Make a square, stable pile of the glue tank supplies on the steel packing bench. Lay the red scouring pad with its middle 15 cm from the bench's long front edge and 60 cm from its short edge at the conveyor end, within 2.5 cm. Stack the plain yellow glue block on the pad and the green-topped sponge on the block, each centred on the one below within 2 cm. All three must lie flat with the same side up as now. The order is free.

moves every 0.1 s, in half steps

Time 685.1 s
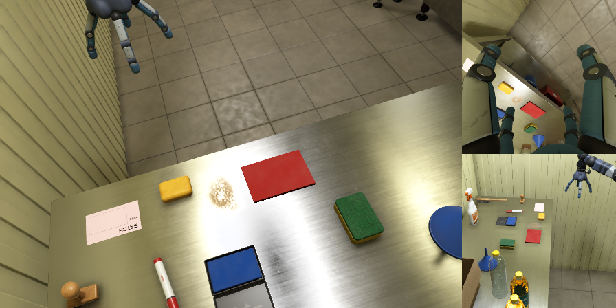C555 R431613409500600500596500528150t500414647i586500647m500586647r414500647e446568471

hold
B504503500
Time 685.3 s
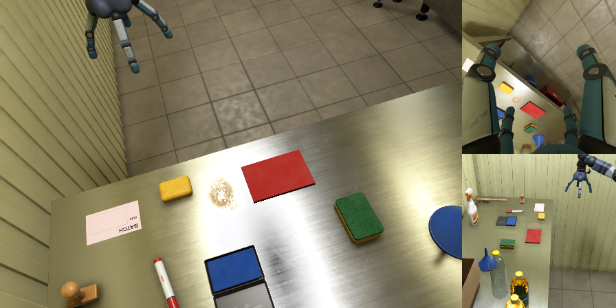C555 R431613409500600500596500528150t500414647i586500647m500586647r414500647e446568471

B515509500
B528518500
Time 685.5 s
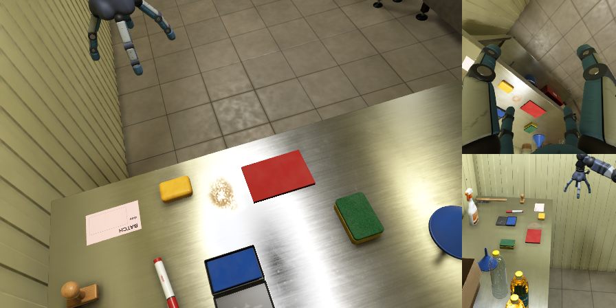C555 R434613406500600500596500528150t500414647i586500647m500586647r414500647e448568469

B539525499
B545528499
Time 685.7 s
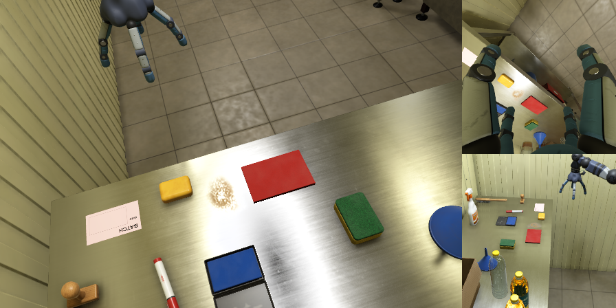C555 R442613399500600500596500528150t500414647i586500647m500586647r414500647e455568463

B545528499
B539525500
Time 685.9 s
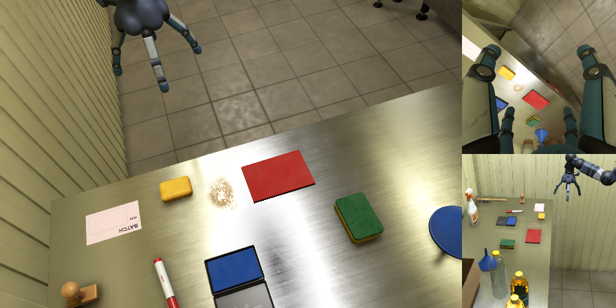C555 R450612391500600500596500528150t500414647i586500647m500586647r414500647e463568455

B528518500
B514509500
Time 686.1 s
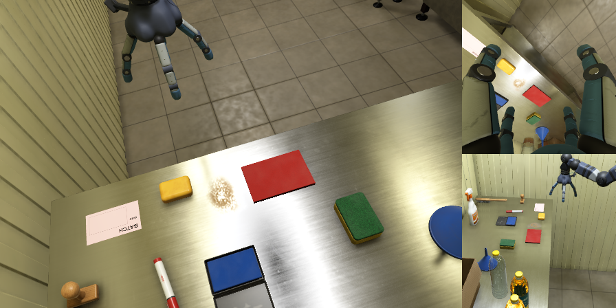C555 R455612386500600500596500528150t500414647i586500647m500586647r414500647e469568450

hold
hold
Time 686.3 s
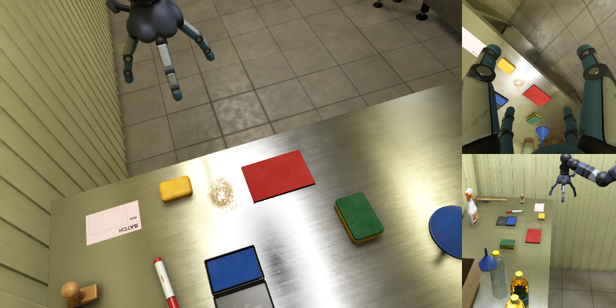C555 R455613387500600500596500528150t500414647i586500647m500586647r414500647e470568449

hold
hold
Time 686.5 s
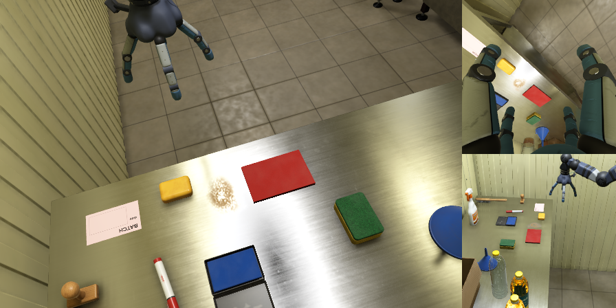C555 R455613387500600500596500528150t500414647i586500647m500586647r414500647e470568449

hold
R518498488494492503500t500501500
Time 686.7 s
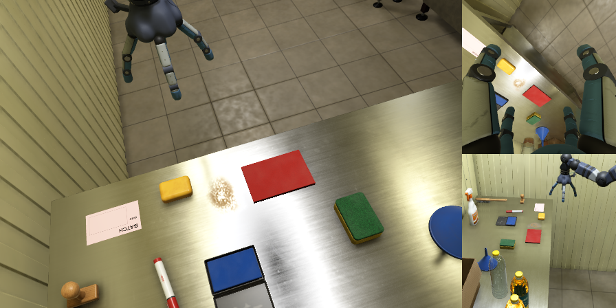C555 R455612387500600500596500528150t500414647i586500647m500586647r414500647e470568450

R535494476487484504500t500504500i496500500m500496500r504500500
R550494468481478506500t500507500i493500500m500493500r507500500
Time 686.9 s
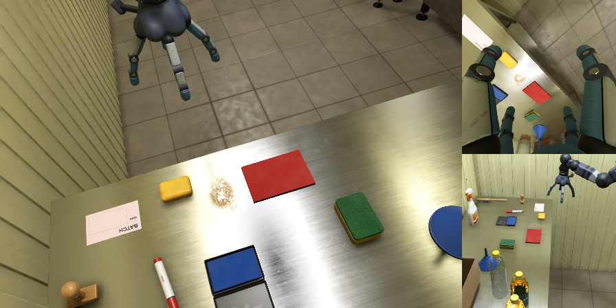C555 R460612383498600494594504535150t500417647i583500647m500583647r417500647e472568450

R553492462477476507500t500510500i490500500m500490500r510500500
R557492461475474509500t500510500i489500500m500489500r511500500
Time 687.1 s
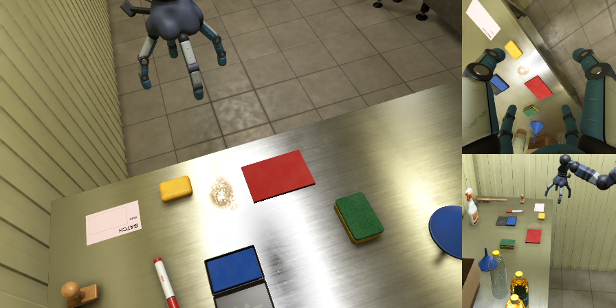C555 R466611379496599485590510543138t500423647i577500647m500577647r423500647e475570451

R555492461475474507500t500504501i497500501m500497501r503500501
R553494464473476507500t500509502i483500502m500483502r517500502
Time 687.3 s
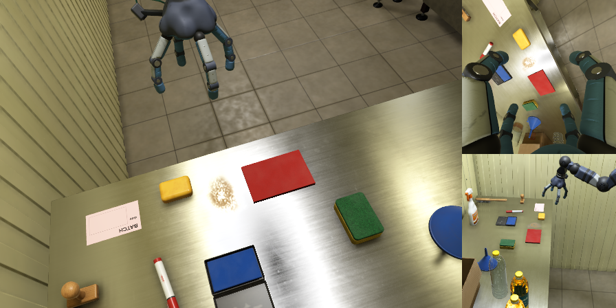C555 R472610375495597475585517550132t500426647i574500647m500574647r426500647e478572452

R551494464473476505500t500496499i499500499m500499499r501500499
R551494466473476505500t500499499i499500499m500499499r501500499
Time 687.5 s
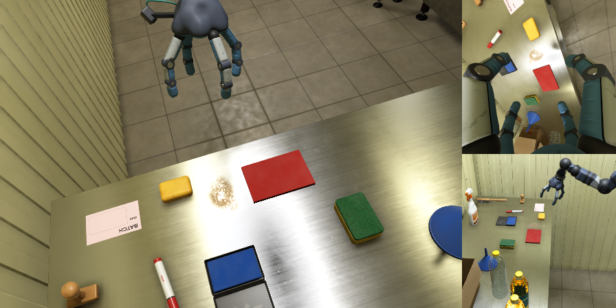C555 R477609371496594466580524555124t500428648i567500648m500567648r433500648e480573454

R549492464473478505500t500500498i505500498m500505498r495500498
R549494466473478503500t500509501i489500501m500489501r511500501
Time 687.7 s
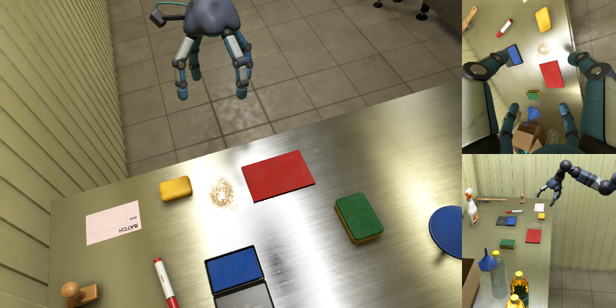C555 R482608367497590457575531559127t500428647i570500647m500570647r430500647e482575456

R551494464474478501500t500519501i472500500m500472500r528500500
R551496464474480501500t500500499i502500500m500502500r498500500
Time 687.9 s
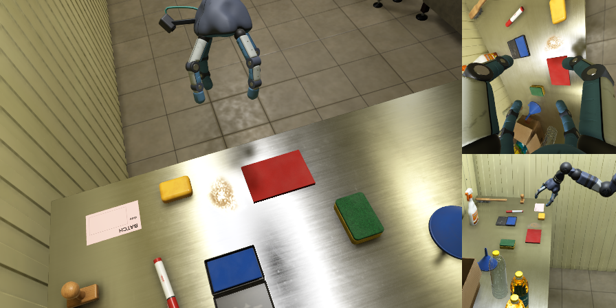C555 R488608363501586448570537562100t500439648i555500648m500555648r445500648e484576457

R551494464474480501500t500495499
R553494464474480499500t500490499
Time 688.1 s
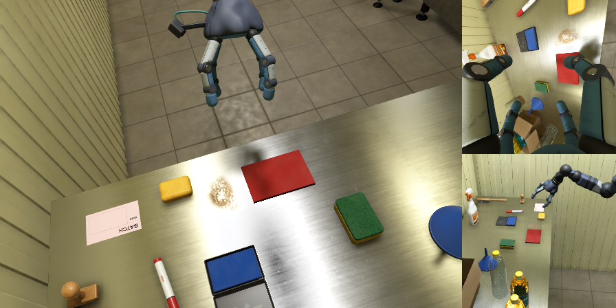C555 R493607359505580441565543563119t500432647i566500648m500566648r434500648e485577459

R555494463474480497500
R555494461474480495500
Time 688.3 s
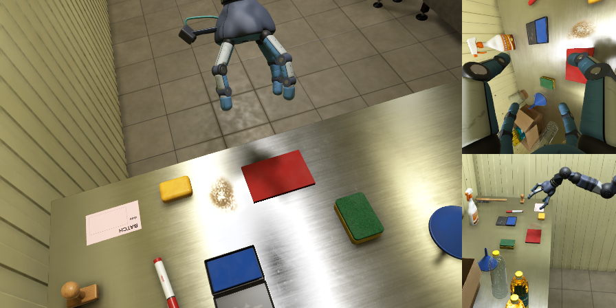C555 R500606354511575434561548564125t500430647i570500647m500570647r430500647e486577459

R553494460474480495500i501500499m500501499r499500499
R545494465478484495500
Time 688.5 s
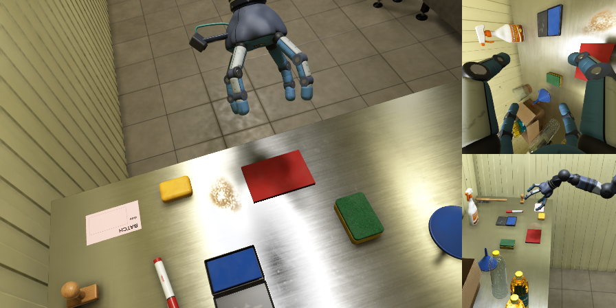C555 R505605350517568429557552563125t500430647i571500647m500571647r429500647e486577459

R536496474485488494500
R520498486
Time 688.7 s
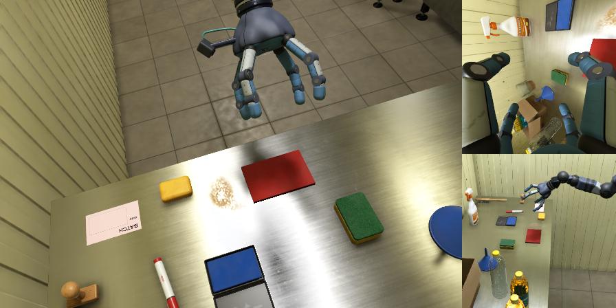C555 R509605348521565427556554563125t500429647i571500646m500571646r429500646e487577458

hold
hold
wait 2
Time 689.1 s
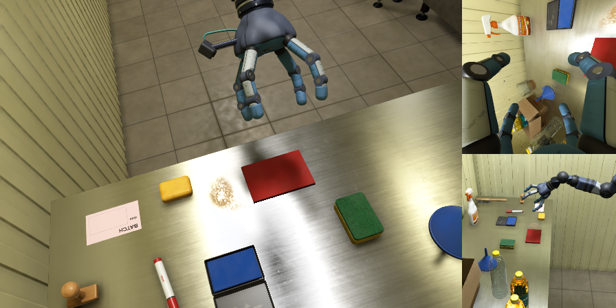C555 R509605347521564426556554563125t500429647i571500646m500571646r429500646e487577458

hold
R500502500
R500510500e500510500
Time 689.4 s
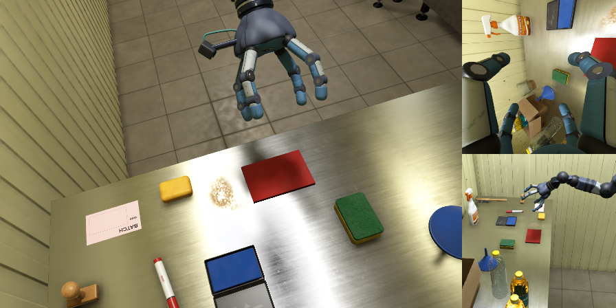C555 R509605347521564426556554563125t500429647i571500646m500571646r429500646e487577458

R500522500e500522500
R500534500e500534500
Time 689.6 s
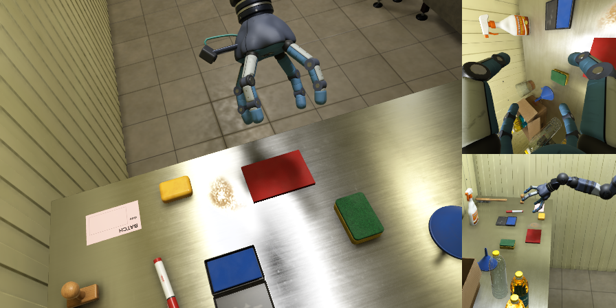C555 R509608347521564426556554563125t500429647i571500646m500571646r429500646e487579458

R500542500e500540500
R500550500e500544502
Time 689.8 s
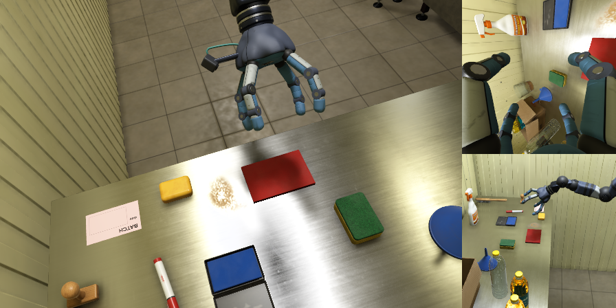C555 R509613347521564426556554563125t500429647i571500646m500571646r429500646e487583458

R500552500e500544502
R500546500e500544502
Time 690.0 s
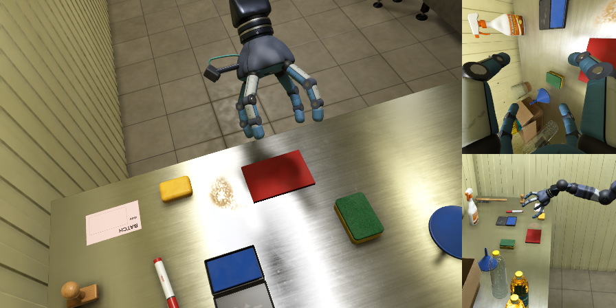C555 R509619347521564426556554563125t500429647i571500646m500571646r429500646e487588458

R500542500e500544500
R500542500e500544500
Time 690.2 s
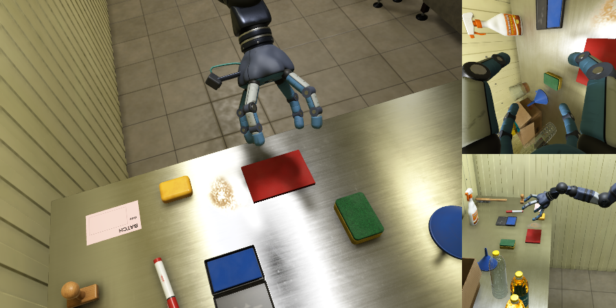C555 R509623347521564426556554563125t500429647i571500646m500571646r429500646e487592458

R500542500e500544500
R500542500e500544500
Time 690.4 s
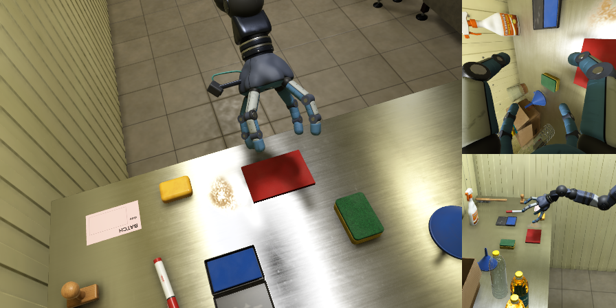C555 R509626347521564426556554563125t500429647i571500646m500571646r429500646e487597458

R500544500e500544500
R500544500e500544500
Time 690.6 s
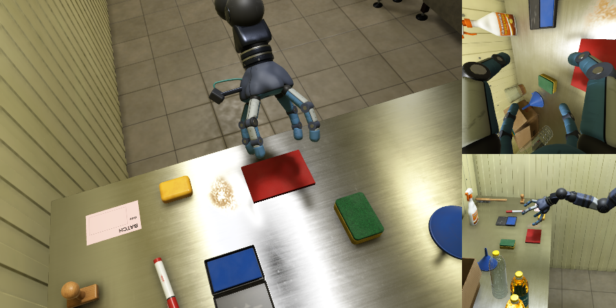C555 R509632347521564426556554563125t500429647i571500646m500571646r429500646e487602458

R500546500e500544502
R500546500e500544502
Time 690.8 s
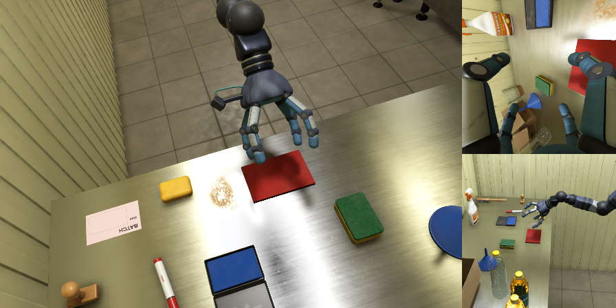C555 R509637347521564426556554563125t500429647i571500646m500571646r429500646e487607458

R500542500e500544500
R500544500e500544500
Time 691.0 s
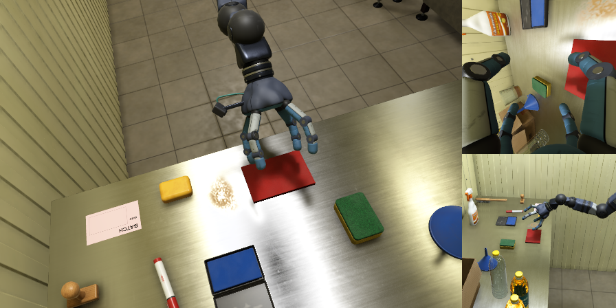C555 R509642347521564426556554563125t500429647i571500646m500571646r429500646e487611458

R500542500e500544500
R500544500e500544500
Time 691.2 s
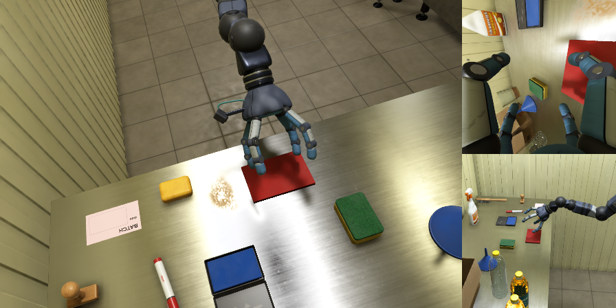C555 R509647347521564426556554563125t500429647i571500646m500571646r429500646e487616458

R500542500e500544500
R500536500e498542500
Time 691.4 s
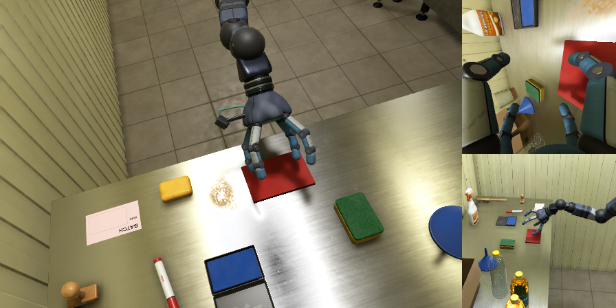C555 R509650347521564426556554563125t500429647i571500646m500571646r429500646e487621458

R500526500e498538498
R500514500
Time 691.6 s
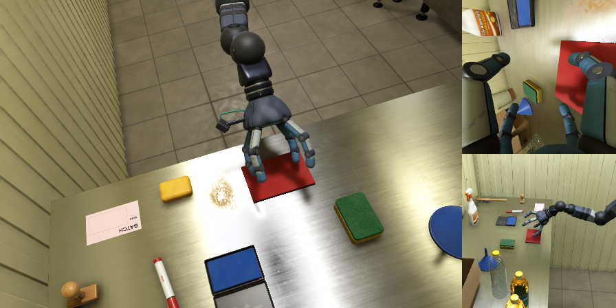C555 R509654347521565426556554563125t500429647i571500646m500571646r429500646e487625458

hold
hold
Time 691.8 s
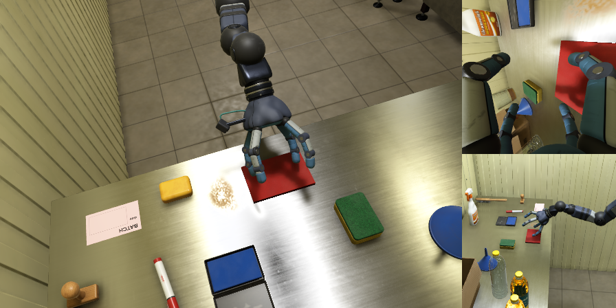C555 R509653347521564426556554563125t500429647i571500646m500571646r429500646e487626458

hold
hold
hold
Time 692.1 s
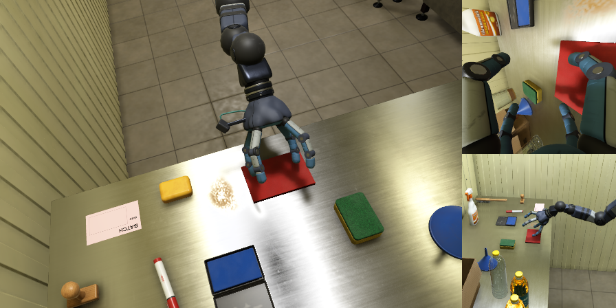C555 R509654347521564426556554563125t500429647i571500646m500571646r429500646e487625458

R502520500
R506536501
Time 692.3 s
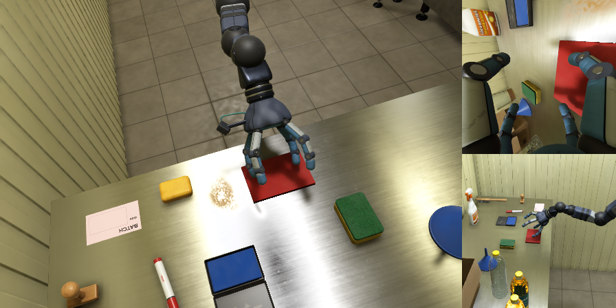C555 R509656347521565427556554563126t500429647i571500646m500571646r429500646e487626458

R508540503
R504532502
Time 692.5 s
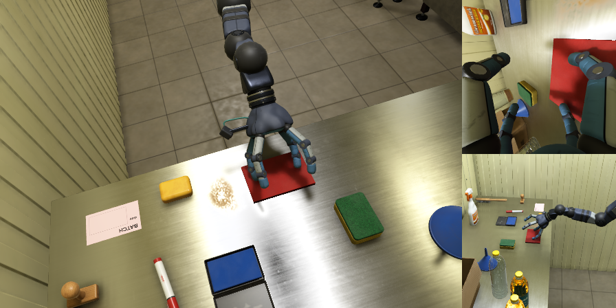C555 R510660348521565427556554563126t500429647i571500646m500571646r429500646e488626459

R500524500
R500516500
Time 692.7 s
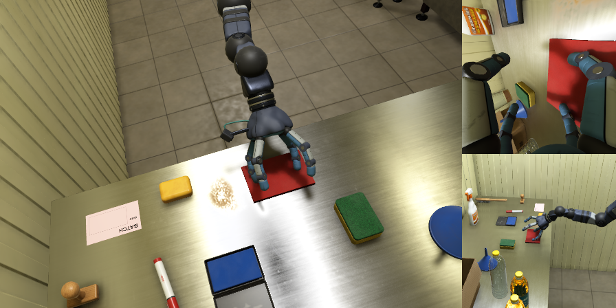C555 R510662348521564426556554563125t500429647i570499646m500570646r429500646e488626459

R500510500
hold
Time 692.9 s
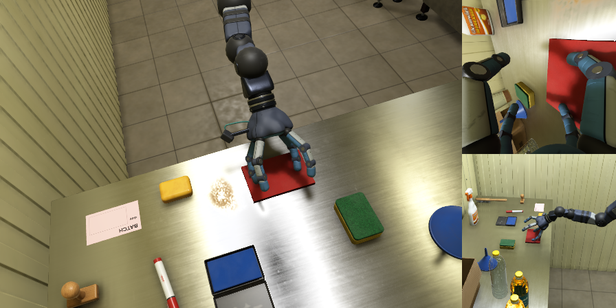C555 R510662348521564426556554563124t500429647i569498646m499570646r429500646e488626459

Ri502502500
Ri502503500
Rm502502500
Ri503504500
Rm503502500
Ri503505500
Rm503503501
hold
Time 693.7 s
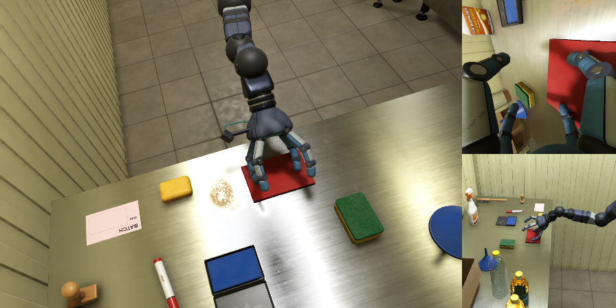C555 R510662347521564426556554563125t500429647i570499647m499570647r429500646e488626459

hold
R515508506i503505500m503502500
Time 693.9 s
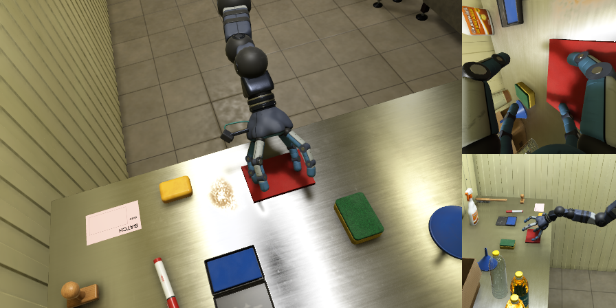C555 R510662347521564426556554563125t500429647i570499647m499570647r429500646e488626459

R535508509
R563508512i503505500m503503499
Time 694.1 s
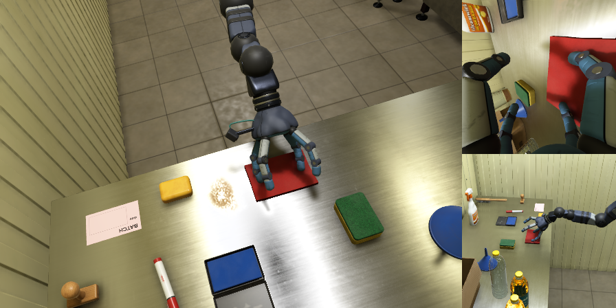C555 R514662348521564426556554563123t500429647i572499647m501568648r429500646e489627460

R585510517
R600510521m501506498
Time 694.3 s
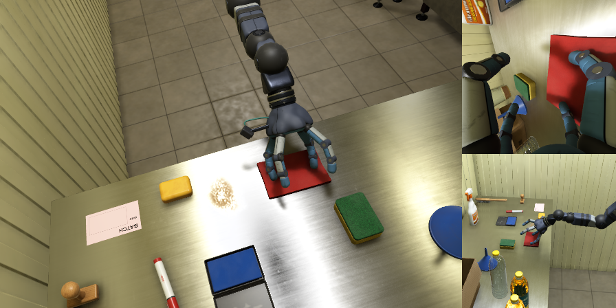C555 R523662349521564426555554563122t500429647i573498647m502567648r429500646e494627460

R604510521i500506500m500507498
R606508522m500508498
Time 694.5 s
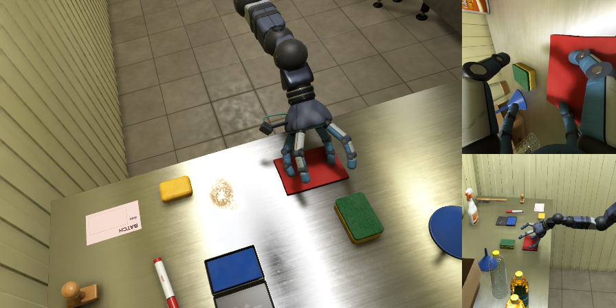C555 R534662351521564426555554563122t500429647i573498647m502568647r429500646e499626461

R604508521i499507500m499509498
R604508523i499507500
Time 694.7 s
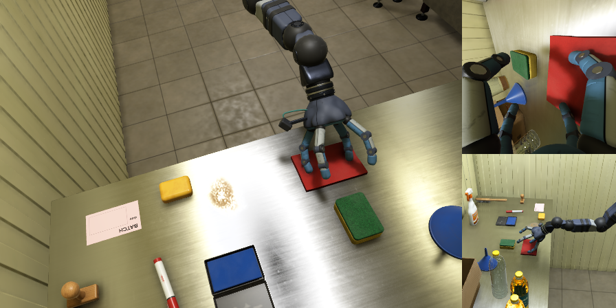C555 R544662353521564426555554563124t500429647i572499647m501569646r429500646e505625461

R604508521i498507500m499508499
R604508521m500508499
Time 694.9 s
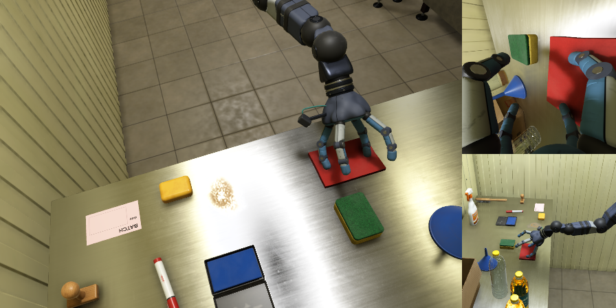C555 R555662355521564426555554563125t500429647i571500647m500570646r429500646e511622461

R600508521
R584508519m500507499
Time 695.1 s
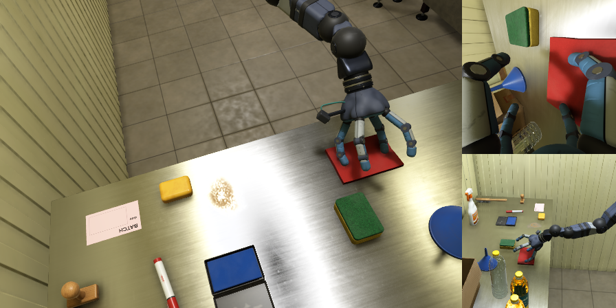C555 R565662356521564426556554563126t500429647i570500647m500571646r429500646e518619460

R564508516
R539508511
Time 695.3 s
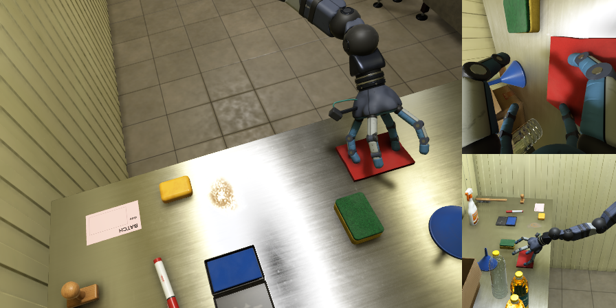C555 R570662357521564426556554563126t500429647i570501647m500571646r429500646e522615460

R519508508
hold
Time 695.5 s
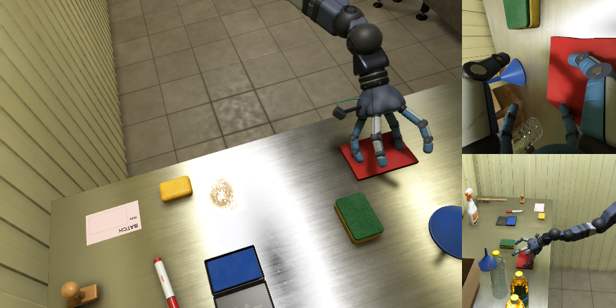C555 R571662358520564426556554563126t500429647i570501647m500571646r429500646e524614459

hold
R499486504
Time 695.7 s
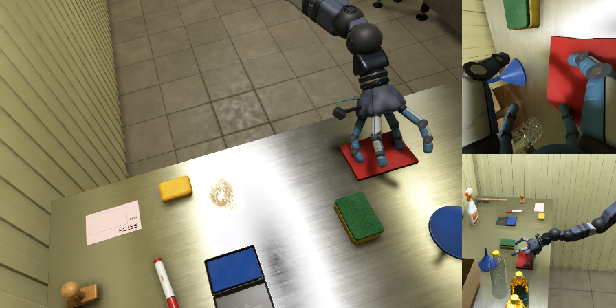C555 R571662358521565426555554563126t500429647i570501647m500571646r429500646e524614459

R490462503t500498500i503505499m501508499r499500500
R460446497t500497500i505503499m501508499r497500500
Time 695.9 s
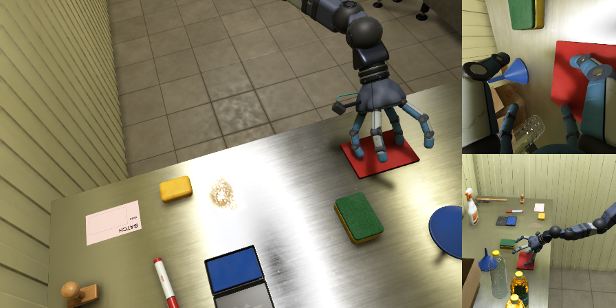C555 R570657358521565427556554563133t500429647i571505646m500577646r429500646e523615460

R429444489i503497500m500499501
R405464486i502495500m500496501
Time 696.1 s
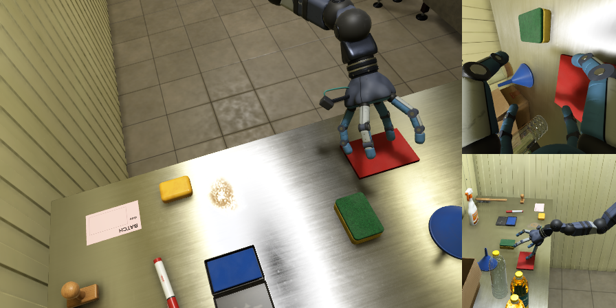C555 R561651357521564426556554563136t500427647i574504646m500578646r427500646e519618461

R395486484
R389498486m500496500
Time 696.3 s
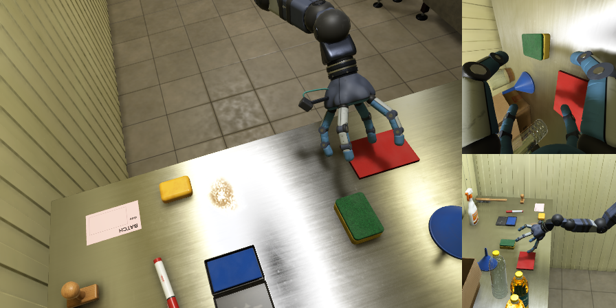C555 R549651355521565427556554563133t500427647i574501646m500575646r427500646e512622461

R389500486m500498500
R389502486502500500500
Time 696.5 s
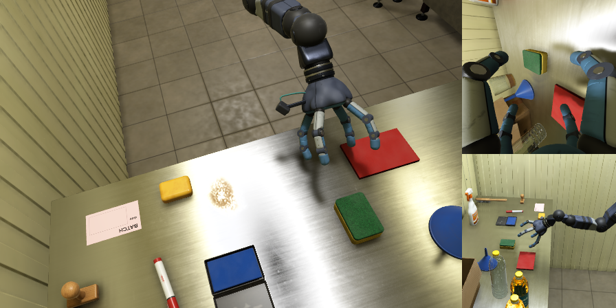C555 R537650354521565427556554563131t500426647i574501646m500573646r427500646e505625461

R389502486
R389500484
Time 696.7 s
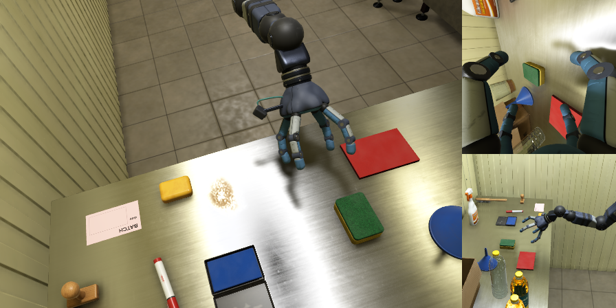C555 R526651352520565427556554563131t500426647i574501646m500573646r427500646e498626461

R389502486
R389502484502498500500
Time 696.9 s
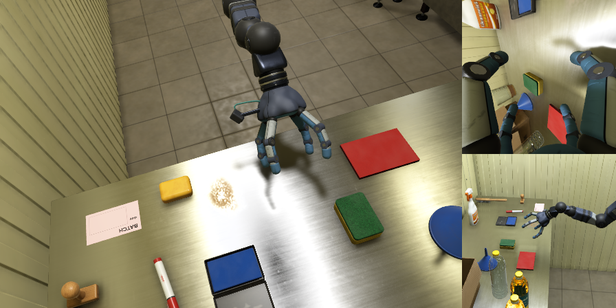C555 R514651350520565427556554563131t500426647i574501646m500573646r427500646e491626460

R391502486
R391500484
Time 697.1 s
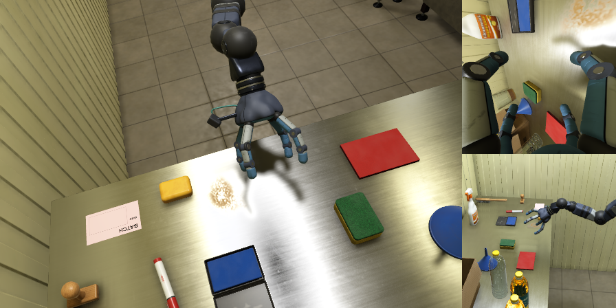C555 R502651349521566428555553564131t500426647i574501646m500573646r427500646e484625458

R391502486
R389500484502500500500
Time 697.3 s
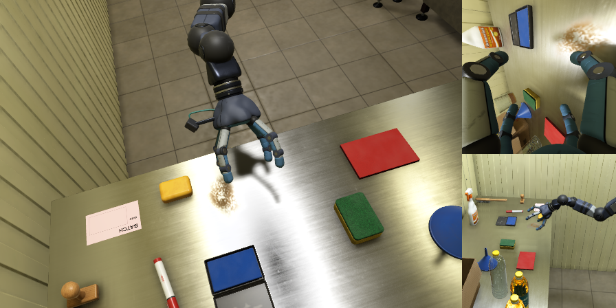C555 R490651347521566428555553564131t500426647i574501646m500573646r427500646e477624456

R389502486
R389500486
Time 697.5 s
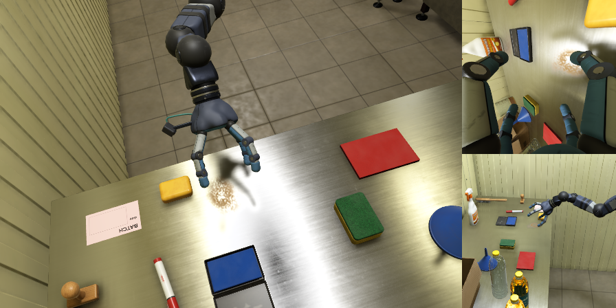C555 R478651346521566428555553564131t500426647i574501646m500573646r427500646e471621454

R389502486
R391504486
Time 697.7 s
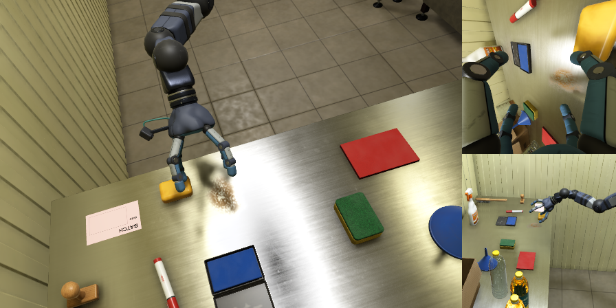C555 R466652344521566428555553565131t500426647i574501646m500573646r427500646e464617451

R397506487502500500500
R415508489
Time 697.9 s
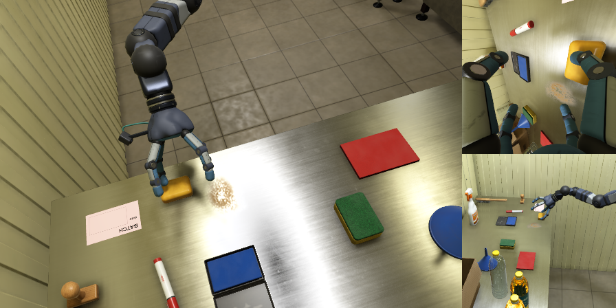C555 R456652343521567429555552565131t500426647i574501646m500573646r427500646e458612449

R439508492
R468508498
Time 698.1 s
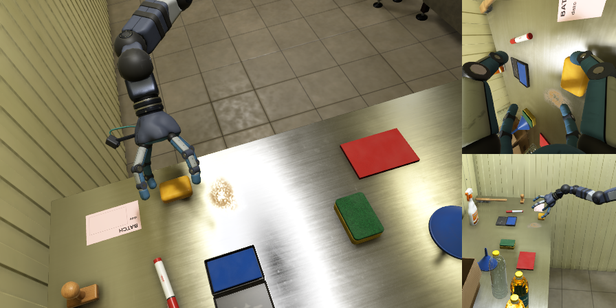C555 R450653342521567429555552565131t500426647i574501646m500573646r427500646e453608447

hold
hold
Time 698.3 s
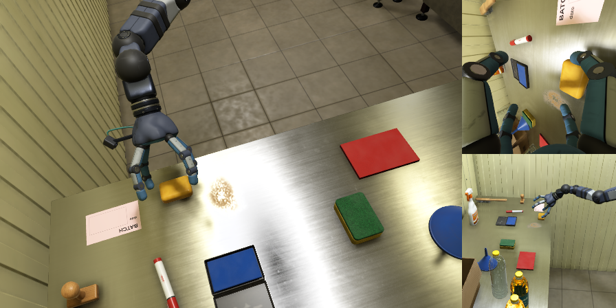C555 R450653342521567429555552565131t500426647i574501646m500573646r427500646e453607447

hold
R496514498496500499500
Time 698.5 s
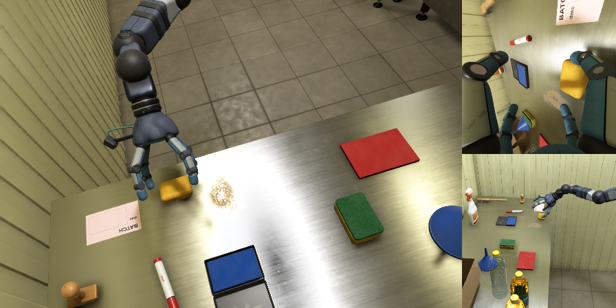C555 R450653342521567429555552565131t500426647i574501646m500573646r427500646e453607447

R492526497494500499500
R494532499496500499500
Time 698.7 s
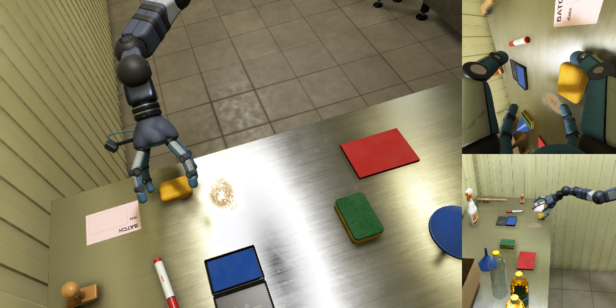C555 R449657342521565427555554564131t500426647i574501646m500573646r427500646e453607448

R498530498t500501500i497499500m500497500r502500500
R498522498498500500500t500505500i494499500m500494500r506500500
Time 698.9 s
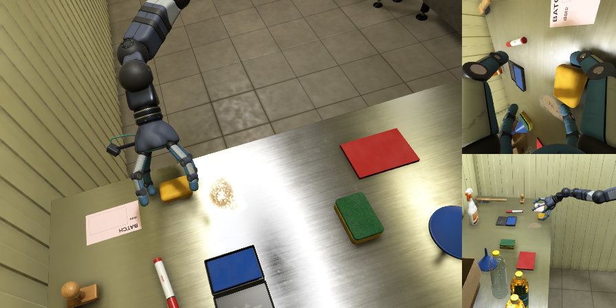C555 R449660341521565427555554564130t500427647i573500646m500572646r427500646e452607447

R500514500t500508500i491500500m500491500r509500500
R500508500t500511500i489500500m500489500r511500500
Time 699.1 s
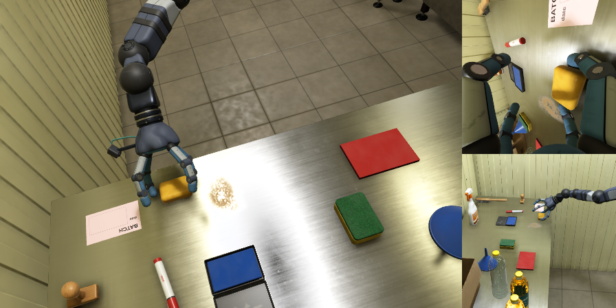C555 R449661341521564426555554563119t500432647i567500646m500567646r433500646e452606447

R500506500t500509500i488500500m500499500r511500500
Rt500506500i488500500r512500500
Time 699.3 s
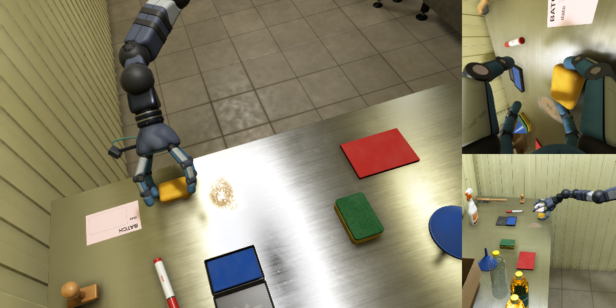C555 R449662341521564426555554563111t500438647i561500646m500565646r439500646e452606447

R500504500t500505500i499500500r505500500
R502504500t500505500r505500500
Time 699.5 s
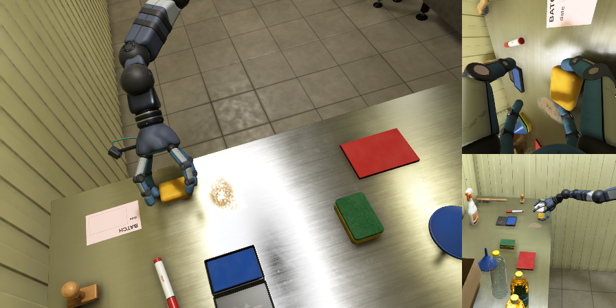C555 R449662341521564426555554563111t500441647i559500646m500567646r444500646e452606447

R500504500t500506500
Rt500498500i492500500m500492501r507500500
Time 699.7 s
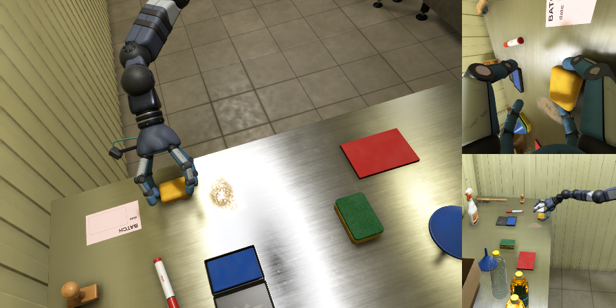C555 R449662341521564426555554563108t500443647i561500646m500567646r445500646e452606447

Rt500498500i489500500m500490501r508500500
Rt500498500i489500500m500490501
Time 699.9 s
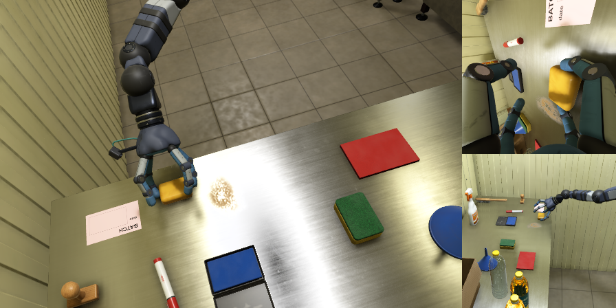C555 R449663341521564426555554563107t500441647i556498646m499564647r450500646e452606447

Ri491501500m501492500r505500500
Rt500501500
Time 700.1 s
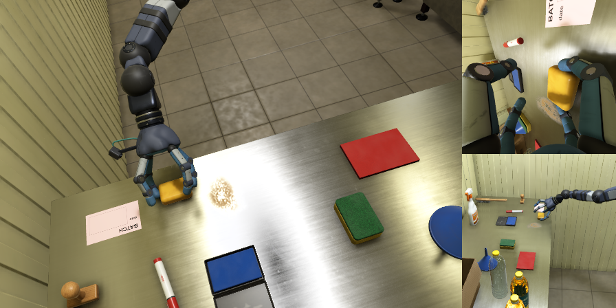C555 R449662341521564426555554563105t500442647i555497647m498563647r453500646e452606447

hold
hold
hold
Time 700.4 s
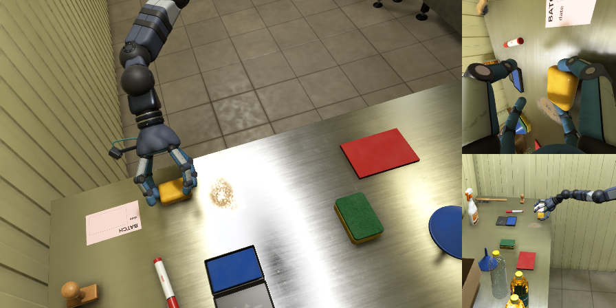C555 R449662341521564426555554563105t500442647i554497647m497563647r453500646e452606447

R518476502
R540456505
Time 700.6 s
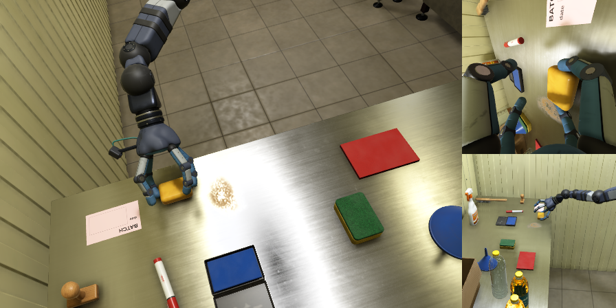C555 R450660341521564426555554563105t500442647i554497647m497563647r453500646e453608448

R573462511
R597478514
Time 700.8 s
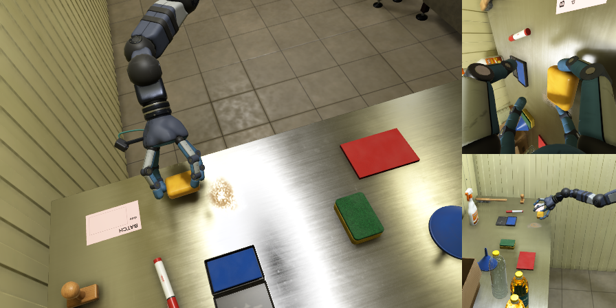C555 R456656342521564426555554563105t500442647i554497647m497563647r453500646e457613450

R613490517
R613496517
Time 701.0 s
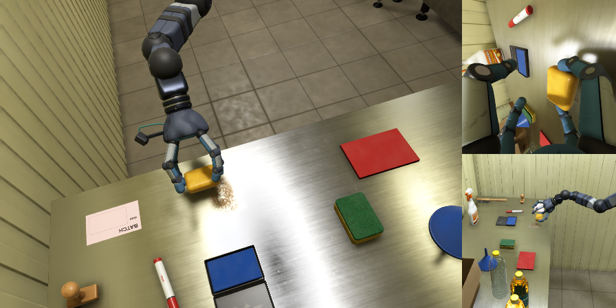C555 R468655345521565427555554563105t500442647i554497647m497563647r453500646e464618453

R613500517
R613500517
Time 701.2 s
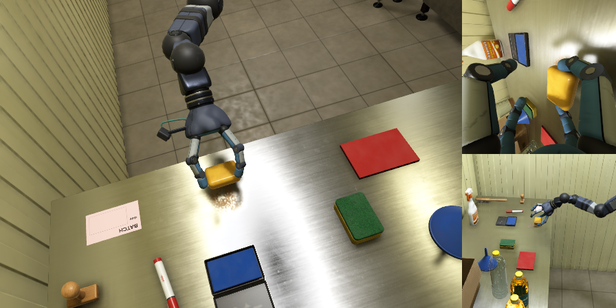C555 R480655346521565427555554563105t500442647i554497647m497563647r453500646e471622456

R615498517
R615498517
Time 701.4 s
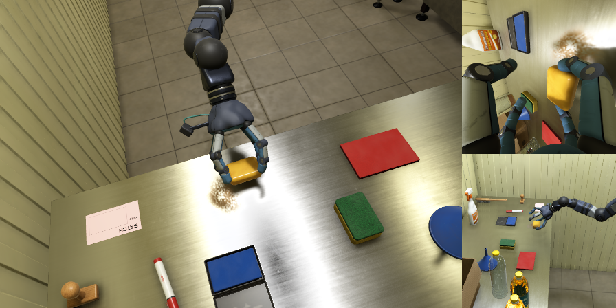C555 R493655348521564426555554563105t500442647i554497647m497563647r453500646e478625458

R615500517
R613502517
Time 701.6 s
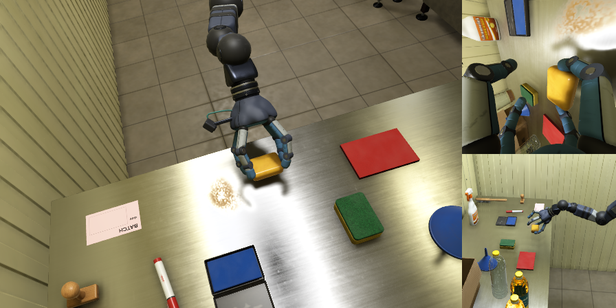C555 R505655350521564427555554563105t500442647i554497647m497563647r453500646e484627460

R613500517
R613500519
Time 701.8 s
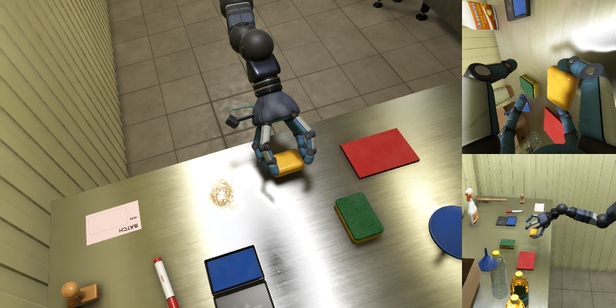C555 R517655352521564427555554563105t500442647i554497647m497563647r453500646e491628462

R613498519
R613500519
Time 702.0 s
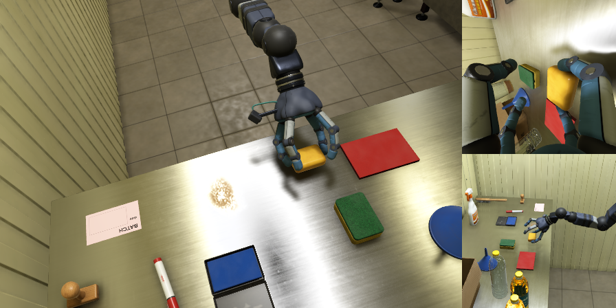C555 R529655354521564427555554563105t500442647i554497647m497563647r453500646e497628463

R613498517
R613500517
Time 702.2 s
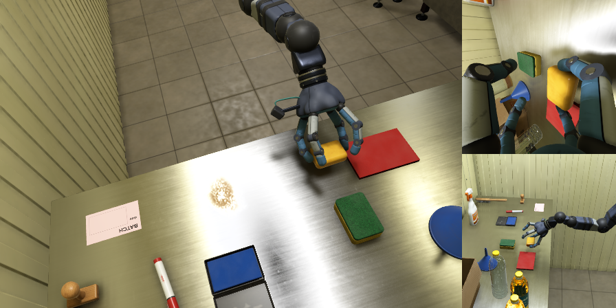C555 R541655356521564426555554563105t500442647i554497647m497563647r453500646e504626463

R613498517500502500500
R611502518
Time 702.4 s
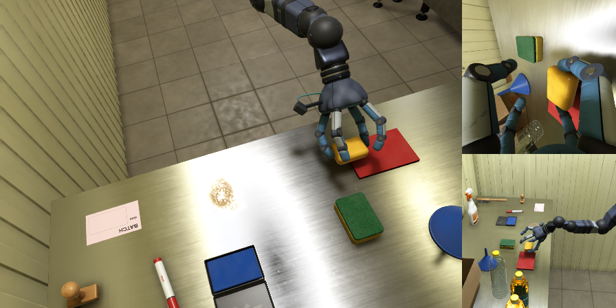C555 R553655358521564426556554563105t500442647i554497647m497563647r454500646e512624463

R599510517
R581522512
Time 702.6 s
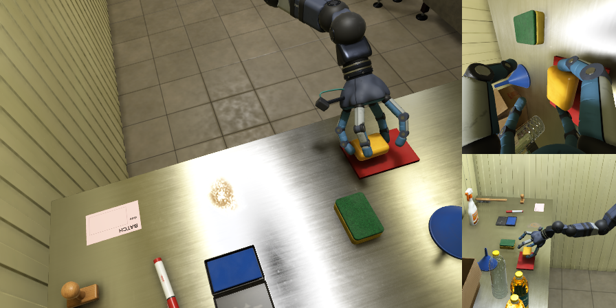C555 R564656359521564426556554563105t500442647i554497647m497563647r453500646e519620463

R547528508
R518524502
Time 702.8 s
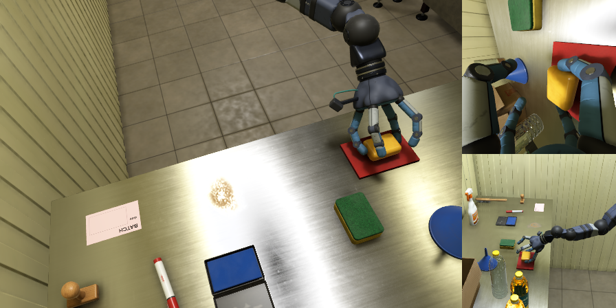C555 R570659360521564426556554563105t500442647i554497647m497563647r453500646e522618462

R500516502
hold
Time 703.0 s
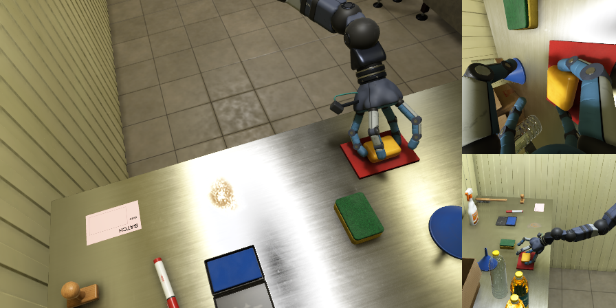C555 R570661361521564426556554563105t500442647i554497647m497563647r453500646e522618462

R500500500
hold
hold
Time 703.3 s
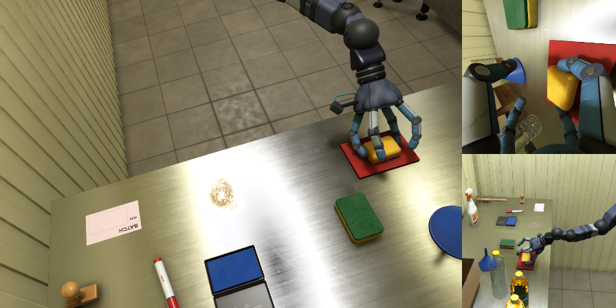C555 R570661361521564426556554563105t500442647i554497647m497563647r453500646e522618462

Rt500498500i499503500m503496500r495500500
Rt500494500i507503500m503501500r486500500
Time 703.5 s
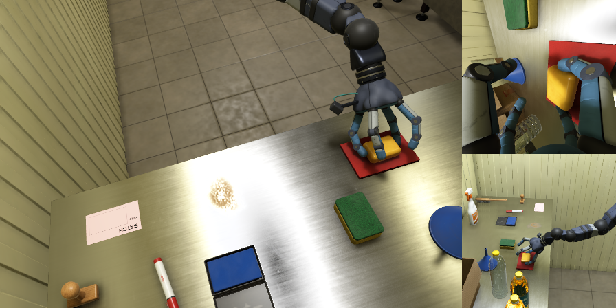C555 R570661361521564426556554563106t500442647i555497647m498563647r452500646e522618462

Rt500491500i512503500m503504500r480500500
Ri512503500m502504500
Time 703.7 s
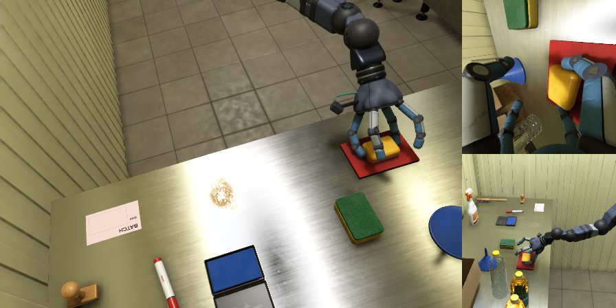C555 R570661360521564426556554563114t500436647i562499647m499565647r439500647e522618462

Ri510502500m501504500
Ri504501500m500502500
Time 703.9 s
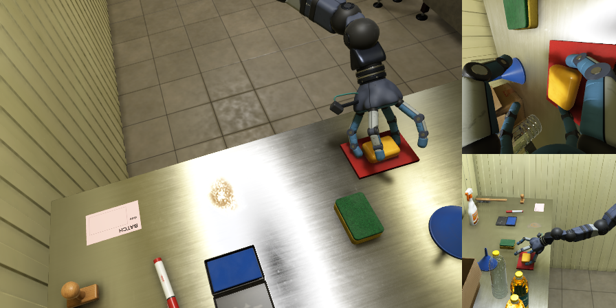C555 R570661360521564426556554563118t500433647i568500647m500567647r434500647e522618462

Rt500499500
Ri499500500
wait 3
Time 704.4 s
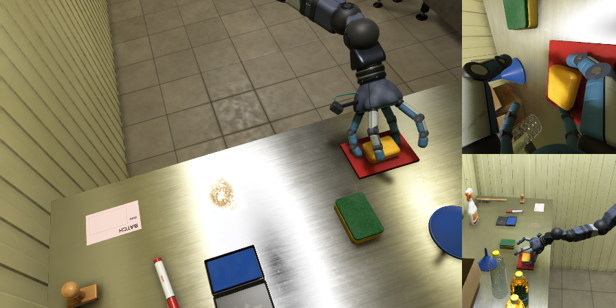C555 R570661361521564426556554563119t500433647i568500647m500567647r433500646e522618462

R499478496t500496500i503500500m500503500r496500500
R495454489t500501500i499500500m500499500r500500501
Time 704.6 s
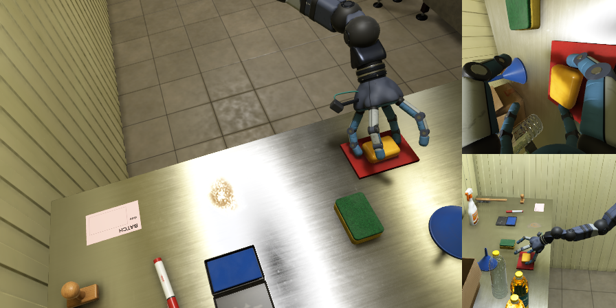C555 R570658360521564426556554563122t500431647i569500647m500569647r432500647e522618462

R483434472494500499500r501500500
R472428454488500496500r502500500
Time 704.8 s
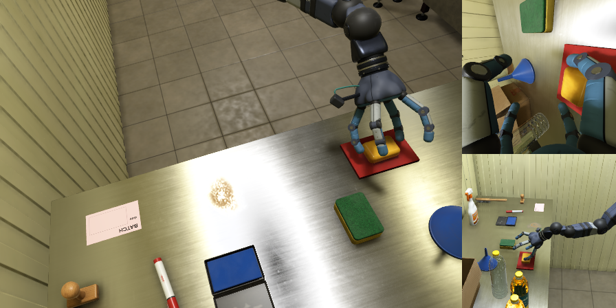C555 R568650356521562424556556561118t500433647i568500647m500567647r433500647e522617461

R460432436484500496500
R455440426484500496500
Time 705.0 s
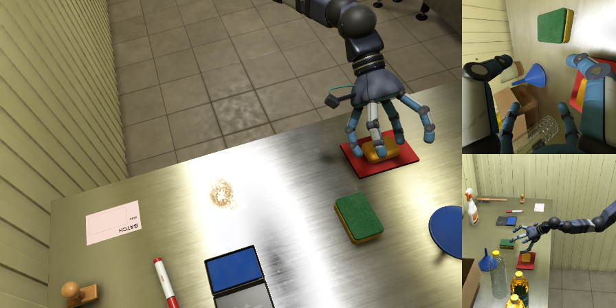C555 R564643349522557421557558558117t500434647i567500647m500567647r434500647e520615458

R452448421482500496500
R450452419483500494500
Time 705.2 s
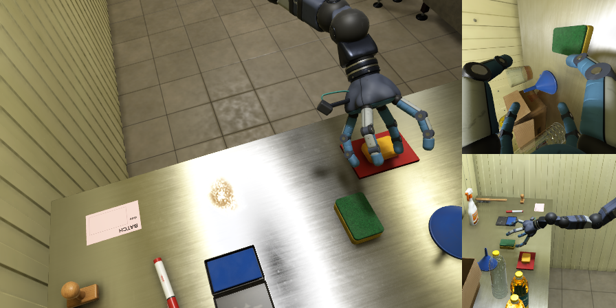C555 R559638340523552418558561554117t500434647i567500647m500567647r434500647e517613453

R450454419483500494500
R451454423482500496500
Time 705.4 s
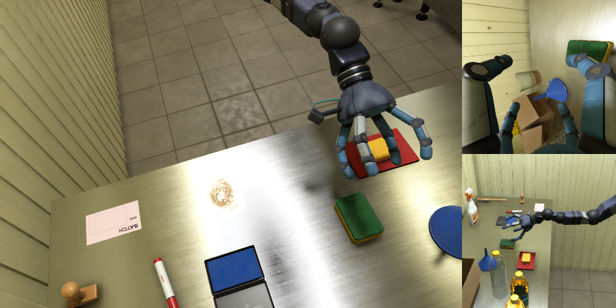C555 R553632331524546415559563550117t500434647i567500647m500567647r434500647e514609448

R462464439488500496500
R473474456494500497500
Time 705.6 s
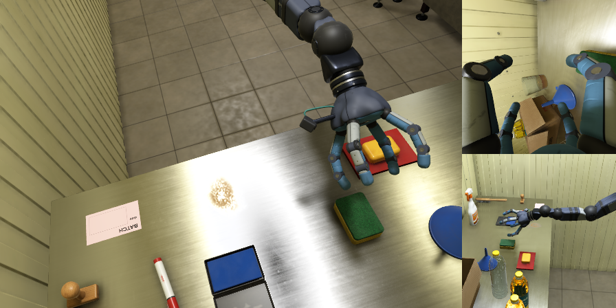C555 R549629325524543413560564548117t500434647i567500647m500567647r434500647e512605444

R487486476
R495496493
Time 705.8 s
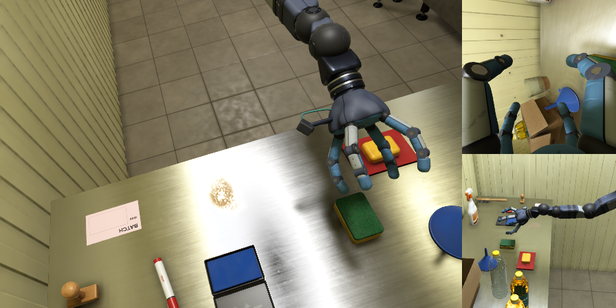C555 R548628323524542413560564548117t500434647i567500647m500567647r434500647e511602441

hold
hold
hold
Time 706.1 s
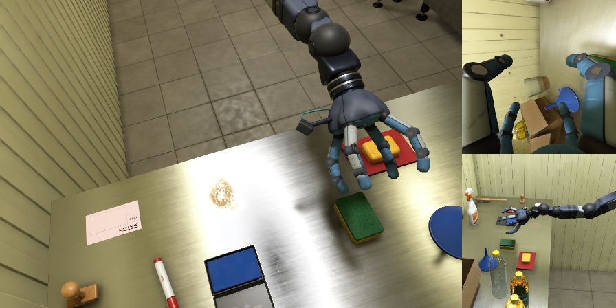C555 R548628323525542413560564548117t500434647i567500647m500567647r434500647e511602441

R500510500e500510500
R500524500e500526500
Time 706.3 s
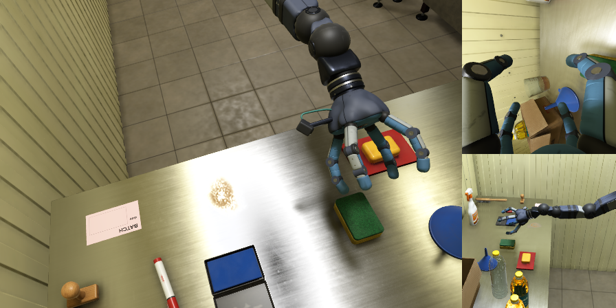C555 R548628323525542413560564548117t500434647i567500647m500567647r434500647e511603441

R500540500e500540500
R500550500e500544500
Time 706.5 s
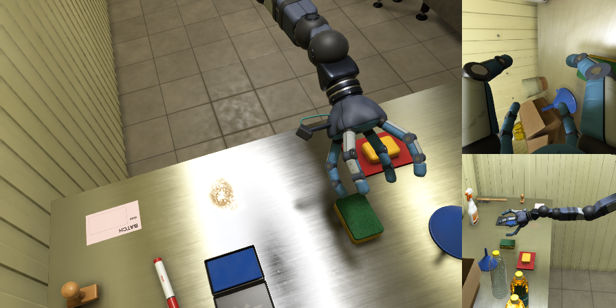C555 R548633323524542413560564548117t500434647i567500647m500567647r434500647e511607441

R500554500e500544500
R500548500e500542500
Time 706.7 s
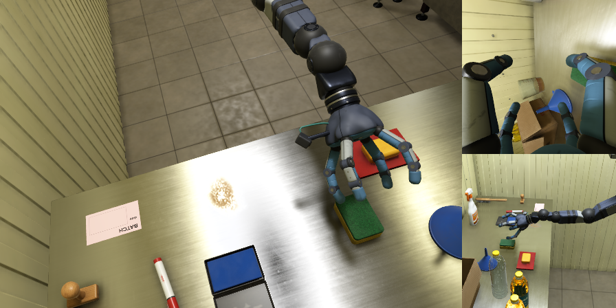C555 R548639323524542413560564548117t500434647i567500647m500567647r434500647e511611441

R500542500e500542500
R500540500e500542500
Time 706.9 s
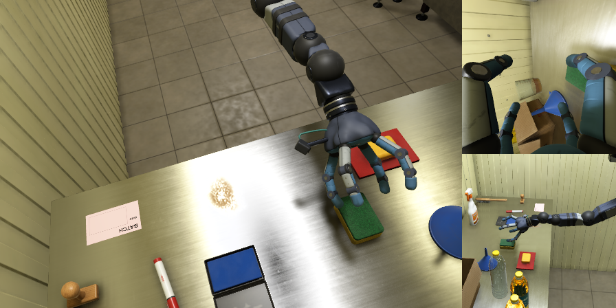C555 R548643323525542413560564548117t500434647i567500647m500567647r434500647e511616441

R500542500e500542500
R500538500e500542500
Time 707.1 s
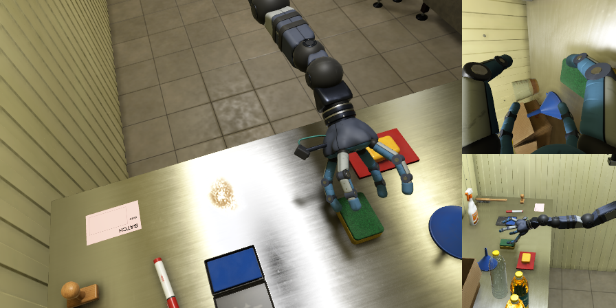C555 R548647323525542413560564548117t500434647i567500647m500567647r434500647e511620441

R500526500e500540500
R500512500e500524500
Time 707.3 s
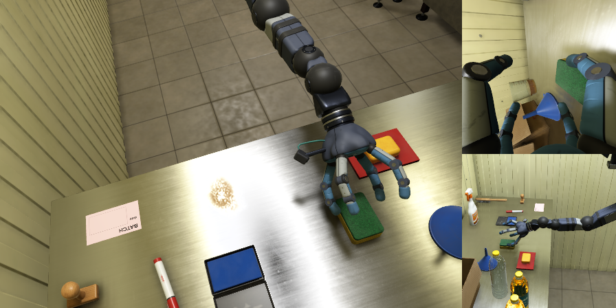C555 R548651324524542413560564548117t500434647i567500647m500567647r434500647e511625441

hold
hold
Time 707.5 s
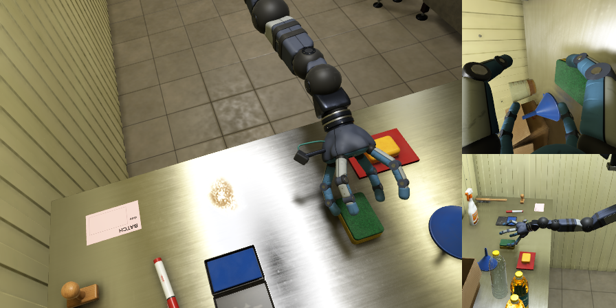C555 R548651323525542413560564548117t500434647i567500647m500567647r434500647e511626441

hold
hold
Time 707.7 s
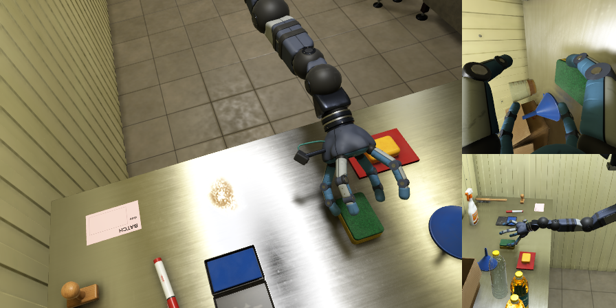C555 R548651323525542413560564548117t500434647i567500647m500567647r434500647e511626441

R503516494
R505532491
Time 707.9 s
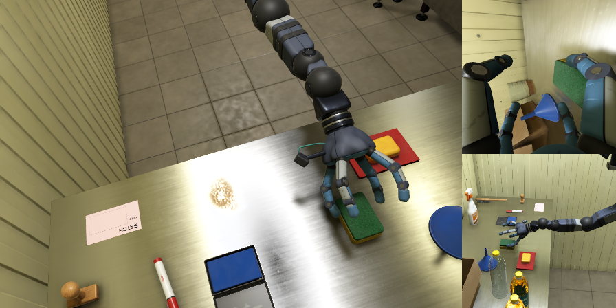C555 R549652323524542413560564548117t500434647i567500647m500567647r434500647e511625441

R505540491500502500500
R502542496i499500500m500498500r501500500
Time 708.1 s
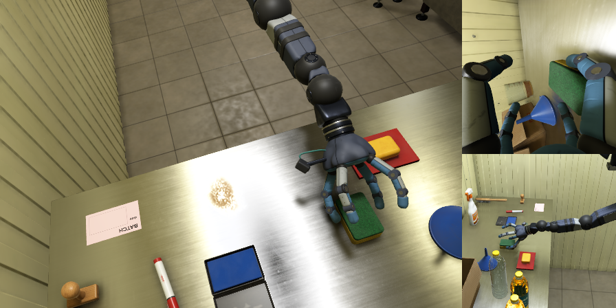C555 R549658322524542413561564548117t500434647i567500647m500567647r434500647e512622439

R500528500t500503500i495500500m500495500r505500500
R500514500t500507500i492500500m500492500r508500500
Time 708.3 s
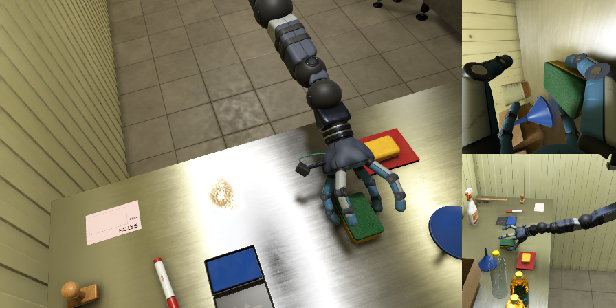C555 R549660322524542413561564547113t500435647i565500647m500564647r436500647e512620438

R500506500t500510500i489500500m500489500r511500500
R500504500t500509500i489500500m500488500r512500500
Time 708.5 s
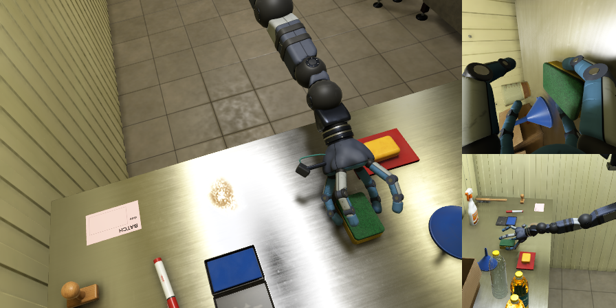C555 R549661322524542413561564547101t500441647i559500647m500558647r442500647e512620438

R500506500t500507500i488500500m500488500r512500500
R500504500t500505500i495500500m500495500r505500500
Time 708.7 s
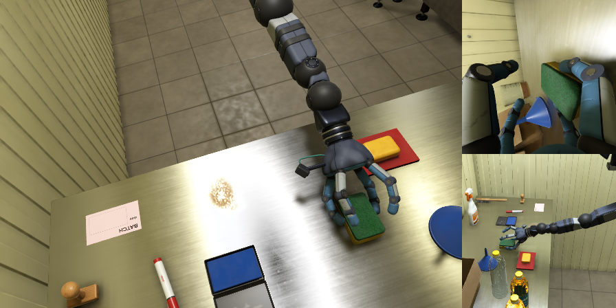C555 R549661322524542413561564547091t500446647i553499647m499552647r449500647e512619438

R500504500t500505500i495500500m501495500r505500500
Ri495501500r502500500
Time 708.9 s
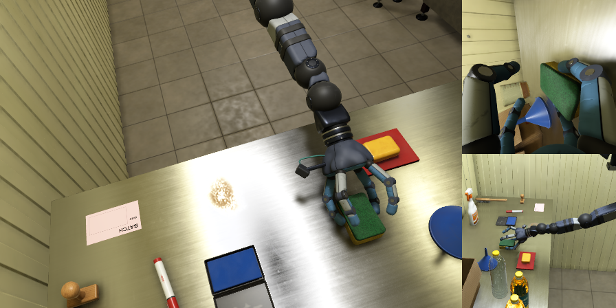C555 R549662322524543413561564548087t500448647i552499647m499551647r450500647e512619438

Rt500501500i499501500m501499500r501500500
Rt500503499i494501499m501494499r506500499
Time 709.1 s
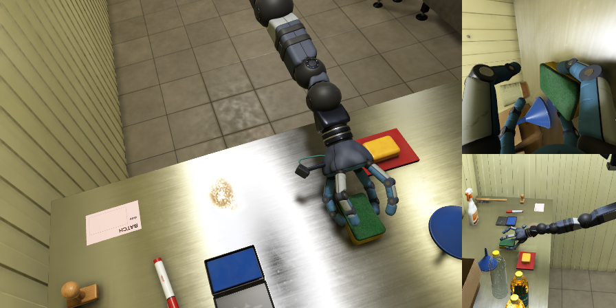C555 R549662322524542413561564547086t500449647i552499647m499551647r451500647e512619438

Rt500501500i499501500m501499500r501500500
Rt500501500i498501500m501498500r502500500
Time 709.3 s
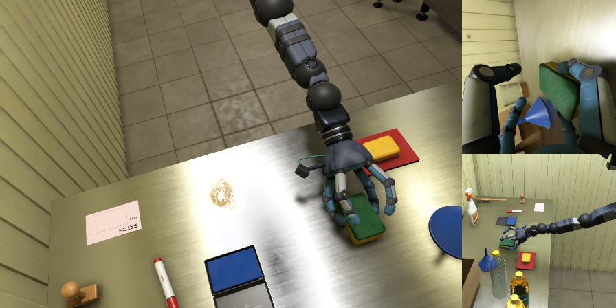C555 R549662322524542413561564548084t500451646i551499647m499550647r454500646e512619438

Rt500504500i494501500m501494500r504500500
Rt500501500i499501500m501499500r501500500
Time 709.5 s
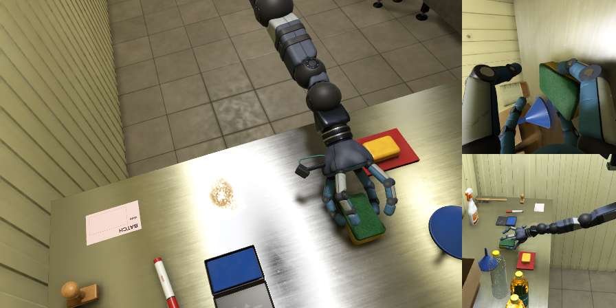C555 R549662322524542413561564547081t500452647i550499647m499549647r455500647e512619438

R502492500t500504499i494501499m501494499r505500499
R503472506t500499500i498502500m501499500r496500500
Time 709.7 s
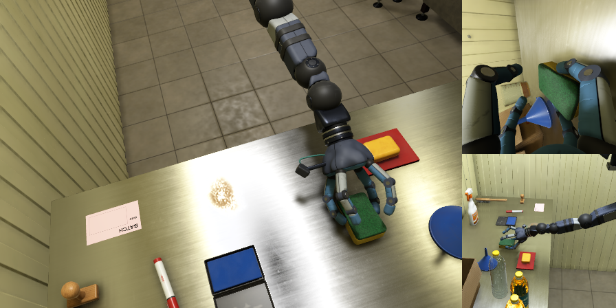C555 R549661322524543413561564548080t500453646i549499647m499549647r456500646e512619438

R510452519m502498500r496500500
R521442541i498502500
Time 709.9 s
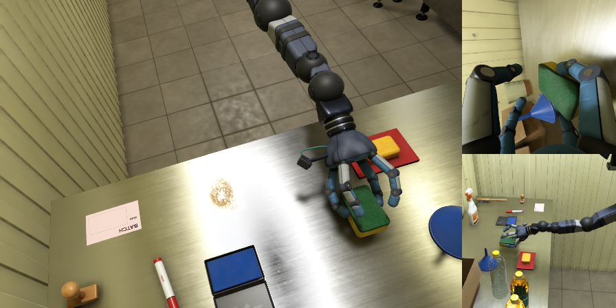C555 R550656324524543413561564548081t500453646i550499647m499549647r454500646e512625441

R531448560
R540470580
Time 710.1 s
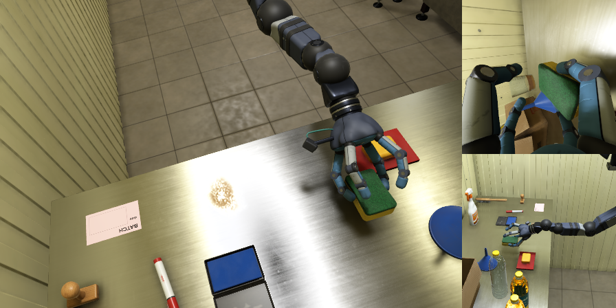C555 R554649332524543413561564548082t500452646i550499647m499549647r452500646e513631446

R545488588500498500500i497502499
R547498591i496503499m503497499
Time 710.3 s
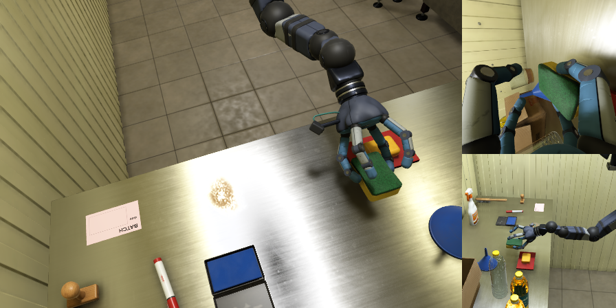C555 R559649342525543413560564548082t500452646i549499647m499550647r452500646e516637453

R545502588
R547504589
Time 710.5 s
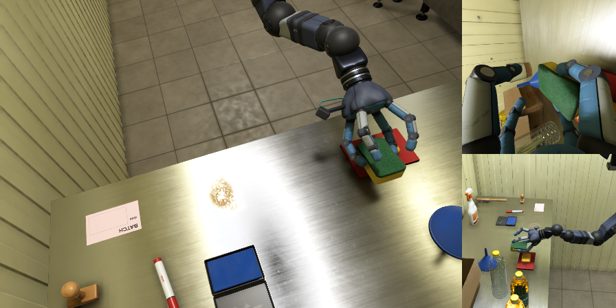C555 R564649351525543413560564548081t500452646i549500646m500549646r452500646e518641459

R544508582m502497500
R536516567
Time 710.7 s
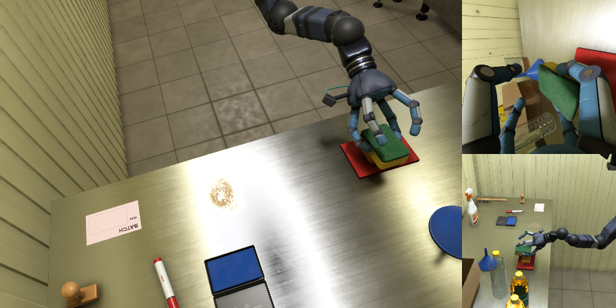C555 R568650360525542413560564548082t500452646i548500646m500549646r452500646e521644465

R524522545m502496500
R511522522i497502500
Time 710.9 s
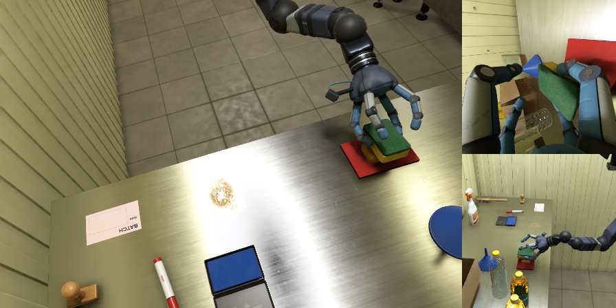C555 R570652364525542413560564548081t500452646i548500646m500549647r452500646e522646469

R503518506
R500510500
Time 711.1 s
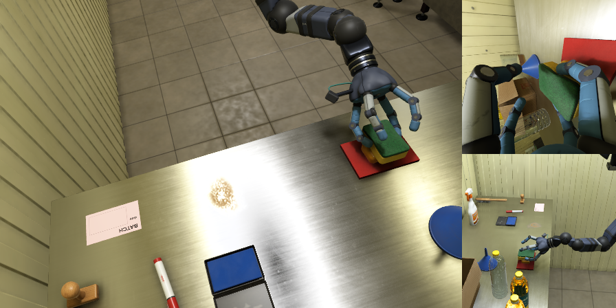C555 R570654364525543413560564548081t500452646i549500646m500548647r452500646e522647470

Ri496502500m502496500
hold
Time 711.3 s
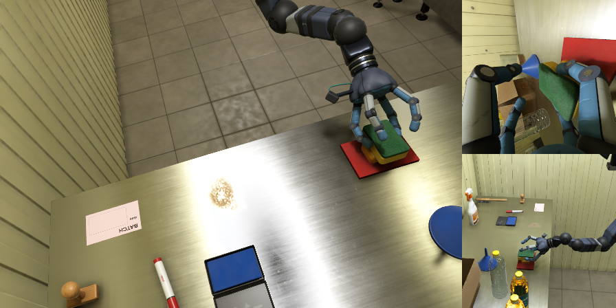C555 R570654364525543413560564548080t500452646i548500647m500548647r452500646e522647470

hold
Rt500497500i500502500m502500500r497500500
Rt500494500i504502500m502505500r494500500
Rt500491500i509502500m502510500r490500500
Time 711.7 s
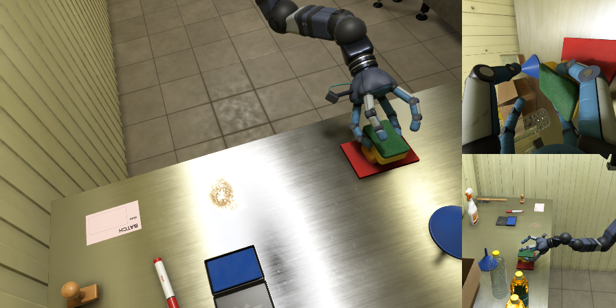C555 R570654364525543413560564548084t500449646i550500647m500549647r450500646e522647470

Rt500490500i512502500m502513499r490500500
Rt500493500i512502500m502512499
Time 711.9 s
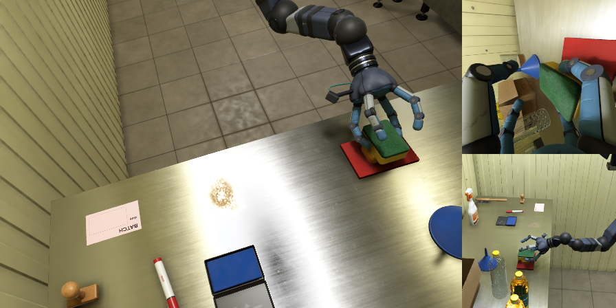C555 R570654364525542413560564548096t500443647i555501647m501556647r444500646e522647470

Ri510502499m501509499
Ri503499499m499502500
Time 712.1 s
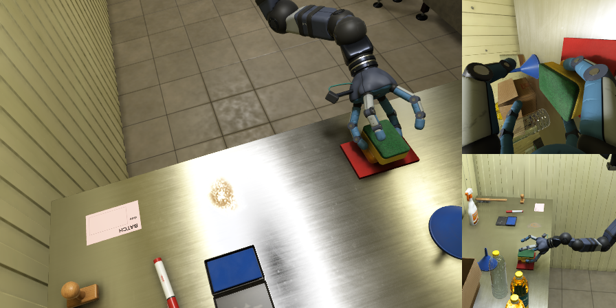C555 R570654364525543413560564548106t500440647i562502647m502562646r441500646e522647470

Ri498498500m498498500
R497494506500498498500t500497500i500498500m498500500r497500500
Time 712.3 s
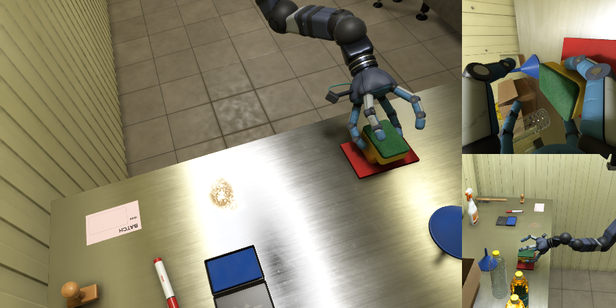C555 R570654364525543413560564548107t500440647i563501646m501562646r440500646e522647470

R494476517503496490500t500494500i504499500m499504500r493500500
R487462537506492485500t500491500i508500500m500508500r490500500
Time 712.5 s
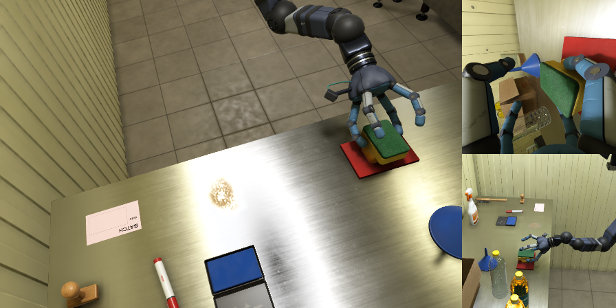C555 R570652366527543414561562549109t500437647i563500646m500563646r438500646e521648471

R482452562507488481500t500491500i508500500m500509500r491500500
R475452582507486479500t500494500
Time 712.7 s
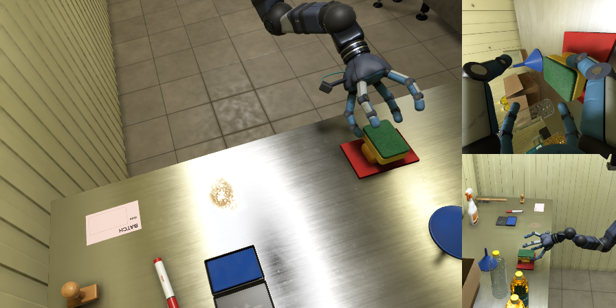C555 R568647372533542416563556553121t500431647i568500646m500568646r432500647e518651473

R472458593507484479500m500503500
R473466587506484483500
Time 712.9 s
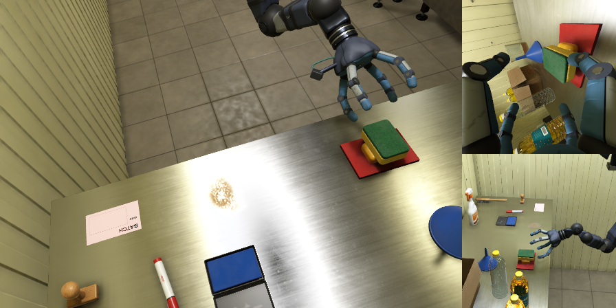C555 R566643379539542418564551557126t500429647i570500646m500571646r430500647e514654477

R479476572504488488500
R488484549501492494500
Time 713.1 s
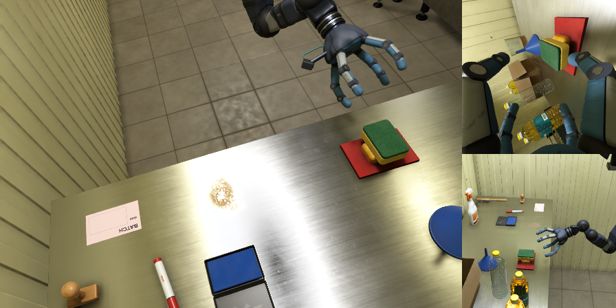C555 R563640388546541421564546561126t500429647i571500646m500571646r429500647e510657481

R495492526501494496500
hold
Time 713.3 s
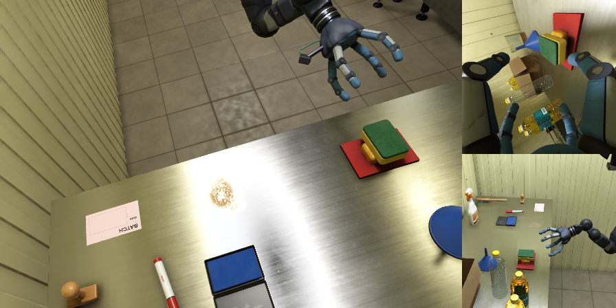C555 R562638393549540423563545563127t500429647i571500646m500571646r429500647e509658482

hold
R502500500500500500500
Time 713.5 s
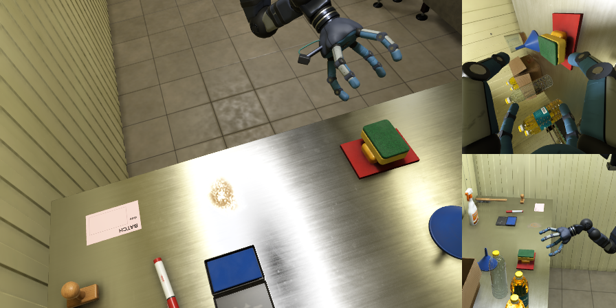C555 R562638393549540423563545563127t500429647i571500646m500571646r429500647e509658482

hold
hold
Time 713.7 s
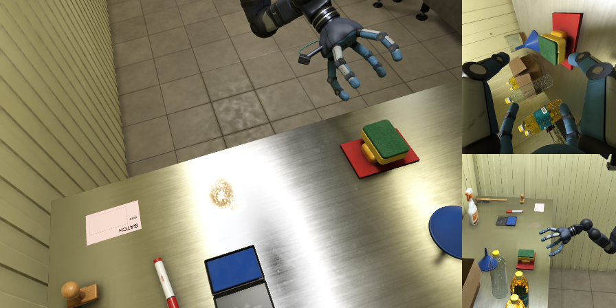C555 R562638393549540423563545563127t500429647i571500646m500571646r429500647e509658482

hold
hold
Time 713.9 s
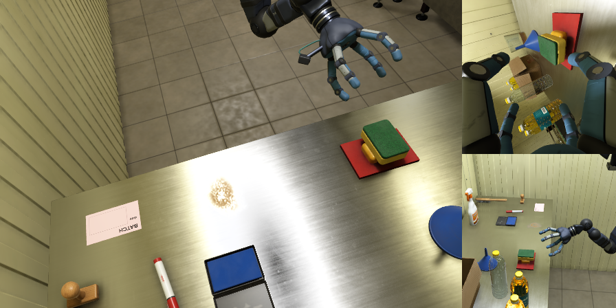C555 R562638393549540423563545563127t500429647i571500646m500571646r429500647e509658482

hold
hold
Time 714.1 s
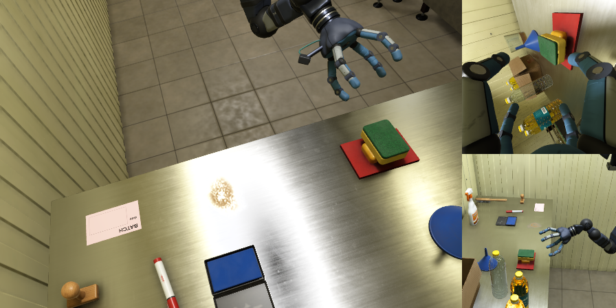C555 R562638393549540423563545563127t500429647i571500646m500571646r429500647e509658482

hold
hold
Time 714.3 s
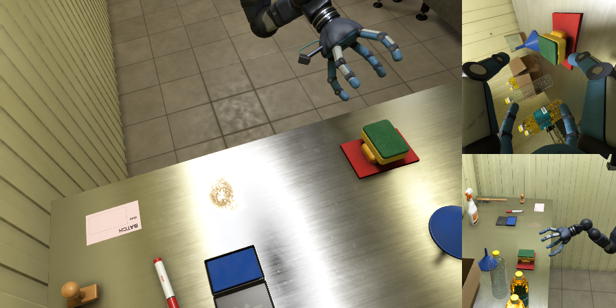C555 R562638393549540423563545563127t500429647i571500646m500571646r429500647e509658482

done
